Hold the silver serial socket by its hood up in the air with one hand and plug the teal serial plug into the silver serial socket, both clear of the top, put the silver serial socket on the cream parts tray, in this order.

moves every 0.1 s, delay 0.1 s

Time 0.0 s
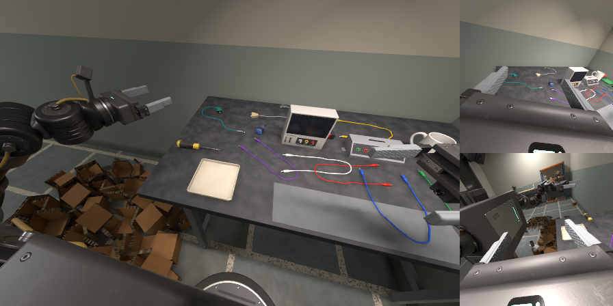C545 R566551288400507503503505600110e653591237 L449554367562507578579501438110e358582289

hold
R500497500 L500497500
R500491500e500491500 L500491500e500491500
R500482500e500482500 L500482500e500482500
R500475499e500476501 L500475499e499475500
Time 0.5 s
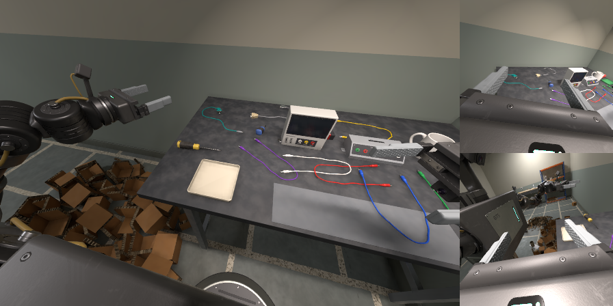C545 R566551288400507503503505600110e653591237 L449553367562507578579501438110e358581289

R500473499e500476502 L500473499e499471501
R500474500e500476502 L500473500e499472501
R500477501e500477500 L500477500e500477500
R500479500e500478499 L500479500e501480500
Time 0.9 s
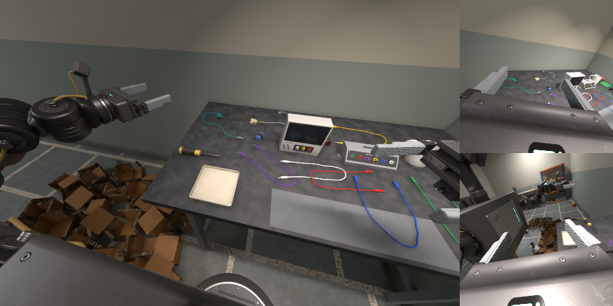C545 R566549288400507503503505600110e653590238 L449552367562507578579501438110e357579290

R500483500e500480497 L500484500e502486499
Re500487496 L500491500e502493499
R500498500
hold
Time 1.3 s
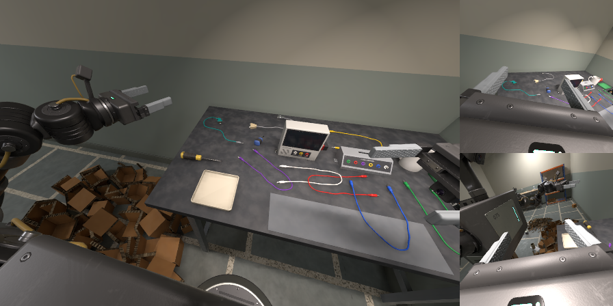C545 R566551288400507503503505600110e653591237 L449554367562507578578501438110e358582290

R500499500
hold
hold
B500500496
B500500483
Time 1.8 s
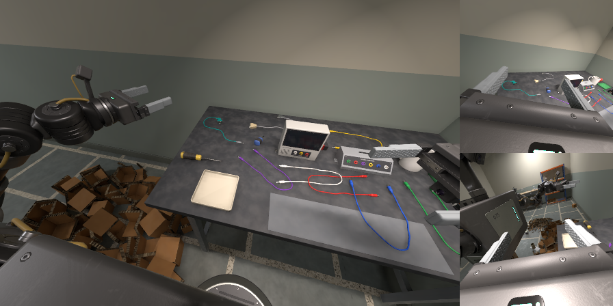C545 R566551288400507503503505600110e653591237 L449554367562507578578501438110e358582290

B500500465
R502500499 L502499500 B500500450
L503499500 B500500443
L502499500 B500500443
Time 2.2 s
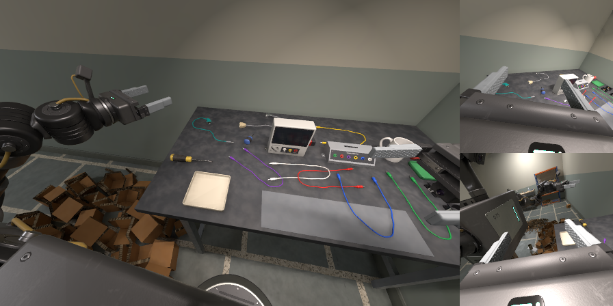C545 R566551287400507503503505600110e653591233 L449554367562507578578501438110e360582293

B500500452
B500500468
B501500486
R498500501 L497500499 B506500498
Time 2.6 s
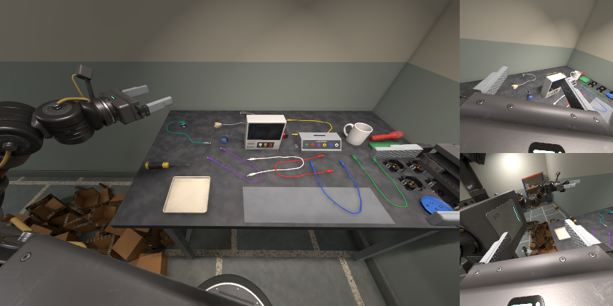C545 R566551287400507503504505600110e653591237 L449554367562507578579501438110e358581290

B515500501
B526500500
B536500500
B545500500
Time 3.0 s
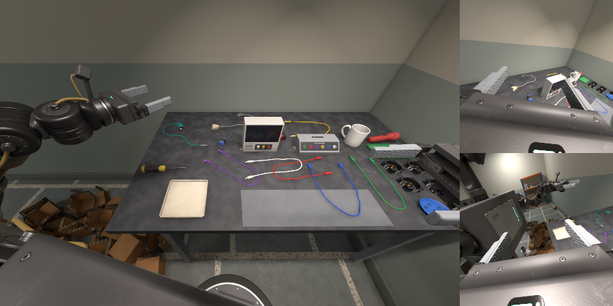C545 R566551288400507503504504600110e653591238 L449553367562507578579501438110e358582290

L501501503 B553500500
B559500499
B563500499
B567500499
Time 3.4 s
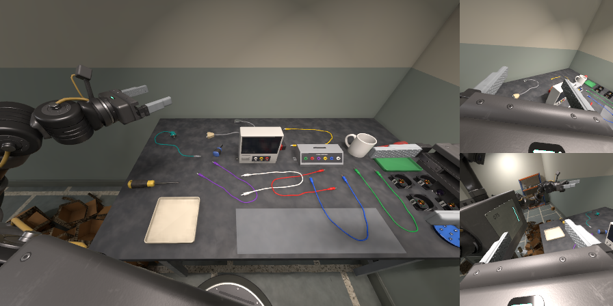C545 R566551288400507503504504600110e654591241 L449554367562507578579501438110e359582294

R501500501 B567500499
B565500499
B562500499
B556500500
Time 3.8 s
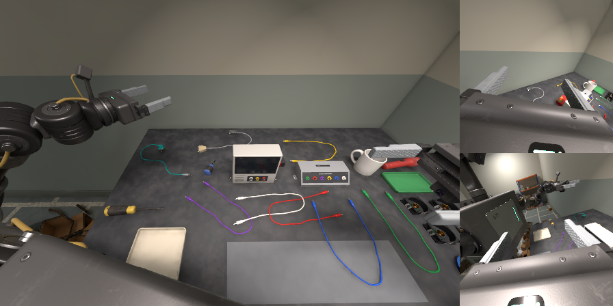C545 R566551288400507503503505600110e653591237 L449554367562507578578501438110e358582289

B550500500
B543500500
B534500499
B523500499
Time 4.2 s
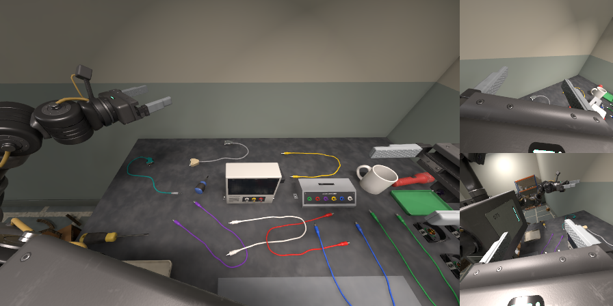C545 R566551288400507503503505600110e653591238 L449554367562507578578501438110e358582291

B513500500
B504500504
B500500515
B499500531
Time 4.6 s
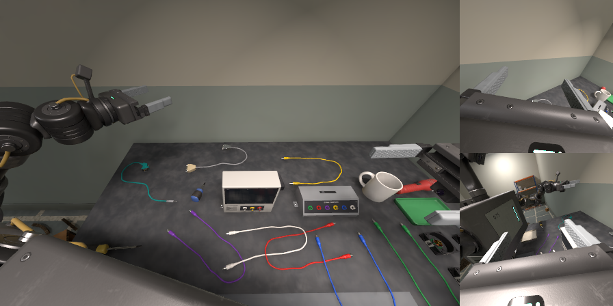C545 R566551288400507503503505600110e652591238 L449554367562507578578501438110e357582288

R498500501 L498501500 B499500546
R498500502 B500500557
L498500499 B500500566
B500500569
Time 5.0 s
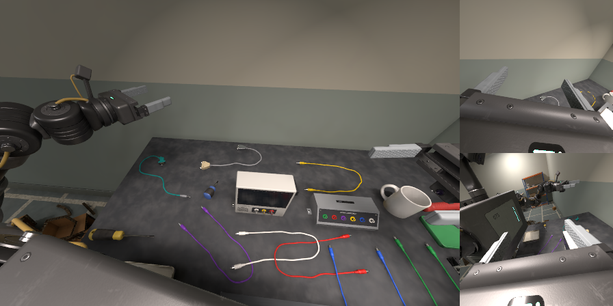C545 R566551288400507503503505600110e652591241 L448554366562507578579501438110e356582285

B500500567
R500500500 B500500562
B500500554
B500500541
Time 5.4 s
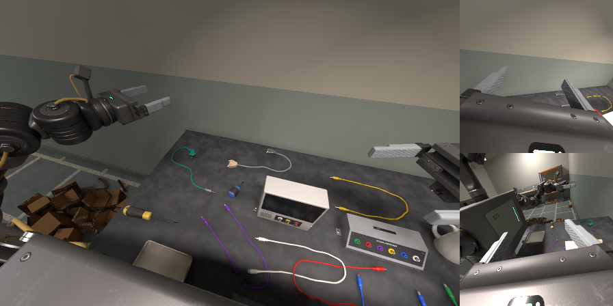C545 R566551288400507503503505600110e652591240 L448554366562507578578501438110e357582286

L501500500 B500500526
R502500499 B500500511
R502500498 L503499501
hold
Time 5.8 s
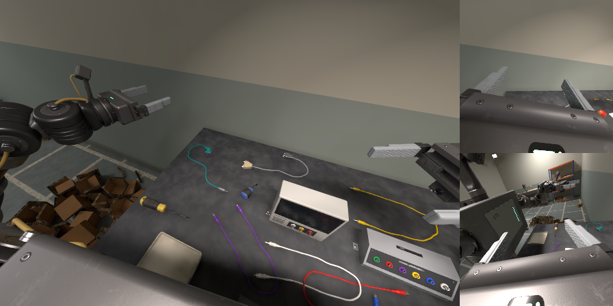C545 R566551288400507503503505600110e653591237 L449554366562507578578501438110e358582289

L501500500
hold
hold
hold
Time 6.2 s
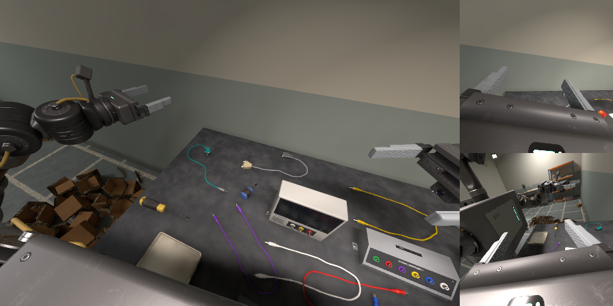C545 R566551287400507503503505600110e653591237 L449554367562507578579501438110e358582290

hold
R501500506495502501460 L504502509496499501460
R501500513489505502460 L506504518493497503460e501472520
R502500517486507503460 L507506525491495504460e511479533
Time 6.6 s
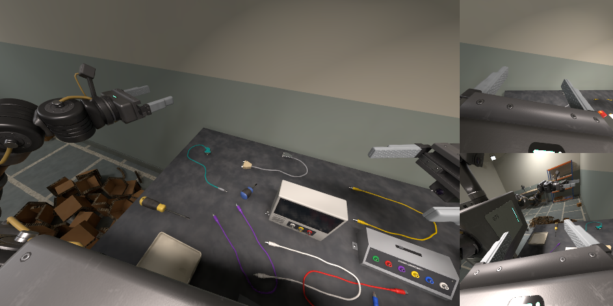C545 R566551289400506505505509599100e653591237 L450554369561510579579500439102e358579291

R502500519485507504460 L509508527489495504460e522491543
R502500521483508504471 L510509528488495504468e528491546
R502500522482509504500 L511511528487495505500e529489545
R502501521482509504500 L511513527487495505500e530487541
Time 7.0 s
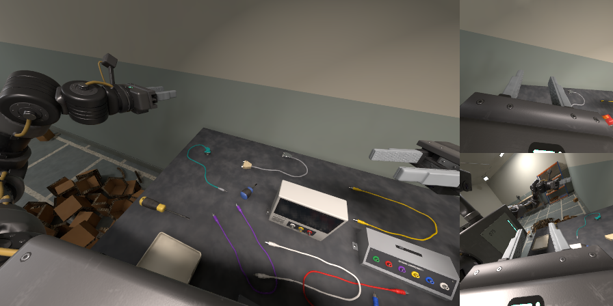C545 R567551298401503516516535592050e652592239 L454558381554528580584495446048e368572311

R503502521482508503500 L512515525488495506500e528482535
R503503522482508503500 L511517524487494506500e524478530
R502503522482509503500 L511518522487494505500e523478526
R502504521482509503500 L510520520487494504500e524481523
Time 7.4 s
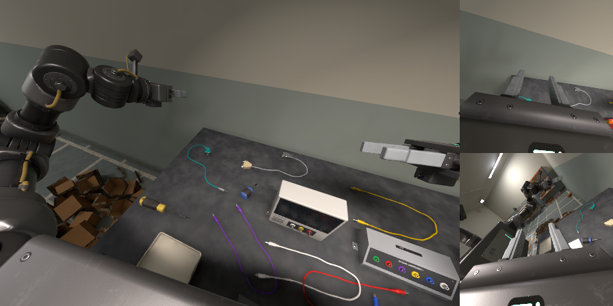C545 R568552307404504526524558578050e651592242 L459565391545546577588492453048e378565323

R503504521482509503500 L511521518488494505500e524483522
R503505521482509503500 L511523516488494505500e524484520
R502506521482509503500 L511524513487495505500e524483518
R502507521482508502500 L510526511487495505500e523484516
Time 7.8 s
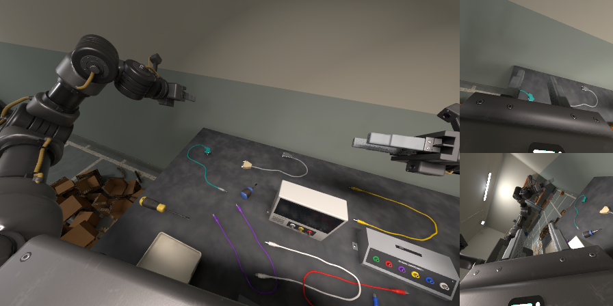C545 R569554316407508536529577557050e650591246 L463575398536562570592490462048e388558332

R502508520482508502500 L509526509488494505500e523484515
R503508520482509502500e500496507 L509528507487494505500e524485514
R503509520482509502500e499493511 L509529504487495505500e523484512
R503510521481509502500 L509531502487495505500e523482511
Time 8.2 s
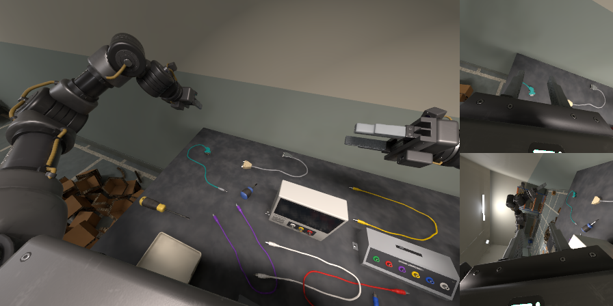C545 R570558324411516544532589532050e650589250 L467586401526576560595490471048e397552337

R503510521482509502500 L508532500488494505500e521484509
R503512520482510501500 L508533498488494505500e523485509
R503513520482510501500 L507534496487495505500e524488509
R503514519482509501500 L507535494487495505500e526490509
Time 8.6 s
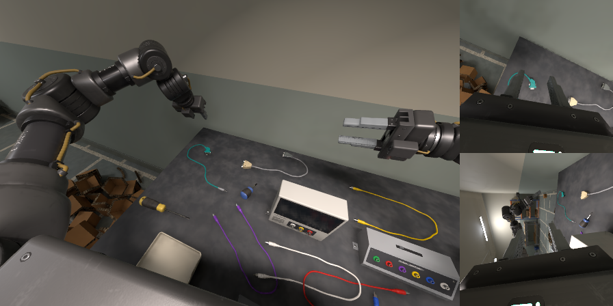C545 R571562332417526550532595504050e649586256 L470599401516587547598493480048e407546341

R503514520482509501500 L506537493487495505500e526491508
R503515520482510501500 L506539492488494505500e528493508
R503516520482510501500e497487514 L505538492488494504500e527496507
R503517519482510500500e499483512 L505537490488495504500e528498507
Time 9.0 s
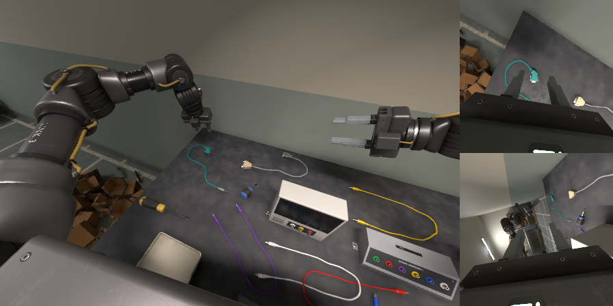C545 R572569341423537552529593476050e647582262 L473615398507594532599496489048e418543344

R503518519482510500500e498484513 L504533491489496504500e526500506
R502519518483510500500e498484513 L503526493492497503500e521501505
R503520519483511500500e497484513 L502515496496498502500
R503521519483511500500e497482513
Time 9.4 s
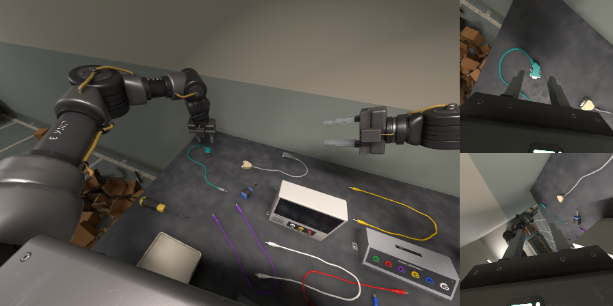C545 R573577348430550551523583450050e646575268 L474626395501598521600500494048e426543346

R503521519483511500500e494483516
R503522518483511500500e494483515
R503524518483512500500e492484517
R504526519483512500500e491484517
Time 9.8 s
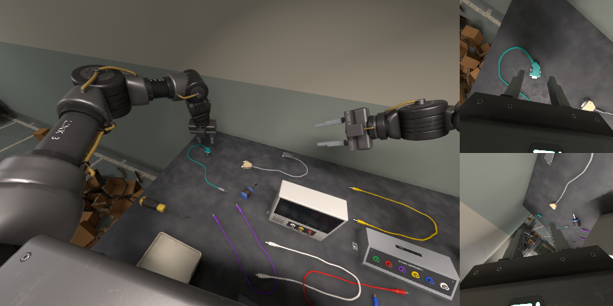C545 R575585355437561549515571431050e644570273 L474626395501598521600500494048e426543346

R504527519483512499500e489485517
R504528518484512499500e488486518
R503529518484513499500e485488521
R503530519484513499500e482492521
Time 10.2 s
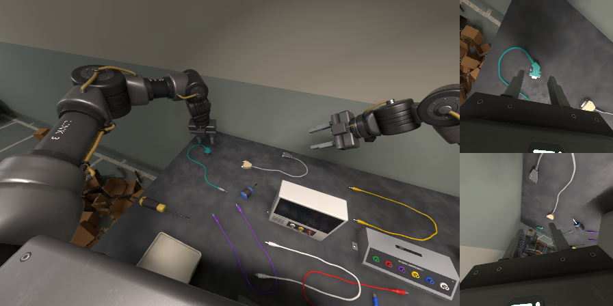C545 R576598364446573542500550413050e638563282 L474626395501598521600500494048e426544346

R503532519484513499500e480491523
R503533519484513499500e477493523
R503533519485514499500e475496524
R503536519485514499500e471499525
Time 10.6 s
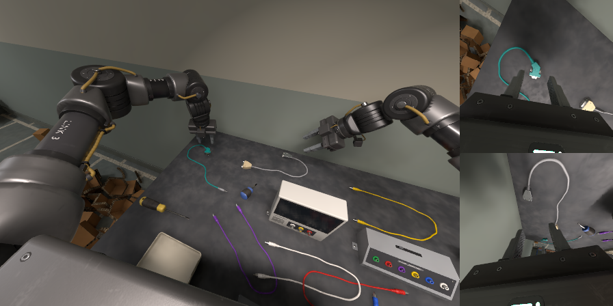C545 R577611372454582534483529406050e629561291 L474626395501598521600500494048e426544346

R503538519485514499500e467499525
R503538519486514499500e464498526
R503534517488512499500
R502528514490510499500
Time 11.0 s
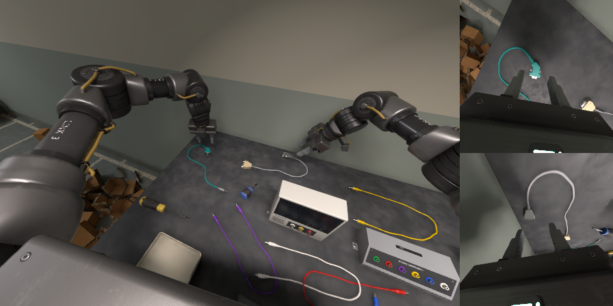C545 R579626379460588525466510407050e615560302 L474626395501598521600500494048e426543346

R501516508
R500505503498502499500
hold
hold
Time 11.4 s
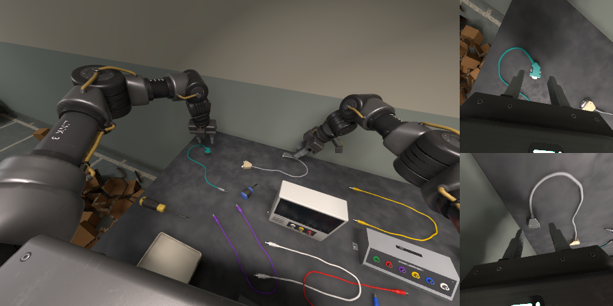C545 R579630381461590522461505408050e608560305 L474626395501598521600500494048e426543346

R494507504500503500500 L500511498
R487515510500506500500 L501523496
R483519512499506500500 L501530495
R485518511499505501500 L501528496
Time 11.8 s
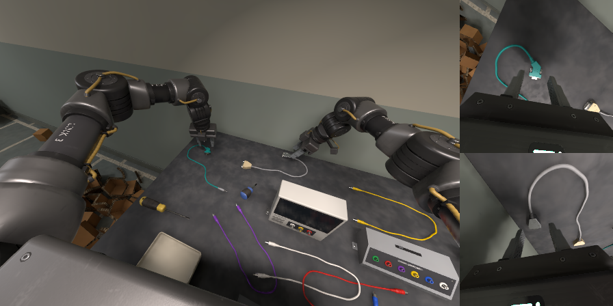C545 R575635384463590523456505411050e602563307 L475633394501598521600500494048e426548346

R490517507 L500523498
R495515503500502500500 L501518499
R497513502 L501514500
R498510502 L501511501
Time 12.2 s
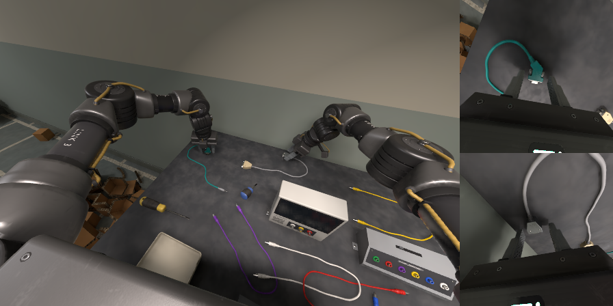C545 R572640386463590524453504412050e597566309 L475641393501598521600500494048e427552347

hold
R500501500 L499502500
hold
hold
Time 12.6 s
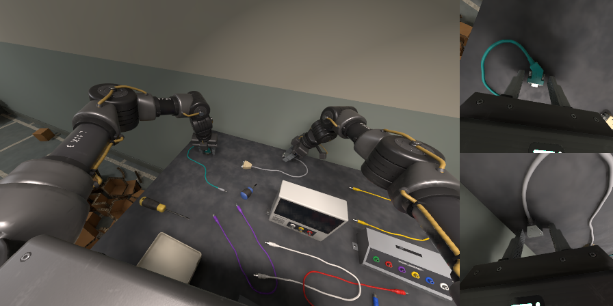C545 R572643387463590524453504412050e595567310 L475643394501598521600500494048e427554347

R500500500
R500500500500500500460 L500500500500500500460
R500500500500500500460 L500500500500500500460
R500500500500500500460 L500500500500500500460
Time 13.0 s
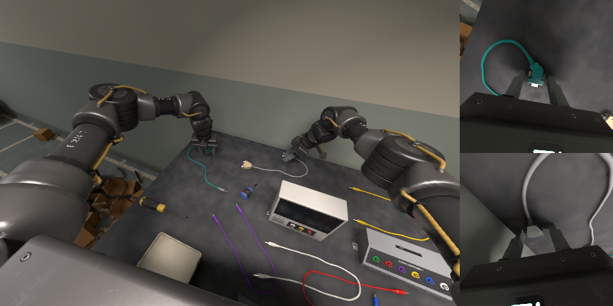C545 R572643387463590524453504412050e595567309 L475643394501598521600500494038e427554347

R500500500500500500460 L500500499500500500469
R500500500500500500469
L500500500
hold
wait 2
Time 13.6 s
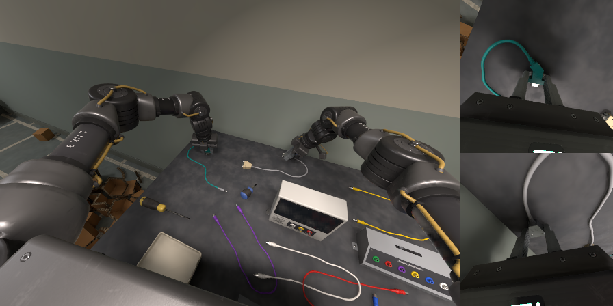C545 R572643387463590524453504412030e595567310 L475643394501598521600500494030e427554347

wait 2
R499491500 L500492500
R498482499 L501483500
R490472498500501500500 L504472500500496500500
R480468496500503500500 L509467500500492500500
R469465495500505500500 L514463501500487500500e519471500
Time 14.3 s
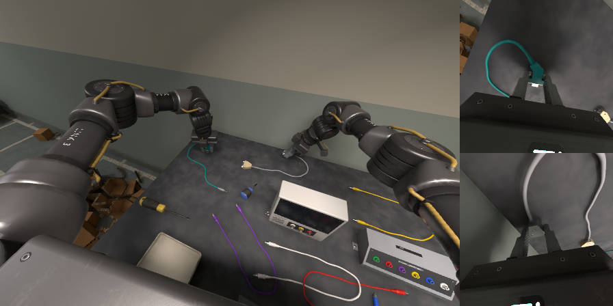C545 R569635386464590525452504413030e599563309 L476636394501598521600500497030e428549347

R464465494500506500500 L517463501499484500500e527464499
R460465494500507501500e499485501 L518462501499483500500e532463497
R459466494500507501500e494481503 L518465501500483501500e531467495
R456472493500507500500 L517472501500483501500e532472494
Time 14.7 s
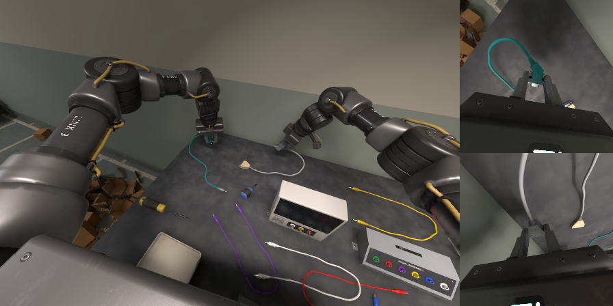C545 R554621384466590528444505417030e600558309 L482621394496598520598500519030e439535346

R453478493499507500500 L517480501500483500500e532481495
R451488493499508500500 L518490501500483500500e531492496
R450495493500508500500 L518497501500483500500e531497496
R449500493500508500500 L519500501500483500500e533499495
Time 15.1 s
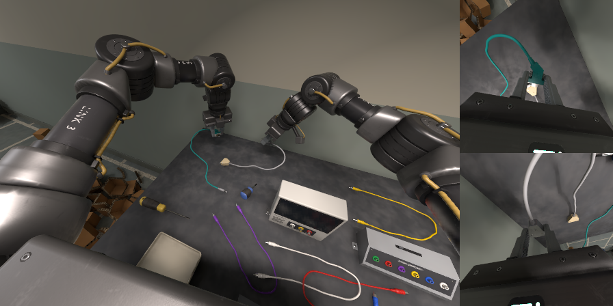C545 R536613381470590531435504424030e591555312 L490614395491598519591500542030e452530344

R451500493500508501500 L519500501501483500500
R459500493500507501500e473496506 L518499501501483500500
R468500495500506500500e478492503 L516500501500484500500
R482499497e486494502 L511500500500490500500
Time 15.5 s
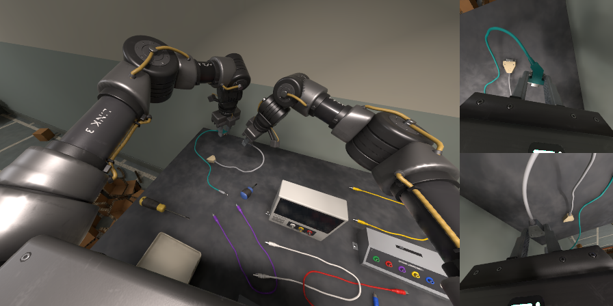C545 R517613379473590534427504431030e579554314 L497614395487598516578500562030e465532342

Re495498501
hold
L500500500500500500500
R500500500
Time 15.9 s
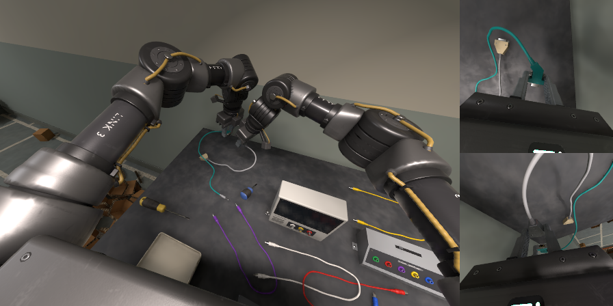C545 R514614378473590535426504433030e578554314 L499614395486598516574500567030e467533342

hold
hold
hold
hold
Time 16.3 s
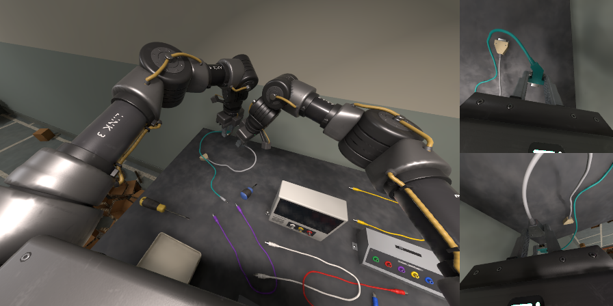C545 R514614378473590535426504433030e578554314 L499614395486598516574500567030e467533342

hold
hold
hold
hold
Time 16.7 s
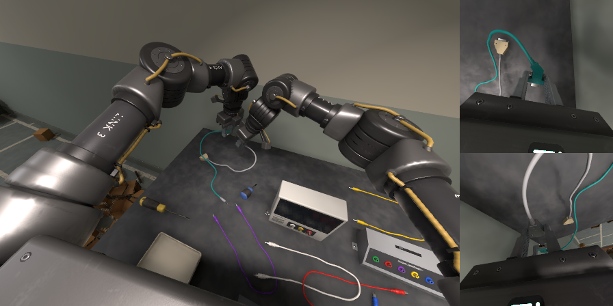C545 R514614378473590535426504433030e578554314 L499614395486598516574500567030e467533342

hold
L503499495495499496500
L507499490490498492500e497496499
L509498488488498489500e496495500
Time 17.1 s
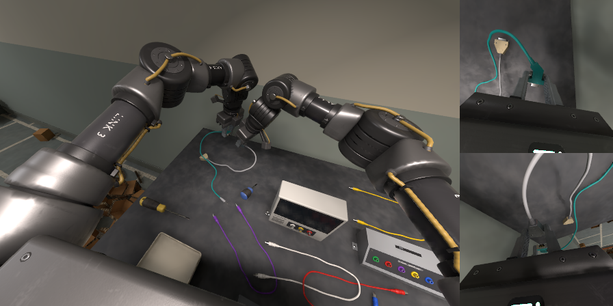C545 R514614378473590535426504433030e578554314 L500614395488598514574500567030e467533342

L509497488488498490500
L506498492492499493500
hold
hold
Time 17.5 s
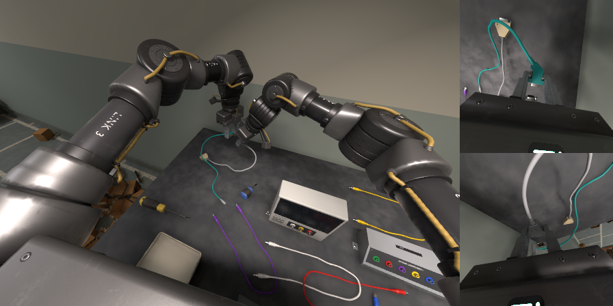C545 R514613378473590535426504433030e578554314 L503613390501600498572501569030e466532342

hold
hold
hold
hold
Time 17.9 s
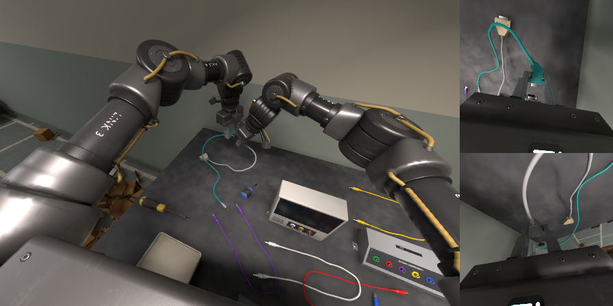C545 R514613378473590535426504433030e578554314 L503613390501600498572501569030e466532342

hold
hold
hold
hold
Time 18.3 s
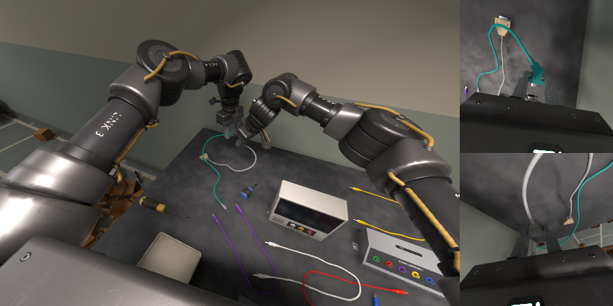C545 R514613378473590535426504433030e578554314 L503613390501600498572501569030e466532342

R500499500500500501500 L500499500501499499500
R499497500496502506500 L498497502506498496500
R498493499492504511500 L497494505512498493500
R498491499489505513500 L497491506516498490500
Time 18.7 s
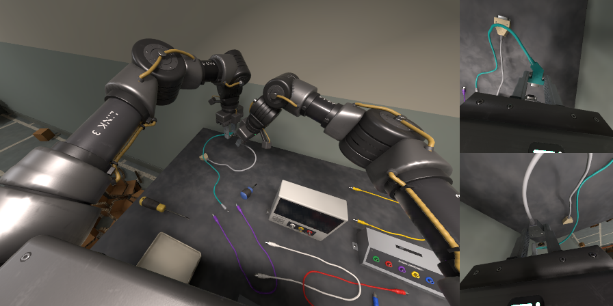C545 R514612378469590532425498434030e578554314 L502613391504600504571495570030e456530343

R498491499489505514500e505497500 L498489506516498488500
R498492500489505514500e503496499 L499489506516499488500
R499491500489505515500e504498500 L500490505516500488500
R499491500488505515500e501500500 L500492504515500488500
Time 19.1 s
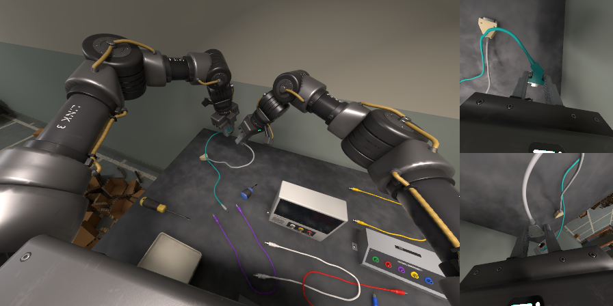C545 R513610378454586521423473442030e580554314 L502609394519595526567468567030e436530345

R499491500489505514500 L500491504515501487500
R498492499489505514500 L500492504515502487500
R498490499489505514500 L501490503514502487500
R498491499488505515500 L502493502513502486500
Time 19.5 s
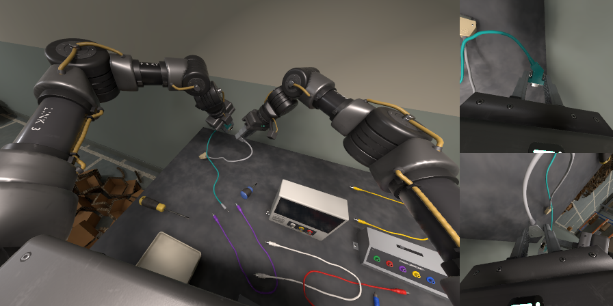C545 R513605378441579513426453452030e580553314 L502605395533584543561446558030e424531343

R498491500489505515500e500502500 L502493501513503485500
R498492500489505514500e500502500 L502494500513504485500
R498493500489505514500e500504500 L502494499512504485500
R498495499489505514500e502508501 L503497498511504485500
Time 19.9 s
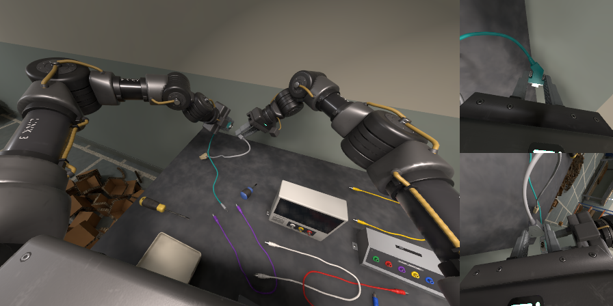C545 R512602378425566505436430468030e579556314 L503603396552565556549424543030e407543341

R499496500489505514500e503509499 L504498498511504484500
R499498500489505514500e502512499 L504500497510504483500
R498499500488505515500 L503500496509504482500
R498499500489505515500 L503501495508505482500
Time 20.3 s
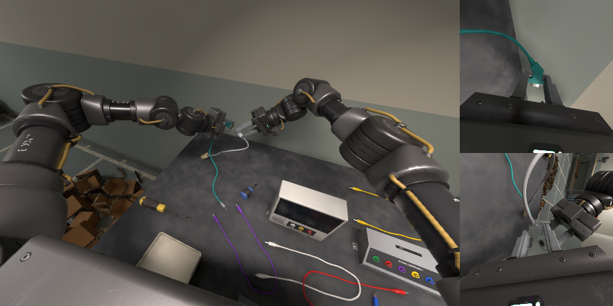C545 R511601378414550502450415485030e580560314 L504602395567543561532410529030e397556337

R498499500489505514500 L503501494508505482500
R499500499489505514500 L503501493507504481500
R499499499489505514500 L504500493506503481500e499533494
R499499500489505514500 L504501493506503481500
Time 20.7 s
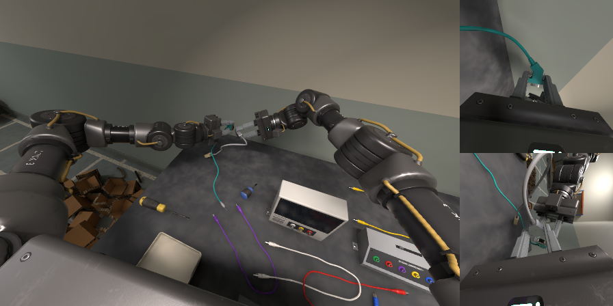C545 R510600378406535501465406500030e580565313 L505602393577522560512403520030e393567334

R499499500489505514500 L503501493505503482500
R499500500493503509500 L502500494503502488500
hold
hold
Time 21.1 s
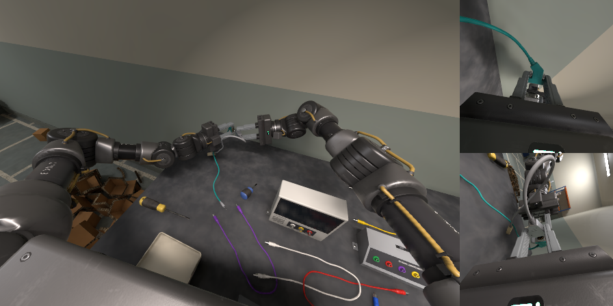C545 R510600378402518504482403515030e580571312 L506602390581500558491401514030e394578332

hold
L501501500
hold
hold
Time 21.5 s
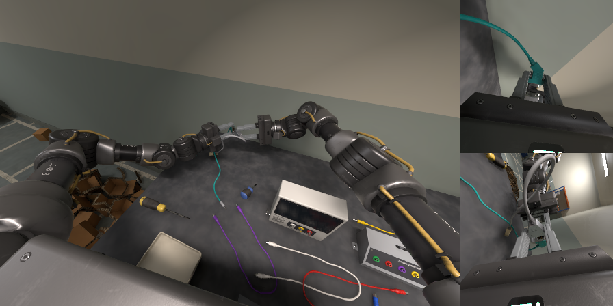C545 R510600378402518504483403515030e580571312 L506602390581499558490401513030e394578332

hold
hold
hold
hold
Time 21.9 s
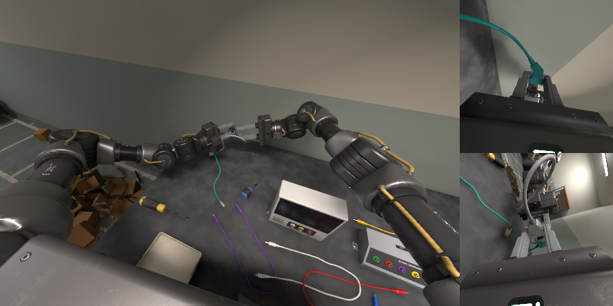C545 R510600378402518504483403515030e580571312 L506602390581500558490401513030e394578332

hold
hold
hold
hold
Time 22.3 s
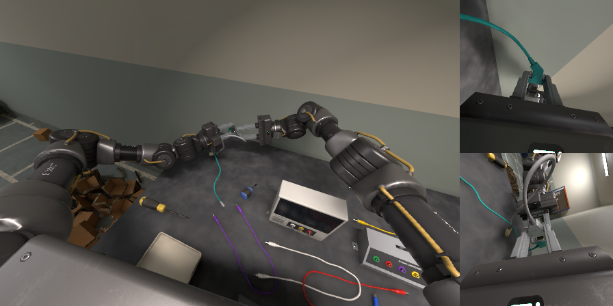C545 R510600378402518504483403515030e580571312 L506602390581500558490401513030e394578332

hold
hold
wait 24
L503499497501500499500
L506498494502500498500
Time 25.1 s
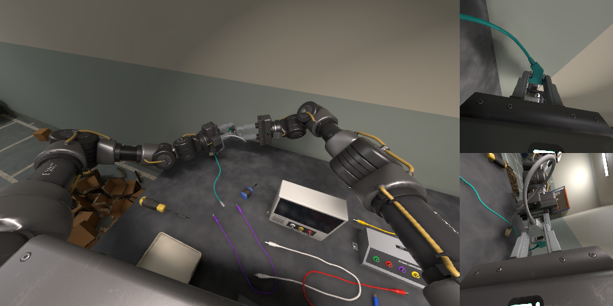C545 R510600378402518504483403515030e580571312 L506602390581499558490401513030e395579332

L507498492
L505498493
hold
hold
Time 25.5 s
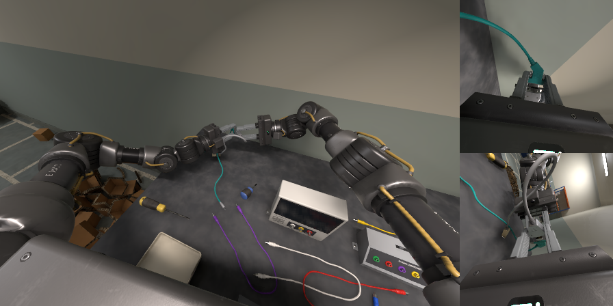C545 R510600378402518504483403515030e580571312 L508602388581497558488401511030e396580332

hold
hold
L500500499
L500499498
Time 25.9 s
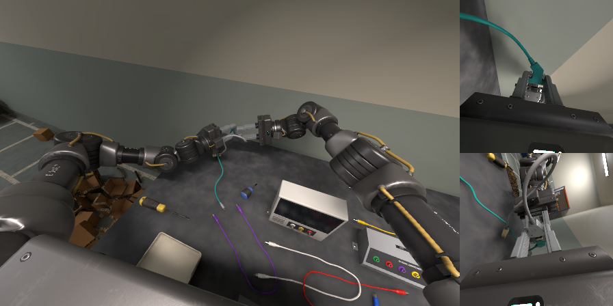C545 R510600378402518504483403515030e580571312 L508602387581497558488401511030e396580332

L500499497500500499500
L500499497
L501499497
L502499497
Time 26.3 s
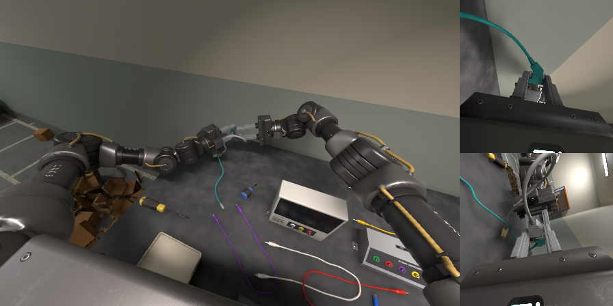C545 R510600378402518504483403515030e580571312 L508601387581497558488401511030e395581332

L502499496
L502499495500501500500
R499500502 L503499494
R498500504 L503498494
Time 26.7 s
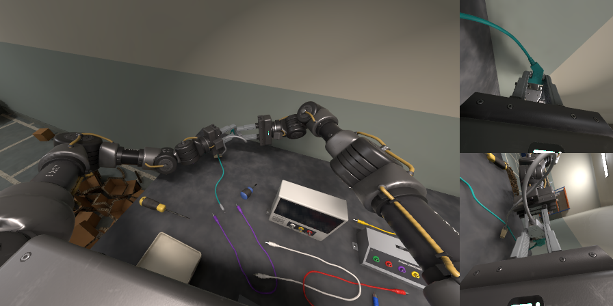C545 R510600378402518503483403515030e580571312 L508601386581497559488401511030e395581332

R497500506 L504498493
R497501507 L504498491
R497501508 L506498489
R497501509 L507498488
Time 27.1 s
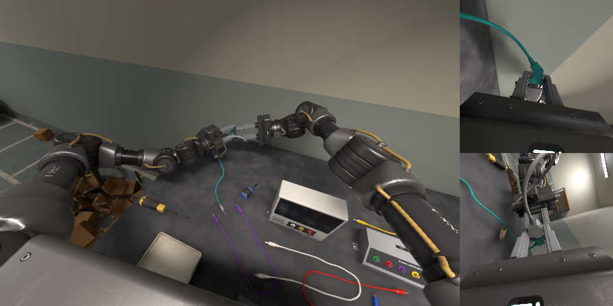C545 R510600378402517502483403515030e578569313 L508601386580497560488401511030e395581331

R497501510 L507498488
R496502510 L508498486
hold
hold
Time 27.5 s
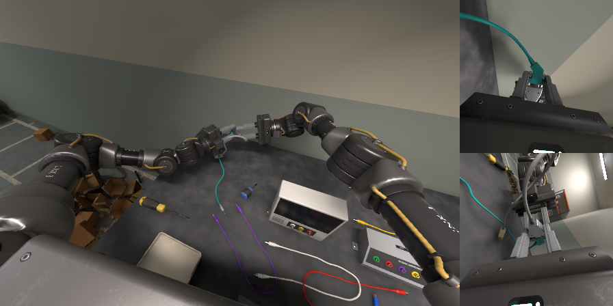C545 R509600379401517500483403515030e577569313 L508601386578498562488401512030e395581331

hold
R496502510 L510497484
R496502512 L510497483
R495502512 L511496482
hold
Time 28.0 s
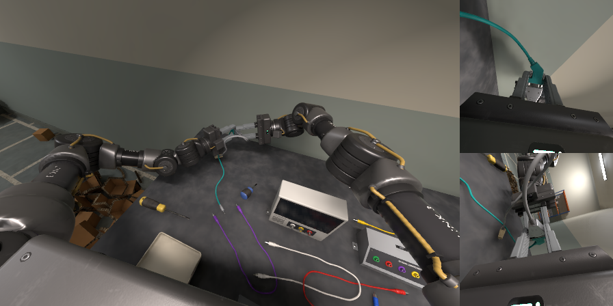C545 R509600379401517500483403515030e576568313 L508601386578498563488401512030e395582331

R497502508501505499500 L510497486
R499501504 L508498490
R500500501 L505499494
R501500498 L503499497
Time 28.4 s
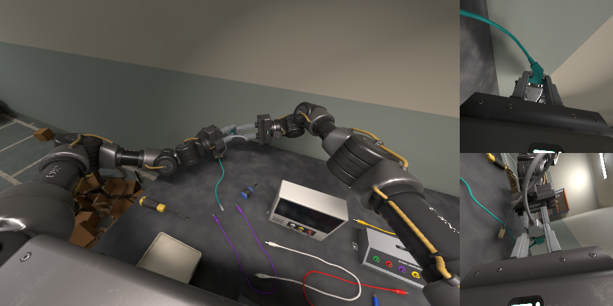C545 R510600379402517503483403515030e578570313 L508601385580497560488401512030e395581331

R500500498 L500500500
L499500503
hold
hold
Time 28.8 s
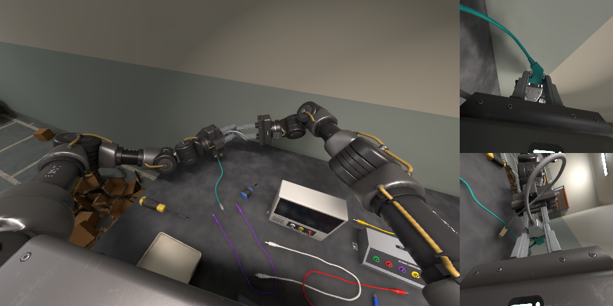C545 R510600379402518505483403515030e579571313 L509601386582497557488401512030e395581331

hold
L499500502
L499500501500499500524
L500500499e502497502
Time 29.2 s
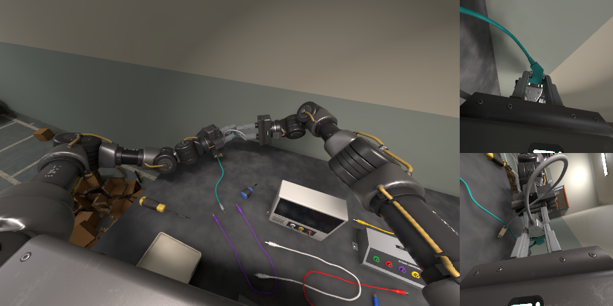C545 R510600379402518505483403515030e579571313 L509601386582497557488401512030e395581331

L501499498e501496502
Le501498501
L495500496
L484501489
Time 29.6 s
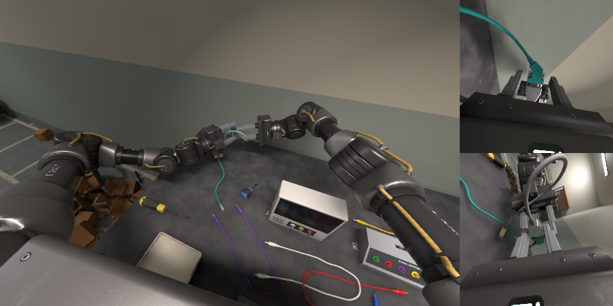C545 R510601378402518504483403515030e579571313 L508601385582497558487401512054e395580331

L471501483
L459499482
R499494499501500498500 L451496490
R497483498504501494500e517505497 L448492504
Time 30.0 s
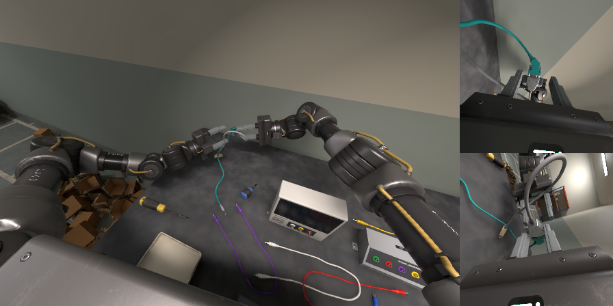C545 R510601378402518504483403515030e579571313 L496601379581497558488401512054e386579326

R495471498508501489500e525503494 L450489516
R495463497510502486500e522499496 L450488521
R493458497511502485500e513487499 L449487522
R491460496511502485500e508480501 L448487521
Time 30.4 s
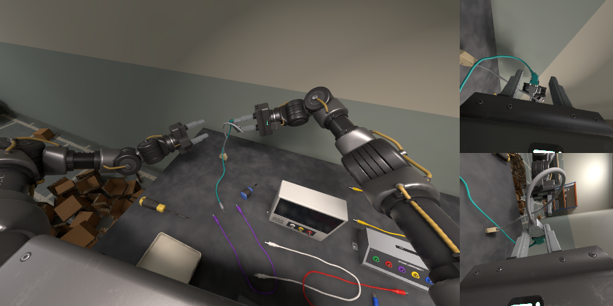C545 R507587377407535510465406504030e587570311 L472596386582497558488401512054e370570314

R489461495511502485500e507471503 L451488520
R489464495510502484500e502464503 L457490518
R489467495510502484500e498460503 L469493514
R488469495510502484500e494455501 L484496507
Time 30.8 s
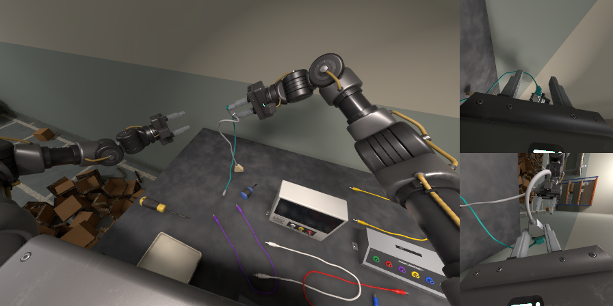C545 R503572376417553519445417492030e588556312 L455592393582497558488401512054e364566308

R487472494509502484500e488455501 L496498502e499498499
R487474494509502483500e483455500 Le500496501
R487476494509502483500e480454498 L500499500
R488481494509502483500e479454495
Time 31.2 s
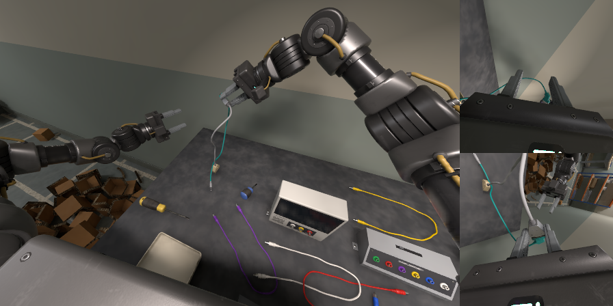C545 R498562374432568529427434484030e582538312 L454592394582497558488401512054e364565308

R489485496507502486500e481462494
R494492498e489479496
R499498499501500498500
R502500500
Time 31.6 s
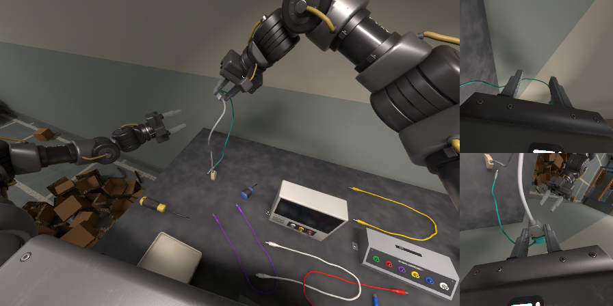C545 R495558372442574534419445481030e578528311 L454592394582496558487401512054e365565308

hold
hold
hold
hold
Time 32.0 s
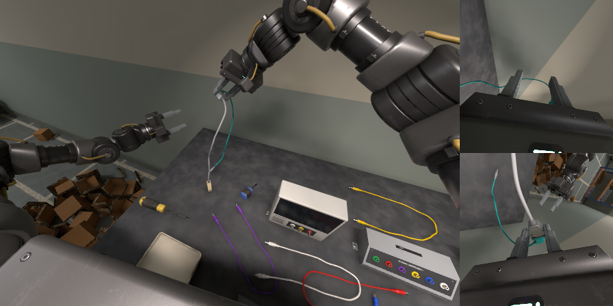C545 R495558372442574534419445481030e578528311 L454592394581497558487401512054e364565308

hold
hold
hold
L500499500
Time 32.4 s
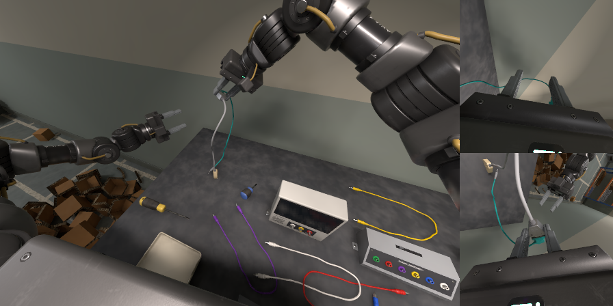C545 R495558372442574534419445481030e578528310 L454592394582497558488401512054e364565307

R500495499e500496500 L500495500e500495500
R500488500e500488500 L500488500e500487500
R500479500e499479500 L500479499e500480500
R500473499e499474499 L500472499e499476499
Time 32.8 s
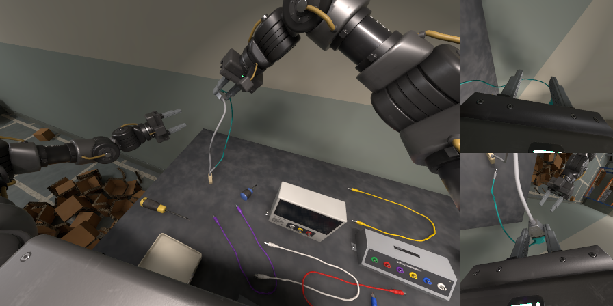C545 R495558373441574534419445481030e577527310 L454592394582497558487401512054e364565307

R500473498e498475499 L501472499e499476499
R500476499e499478500 L500477500e499479499
R501477500e500478500 L500479500e500479499
R501478501e501478500 L500479500e500478500
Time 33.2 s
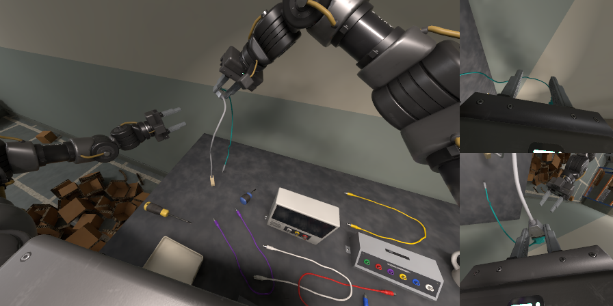C545 R495556372442574534419445481030e577527310 L454590394581497558488401512054e364565307

R500484500e502482501 L501483499e501480501
R500492499 Le502489502
L500499500
hold
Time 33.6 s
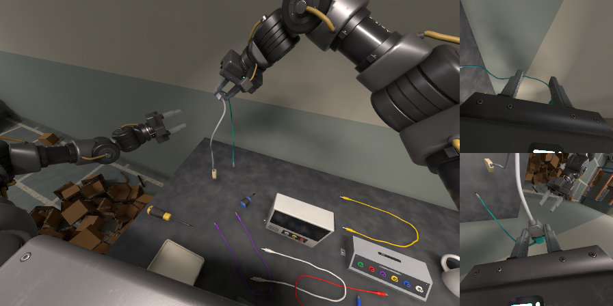C545 R495558372442574534419445481030e578528311 L454592394582497558488401512054e364565308

hold
hold
hold
hold
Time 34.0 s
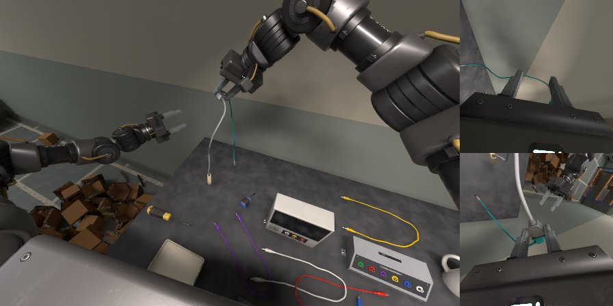C545 R495558372442574534419445481030e578528311 L454592394582497558487401512054e364565308

hold
hold
hold
hold
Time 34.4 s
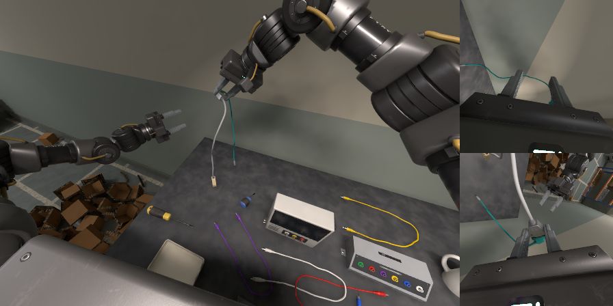C545 R495558372442574534419445481030e578528310 L454592394582497558487401512054e364565307

B494500505
B482500516
B469499529
R496496493 L496496494 B456498541
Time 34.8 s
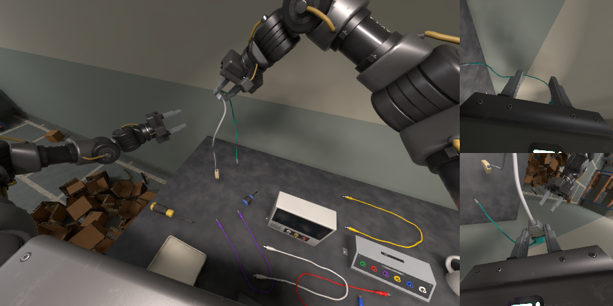C546 R495559372441574534419444481030e577528308 L454593393582497558488402512054e363565305

B447498548
R497497494 L497496494 B442497552
R501498498 B442497554
R502500501 B444497550
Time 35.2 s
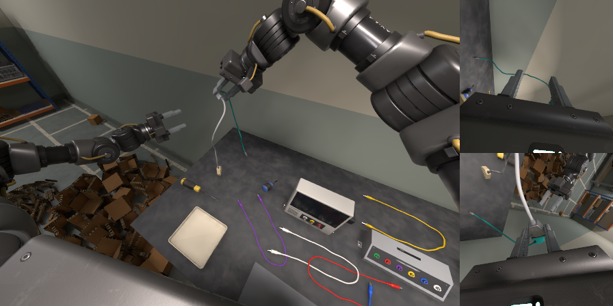C545 R495558372442574534419445481030e578528311 L454592394581496558487401512054e365565308

B451498542
R502500501 B461499533
L502501502 B474499522
B489500511
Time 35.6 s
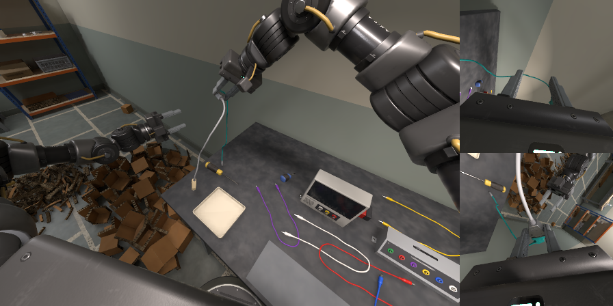C545 R495557373442574535419445480030e579528313 L454591394581496558487401511054e366565311

R505503505 L505503505
hold
L502501502
hold
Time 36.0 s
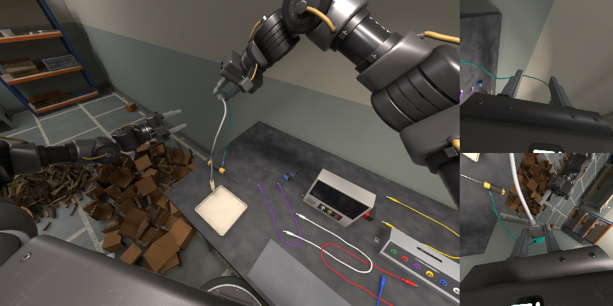C545 R495558372441574534419444481030e577528309 L454592393582497558488402512054e364565306

hold
hold
hold
hold
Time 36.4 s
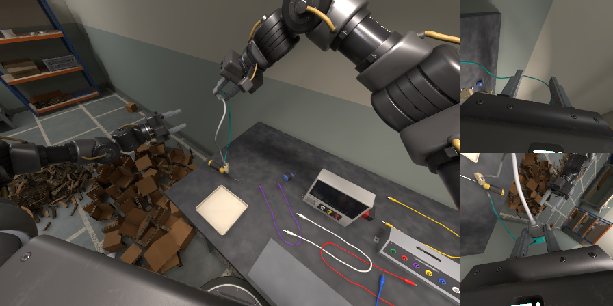C545 R495558372442574534419445481030e578528310 L454592394581497558487401512054e364565308

hold
hold
hold
hold
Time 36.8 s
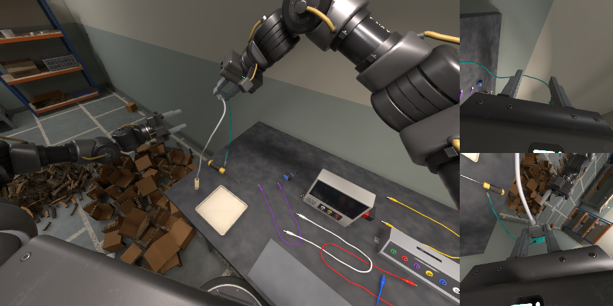C545 R495558372442574534419445481030e578528311 L454592394582496558487401512054e364565308

hold
hold
hold
hold
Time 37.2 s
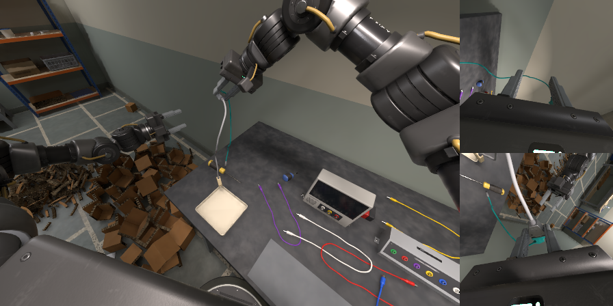C545 R495558372441574534419445481030e578528310 L454592394582497558487401512054e364565307

hold
hold
hold
hold
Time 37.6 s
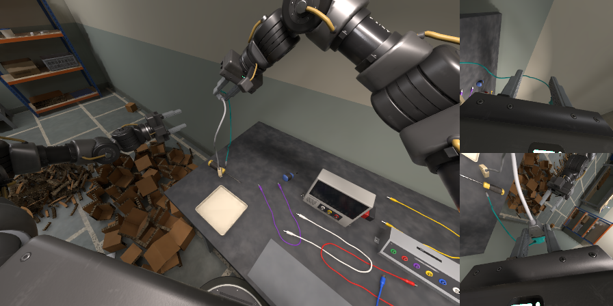C545 R495558372442574534419445481030e578528310 L454592394582497558487401512054e364565307

hold
hold
hold
hold
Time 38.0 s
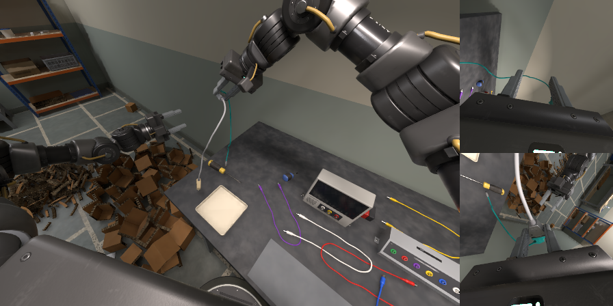C545 R495558372442574534419445481030e578528310 L454592394582497558487401512054e364565308

hold
hold
hold
hold
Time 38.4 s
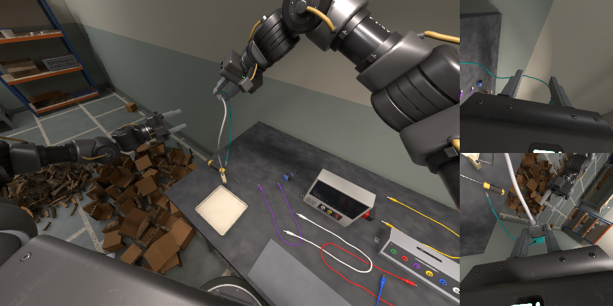C545 R495558372442574534419445481030e578528310 L454592394582497558487401512054e364565308

hold
hold
hold
hold
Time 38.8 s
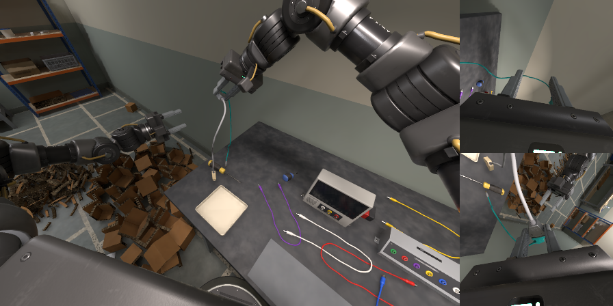C545 R495558372442574534419445481030e578528310 L454592394582497558487401512054e364565307

hold
hold
hold
hold
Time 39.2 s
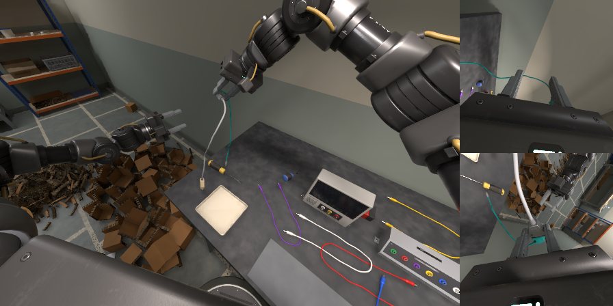C545 R495558372442574534419445481030e578528310 L454592394582497558487401512054e364565308

hold
hold
hold
hold
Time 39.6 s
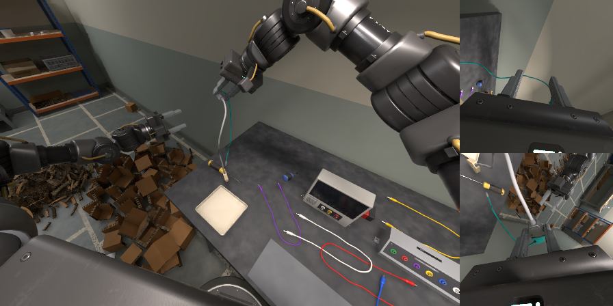C545 R495558372442574534419445481030e578528310 L454592394582497558487401512054e364565307

hold
hold
hold
hold
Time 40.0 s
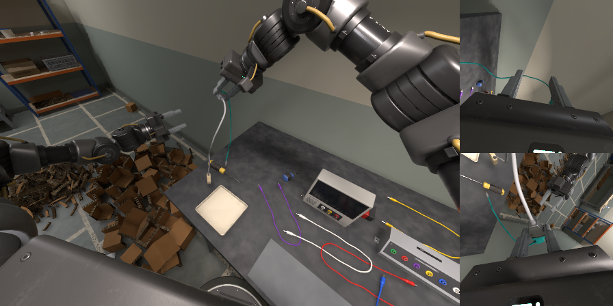C545 R495558372442574534419445481030e578528310 L454592394582497558487401512054e364565308

R499502500
R490512502501499498500
R482524503501498495500
R479536498502497493500
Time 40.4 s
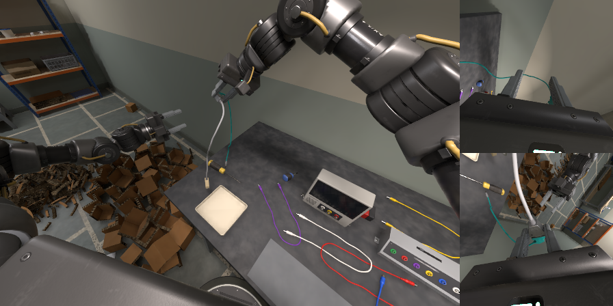C545 R492561373442574534418446480030e576529311 L454592394582497558488401512054e364565308

R482544490503496492500
R488547482503496491500
R495547478502497491500
R500545475502497492500
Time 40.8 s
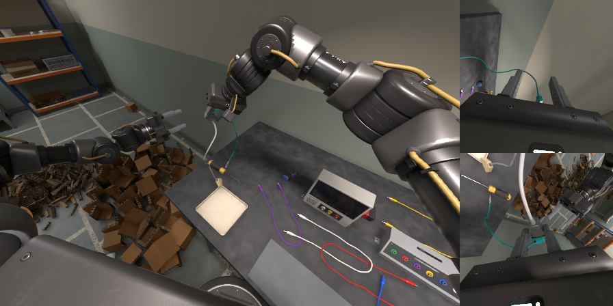C545 R486581367451580534413458473030e571538313 L454592394582497558488401512054e364565307

R501546473503497492500e505520503
R503545471503497492500
R504545471502497492500
R506544471502497492500
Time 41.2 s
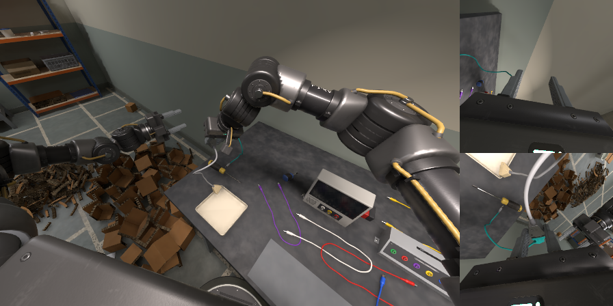C545 R487600356459584536410470468030e573547314 L454592394582497558487401512054e364565308

R507543471503497492500
R507543471503498492500
R507543471503498492500
R507543471503497492500e494511500
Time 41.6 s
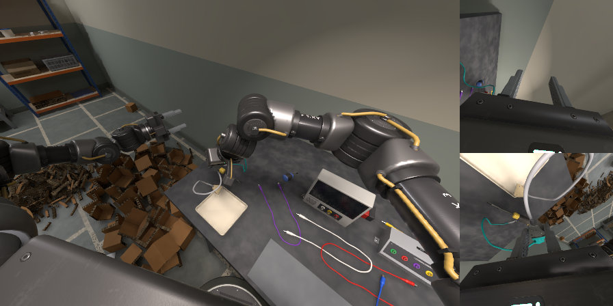C545 R489615346466586538409480464030e573554315 L454592394582497558488401512054e364565308

R508543471503497491500e490503501
R509543472503498491500e487507501
R509544473503498492500e486520499
R508542476503498492500e484524498
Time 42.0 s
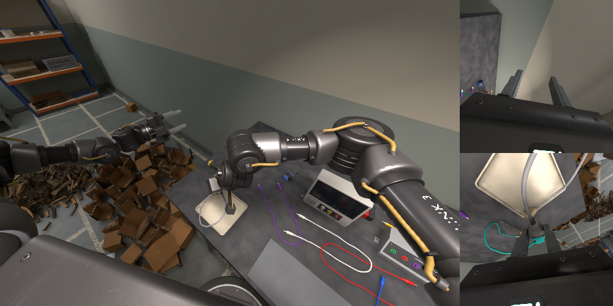C545 R493635333476588541408494460030e568561315 L454592394582497558487401512054e364565308

R507539478503497493500e484522497
R506532482503498494500
R505525486502499495500
R503514493
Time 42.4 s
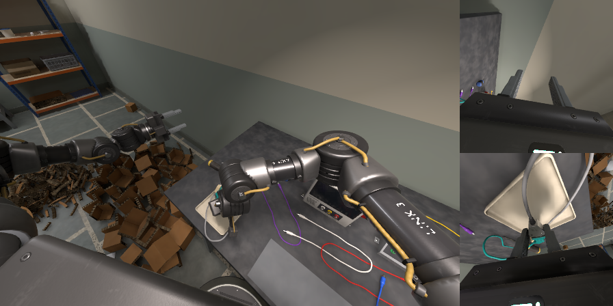C545 R495649326483588544409503458030e562569314 L454592394582497558487401512054e364565308

hold
hold
R500499500500499500500
hold
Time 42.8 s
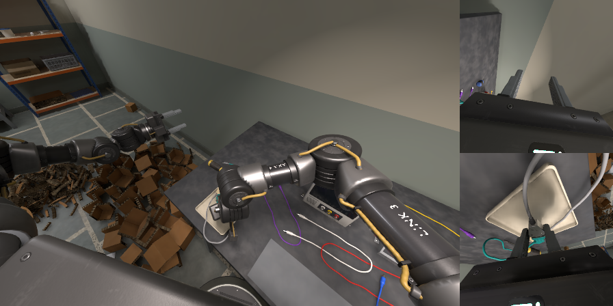C545 R495650325483588544410504458030e562570313 L454592394582497558487401512054e364565307

hold
hold
R501506499500502500500
R501512498500503500500
R501516498500503500500
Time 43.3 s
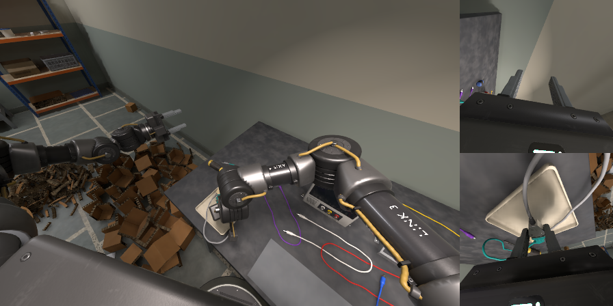C545 R496653325484588544409504459030e561571313 L454592394581497558488401512054e364565308

R501515499500502500500
R501513499500502500500
R501511499
R500508500
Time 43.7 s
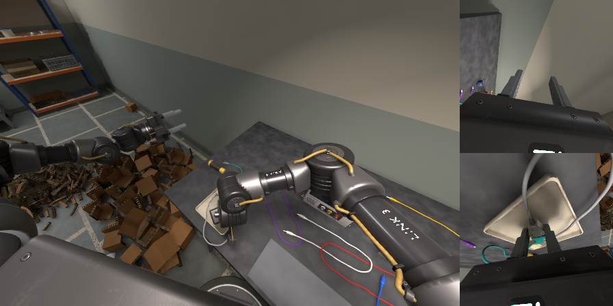C545 R496658325485588545408504461030e561575312 L454592394582497558488401512054e364565307

R500506500
hold
R501502500
hold
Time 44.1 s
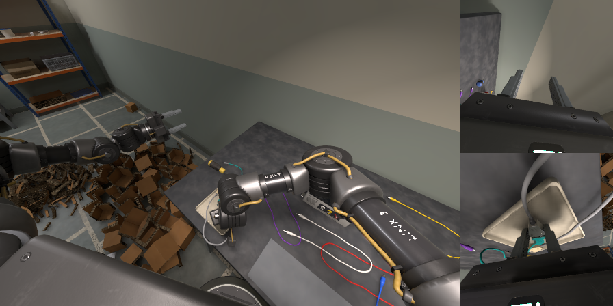C545 R496660325485588545408504461030e561577312 L454592394581497558487401512054e364565308

hold
hold
R500500500501500500518
hold
hold
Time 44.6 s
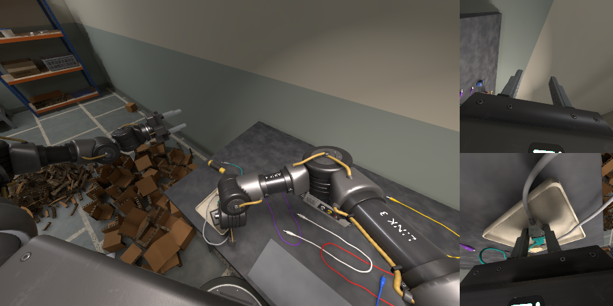C545 R496660325486588545408505461035e561577312 L454592394582497558487401512054e364565308

hold
hold
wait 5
R500496499500499500500
R501488498500498500500
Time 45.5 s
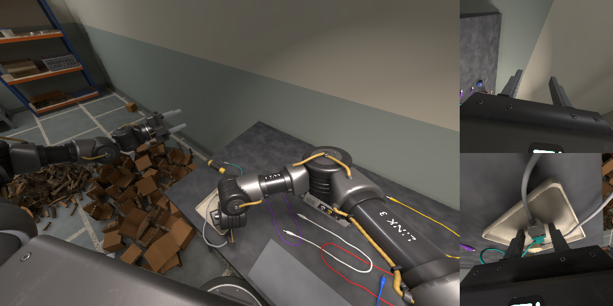C545 R496660325485588545408505461048e561577312 L454592394582497558487401512054e364565307

R502478496500496500500e503482504
R502469494499492500500e508472506
R502462492500488500500
R502459491500485500500e514458506
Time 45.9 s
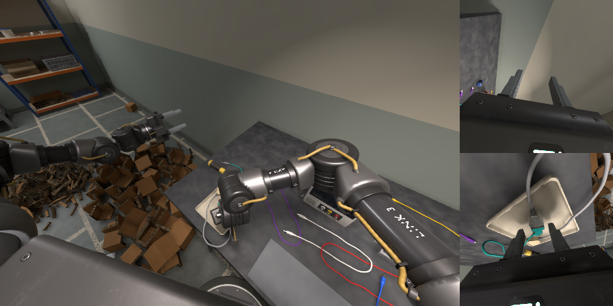C545 R497650323482588543411504454048e564567314 L454592394582496558487401512054e364565308

R503459490500483500500e516454503
R503459489500482500500
R502468491500486500500
R501484495
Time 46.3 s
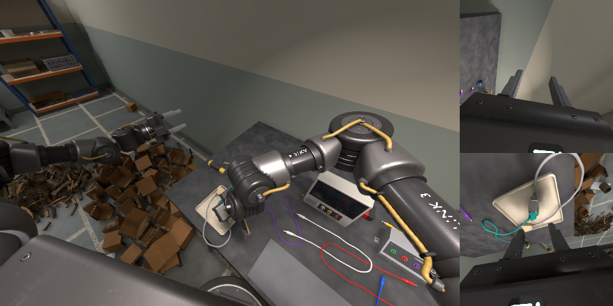C545 R498634319472588539424505435048e571552315 L454592394582496558487401512054e364565308

hold
hold
hold
R500499500
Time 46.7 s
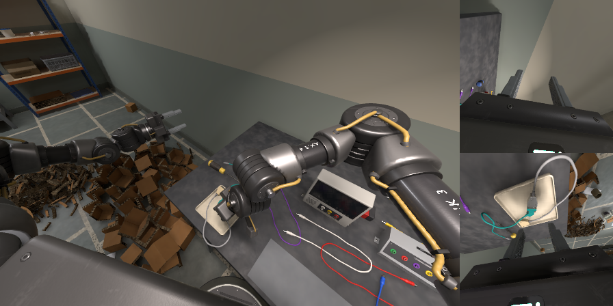C545 R498631318471588538427505432048e571551315 L454592394582497558487401512054e364565307

hold
hold
hold
hold
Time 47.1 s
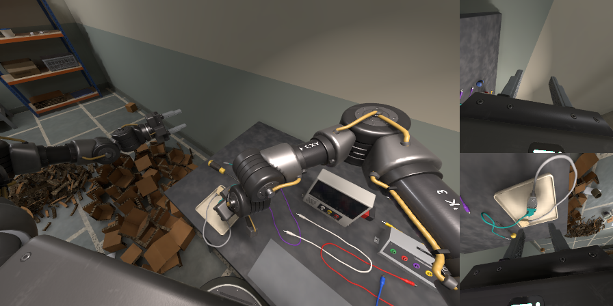C545 R498631318471588537427505432048e571551315 L454592394582497558488401512054e364565308

hold
hold
hold
hold
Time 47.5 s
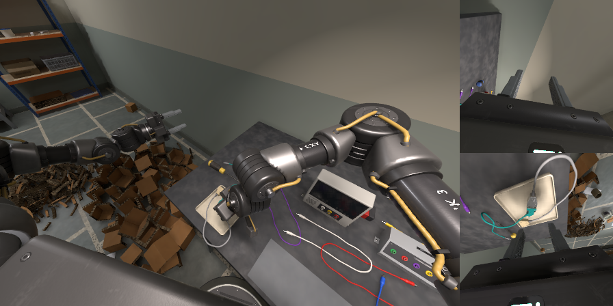C545 R498631318471588538427505432048e571551315 L454592394582497558487401512054e364565308

hold
hold
hold
hold
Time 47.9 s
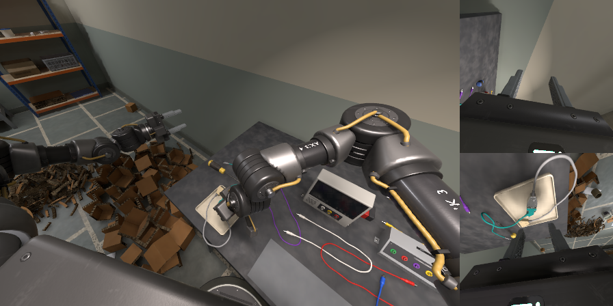C545 R498631318471588538427505432048e571551315 L454592394582497558487401512054e364565308

done
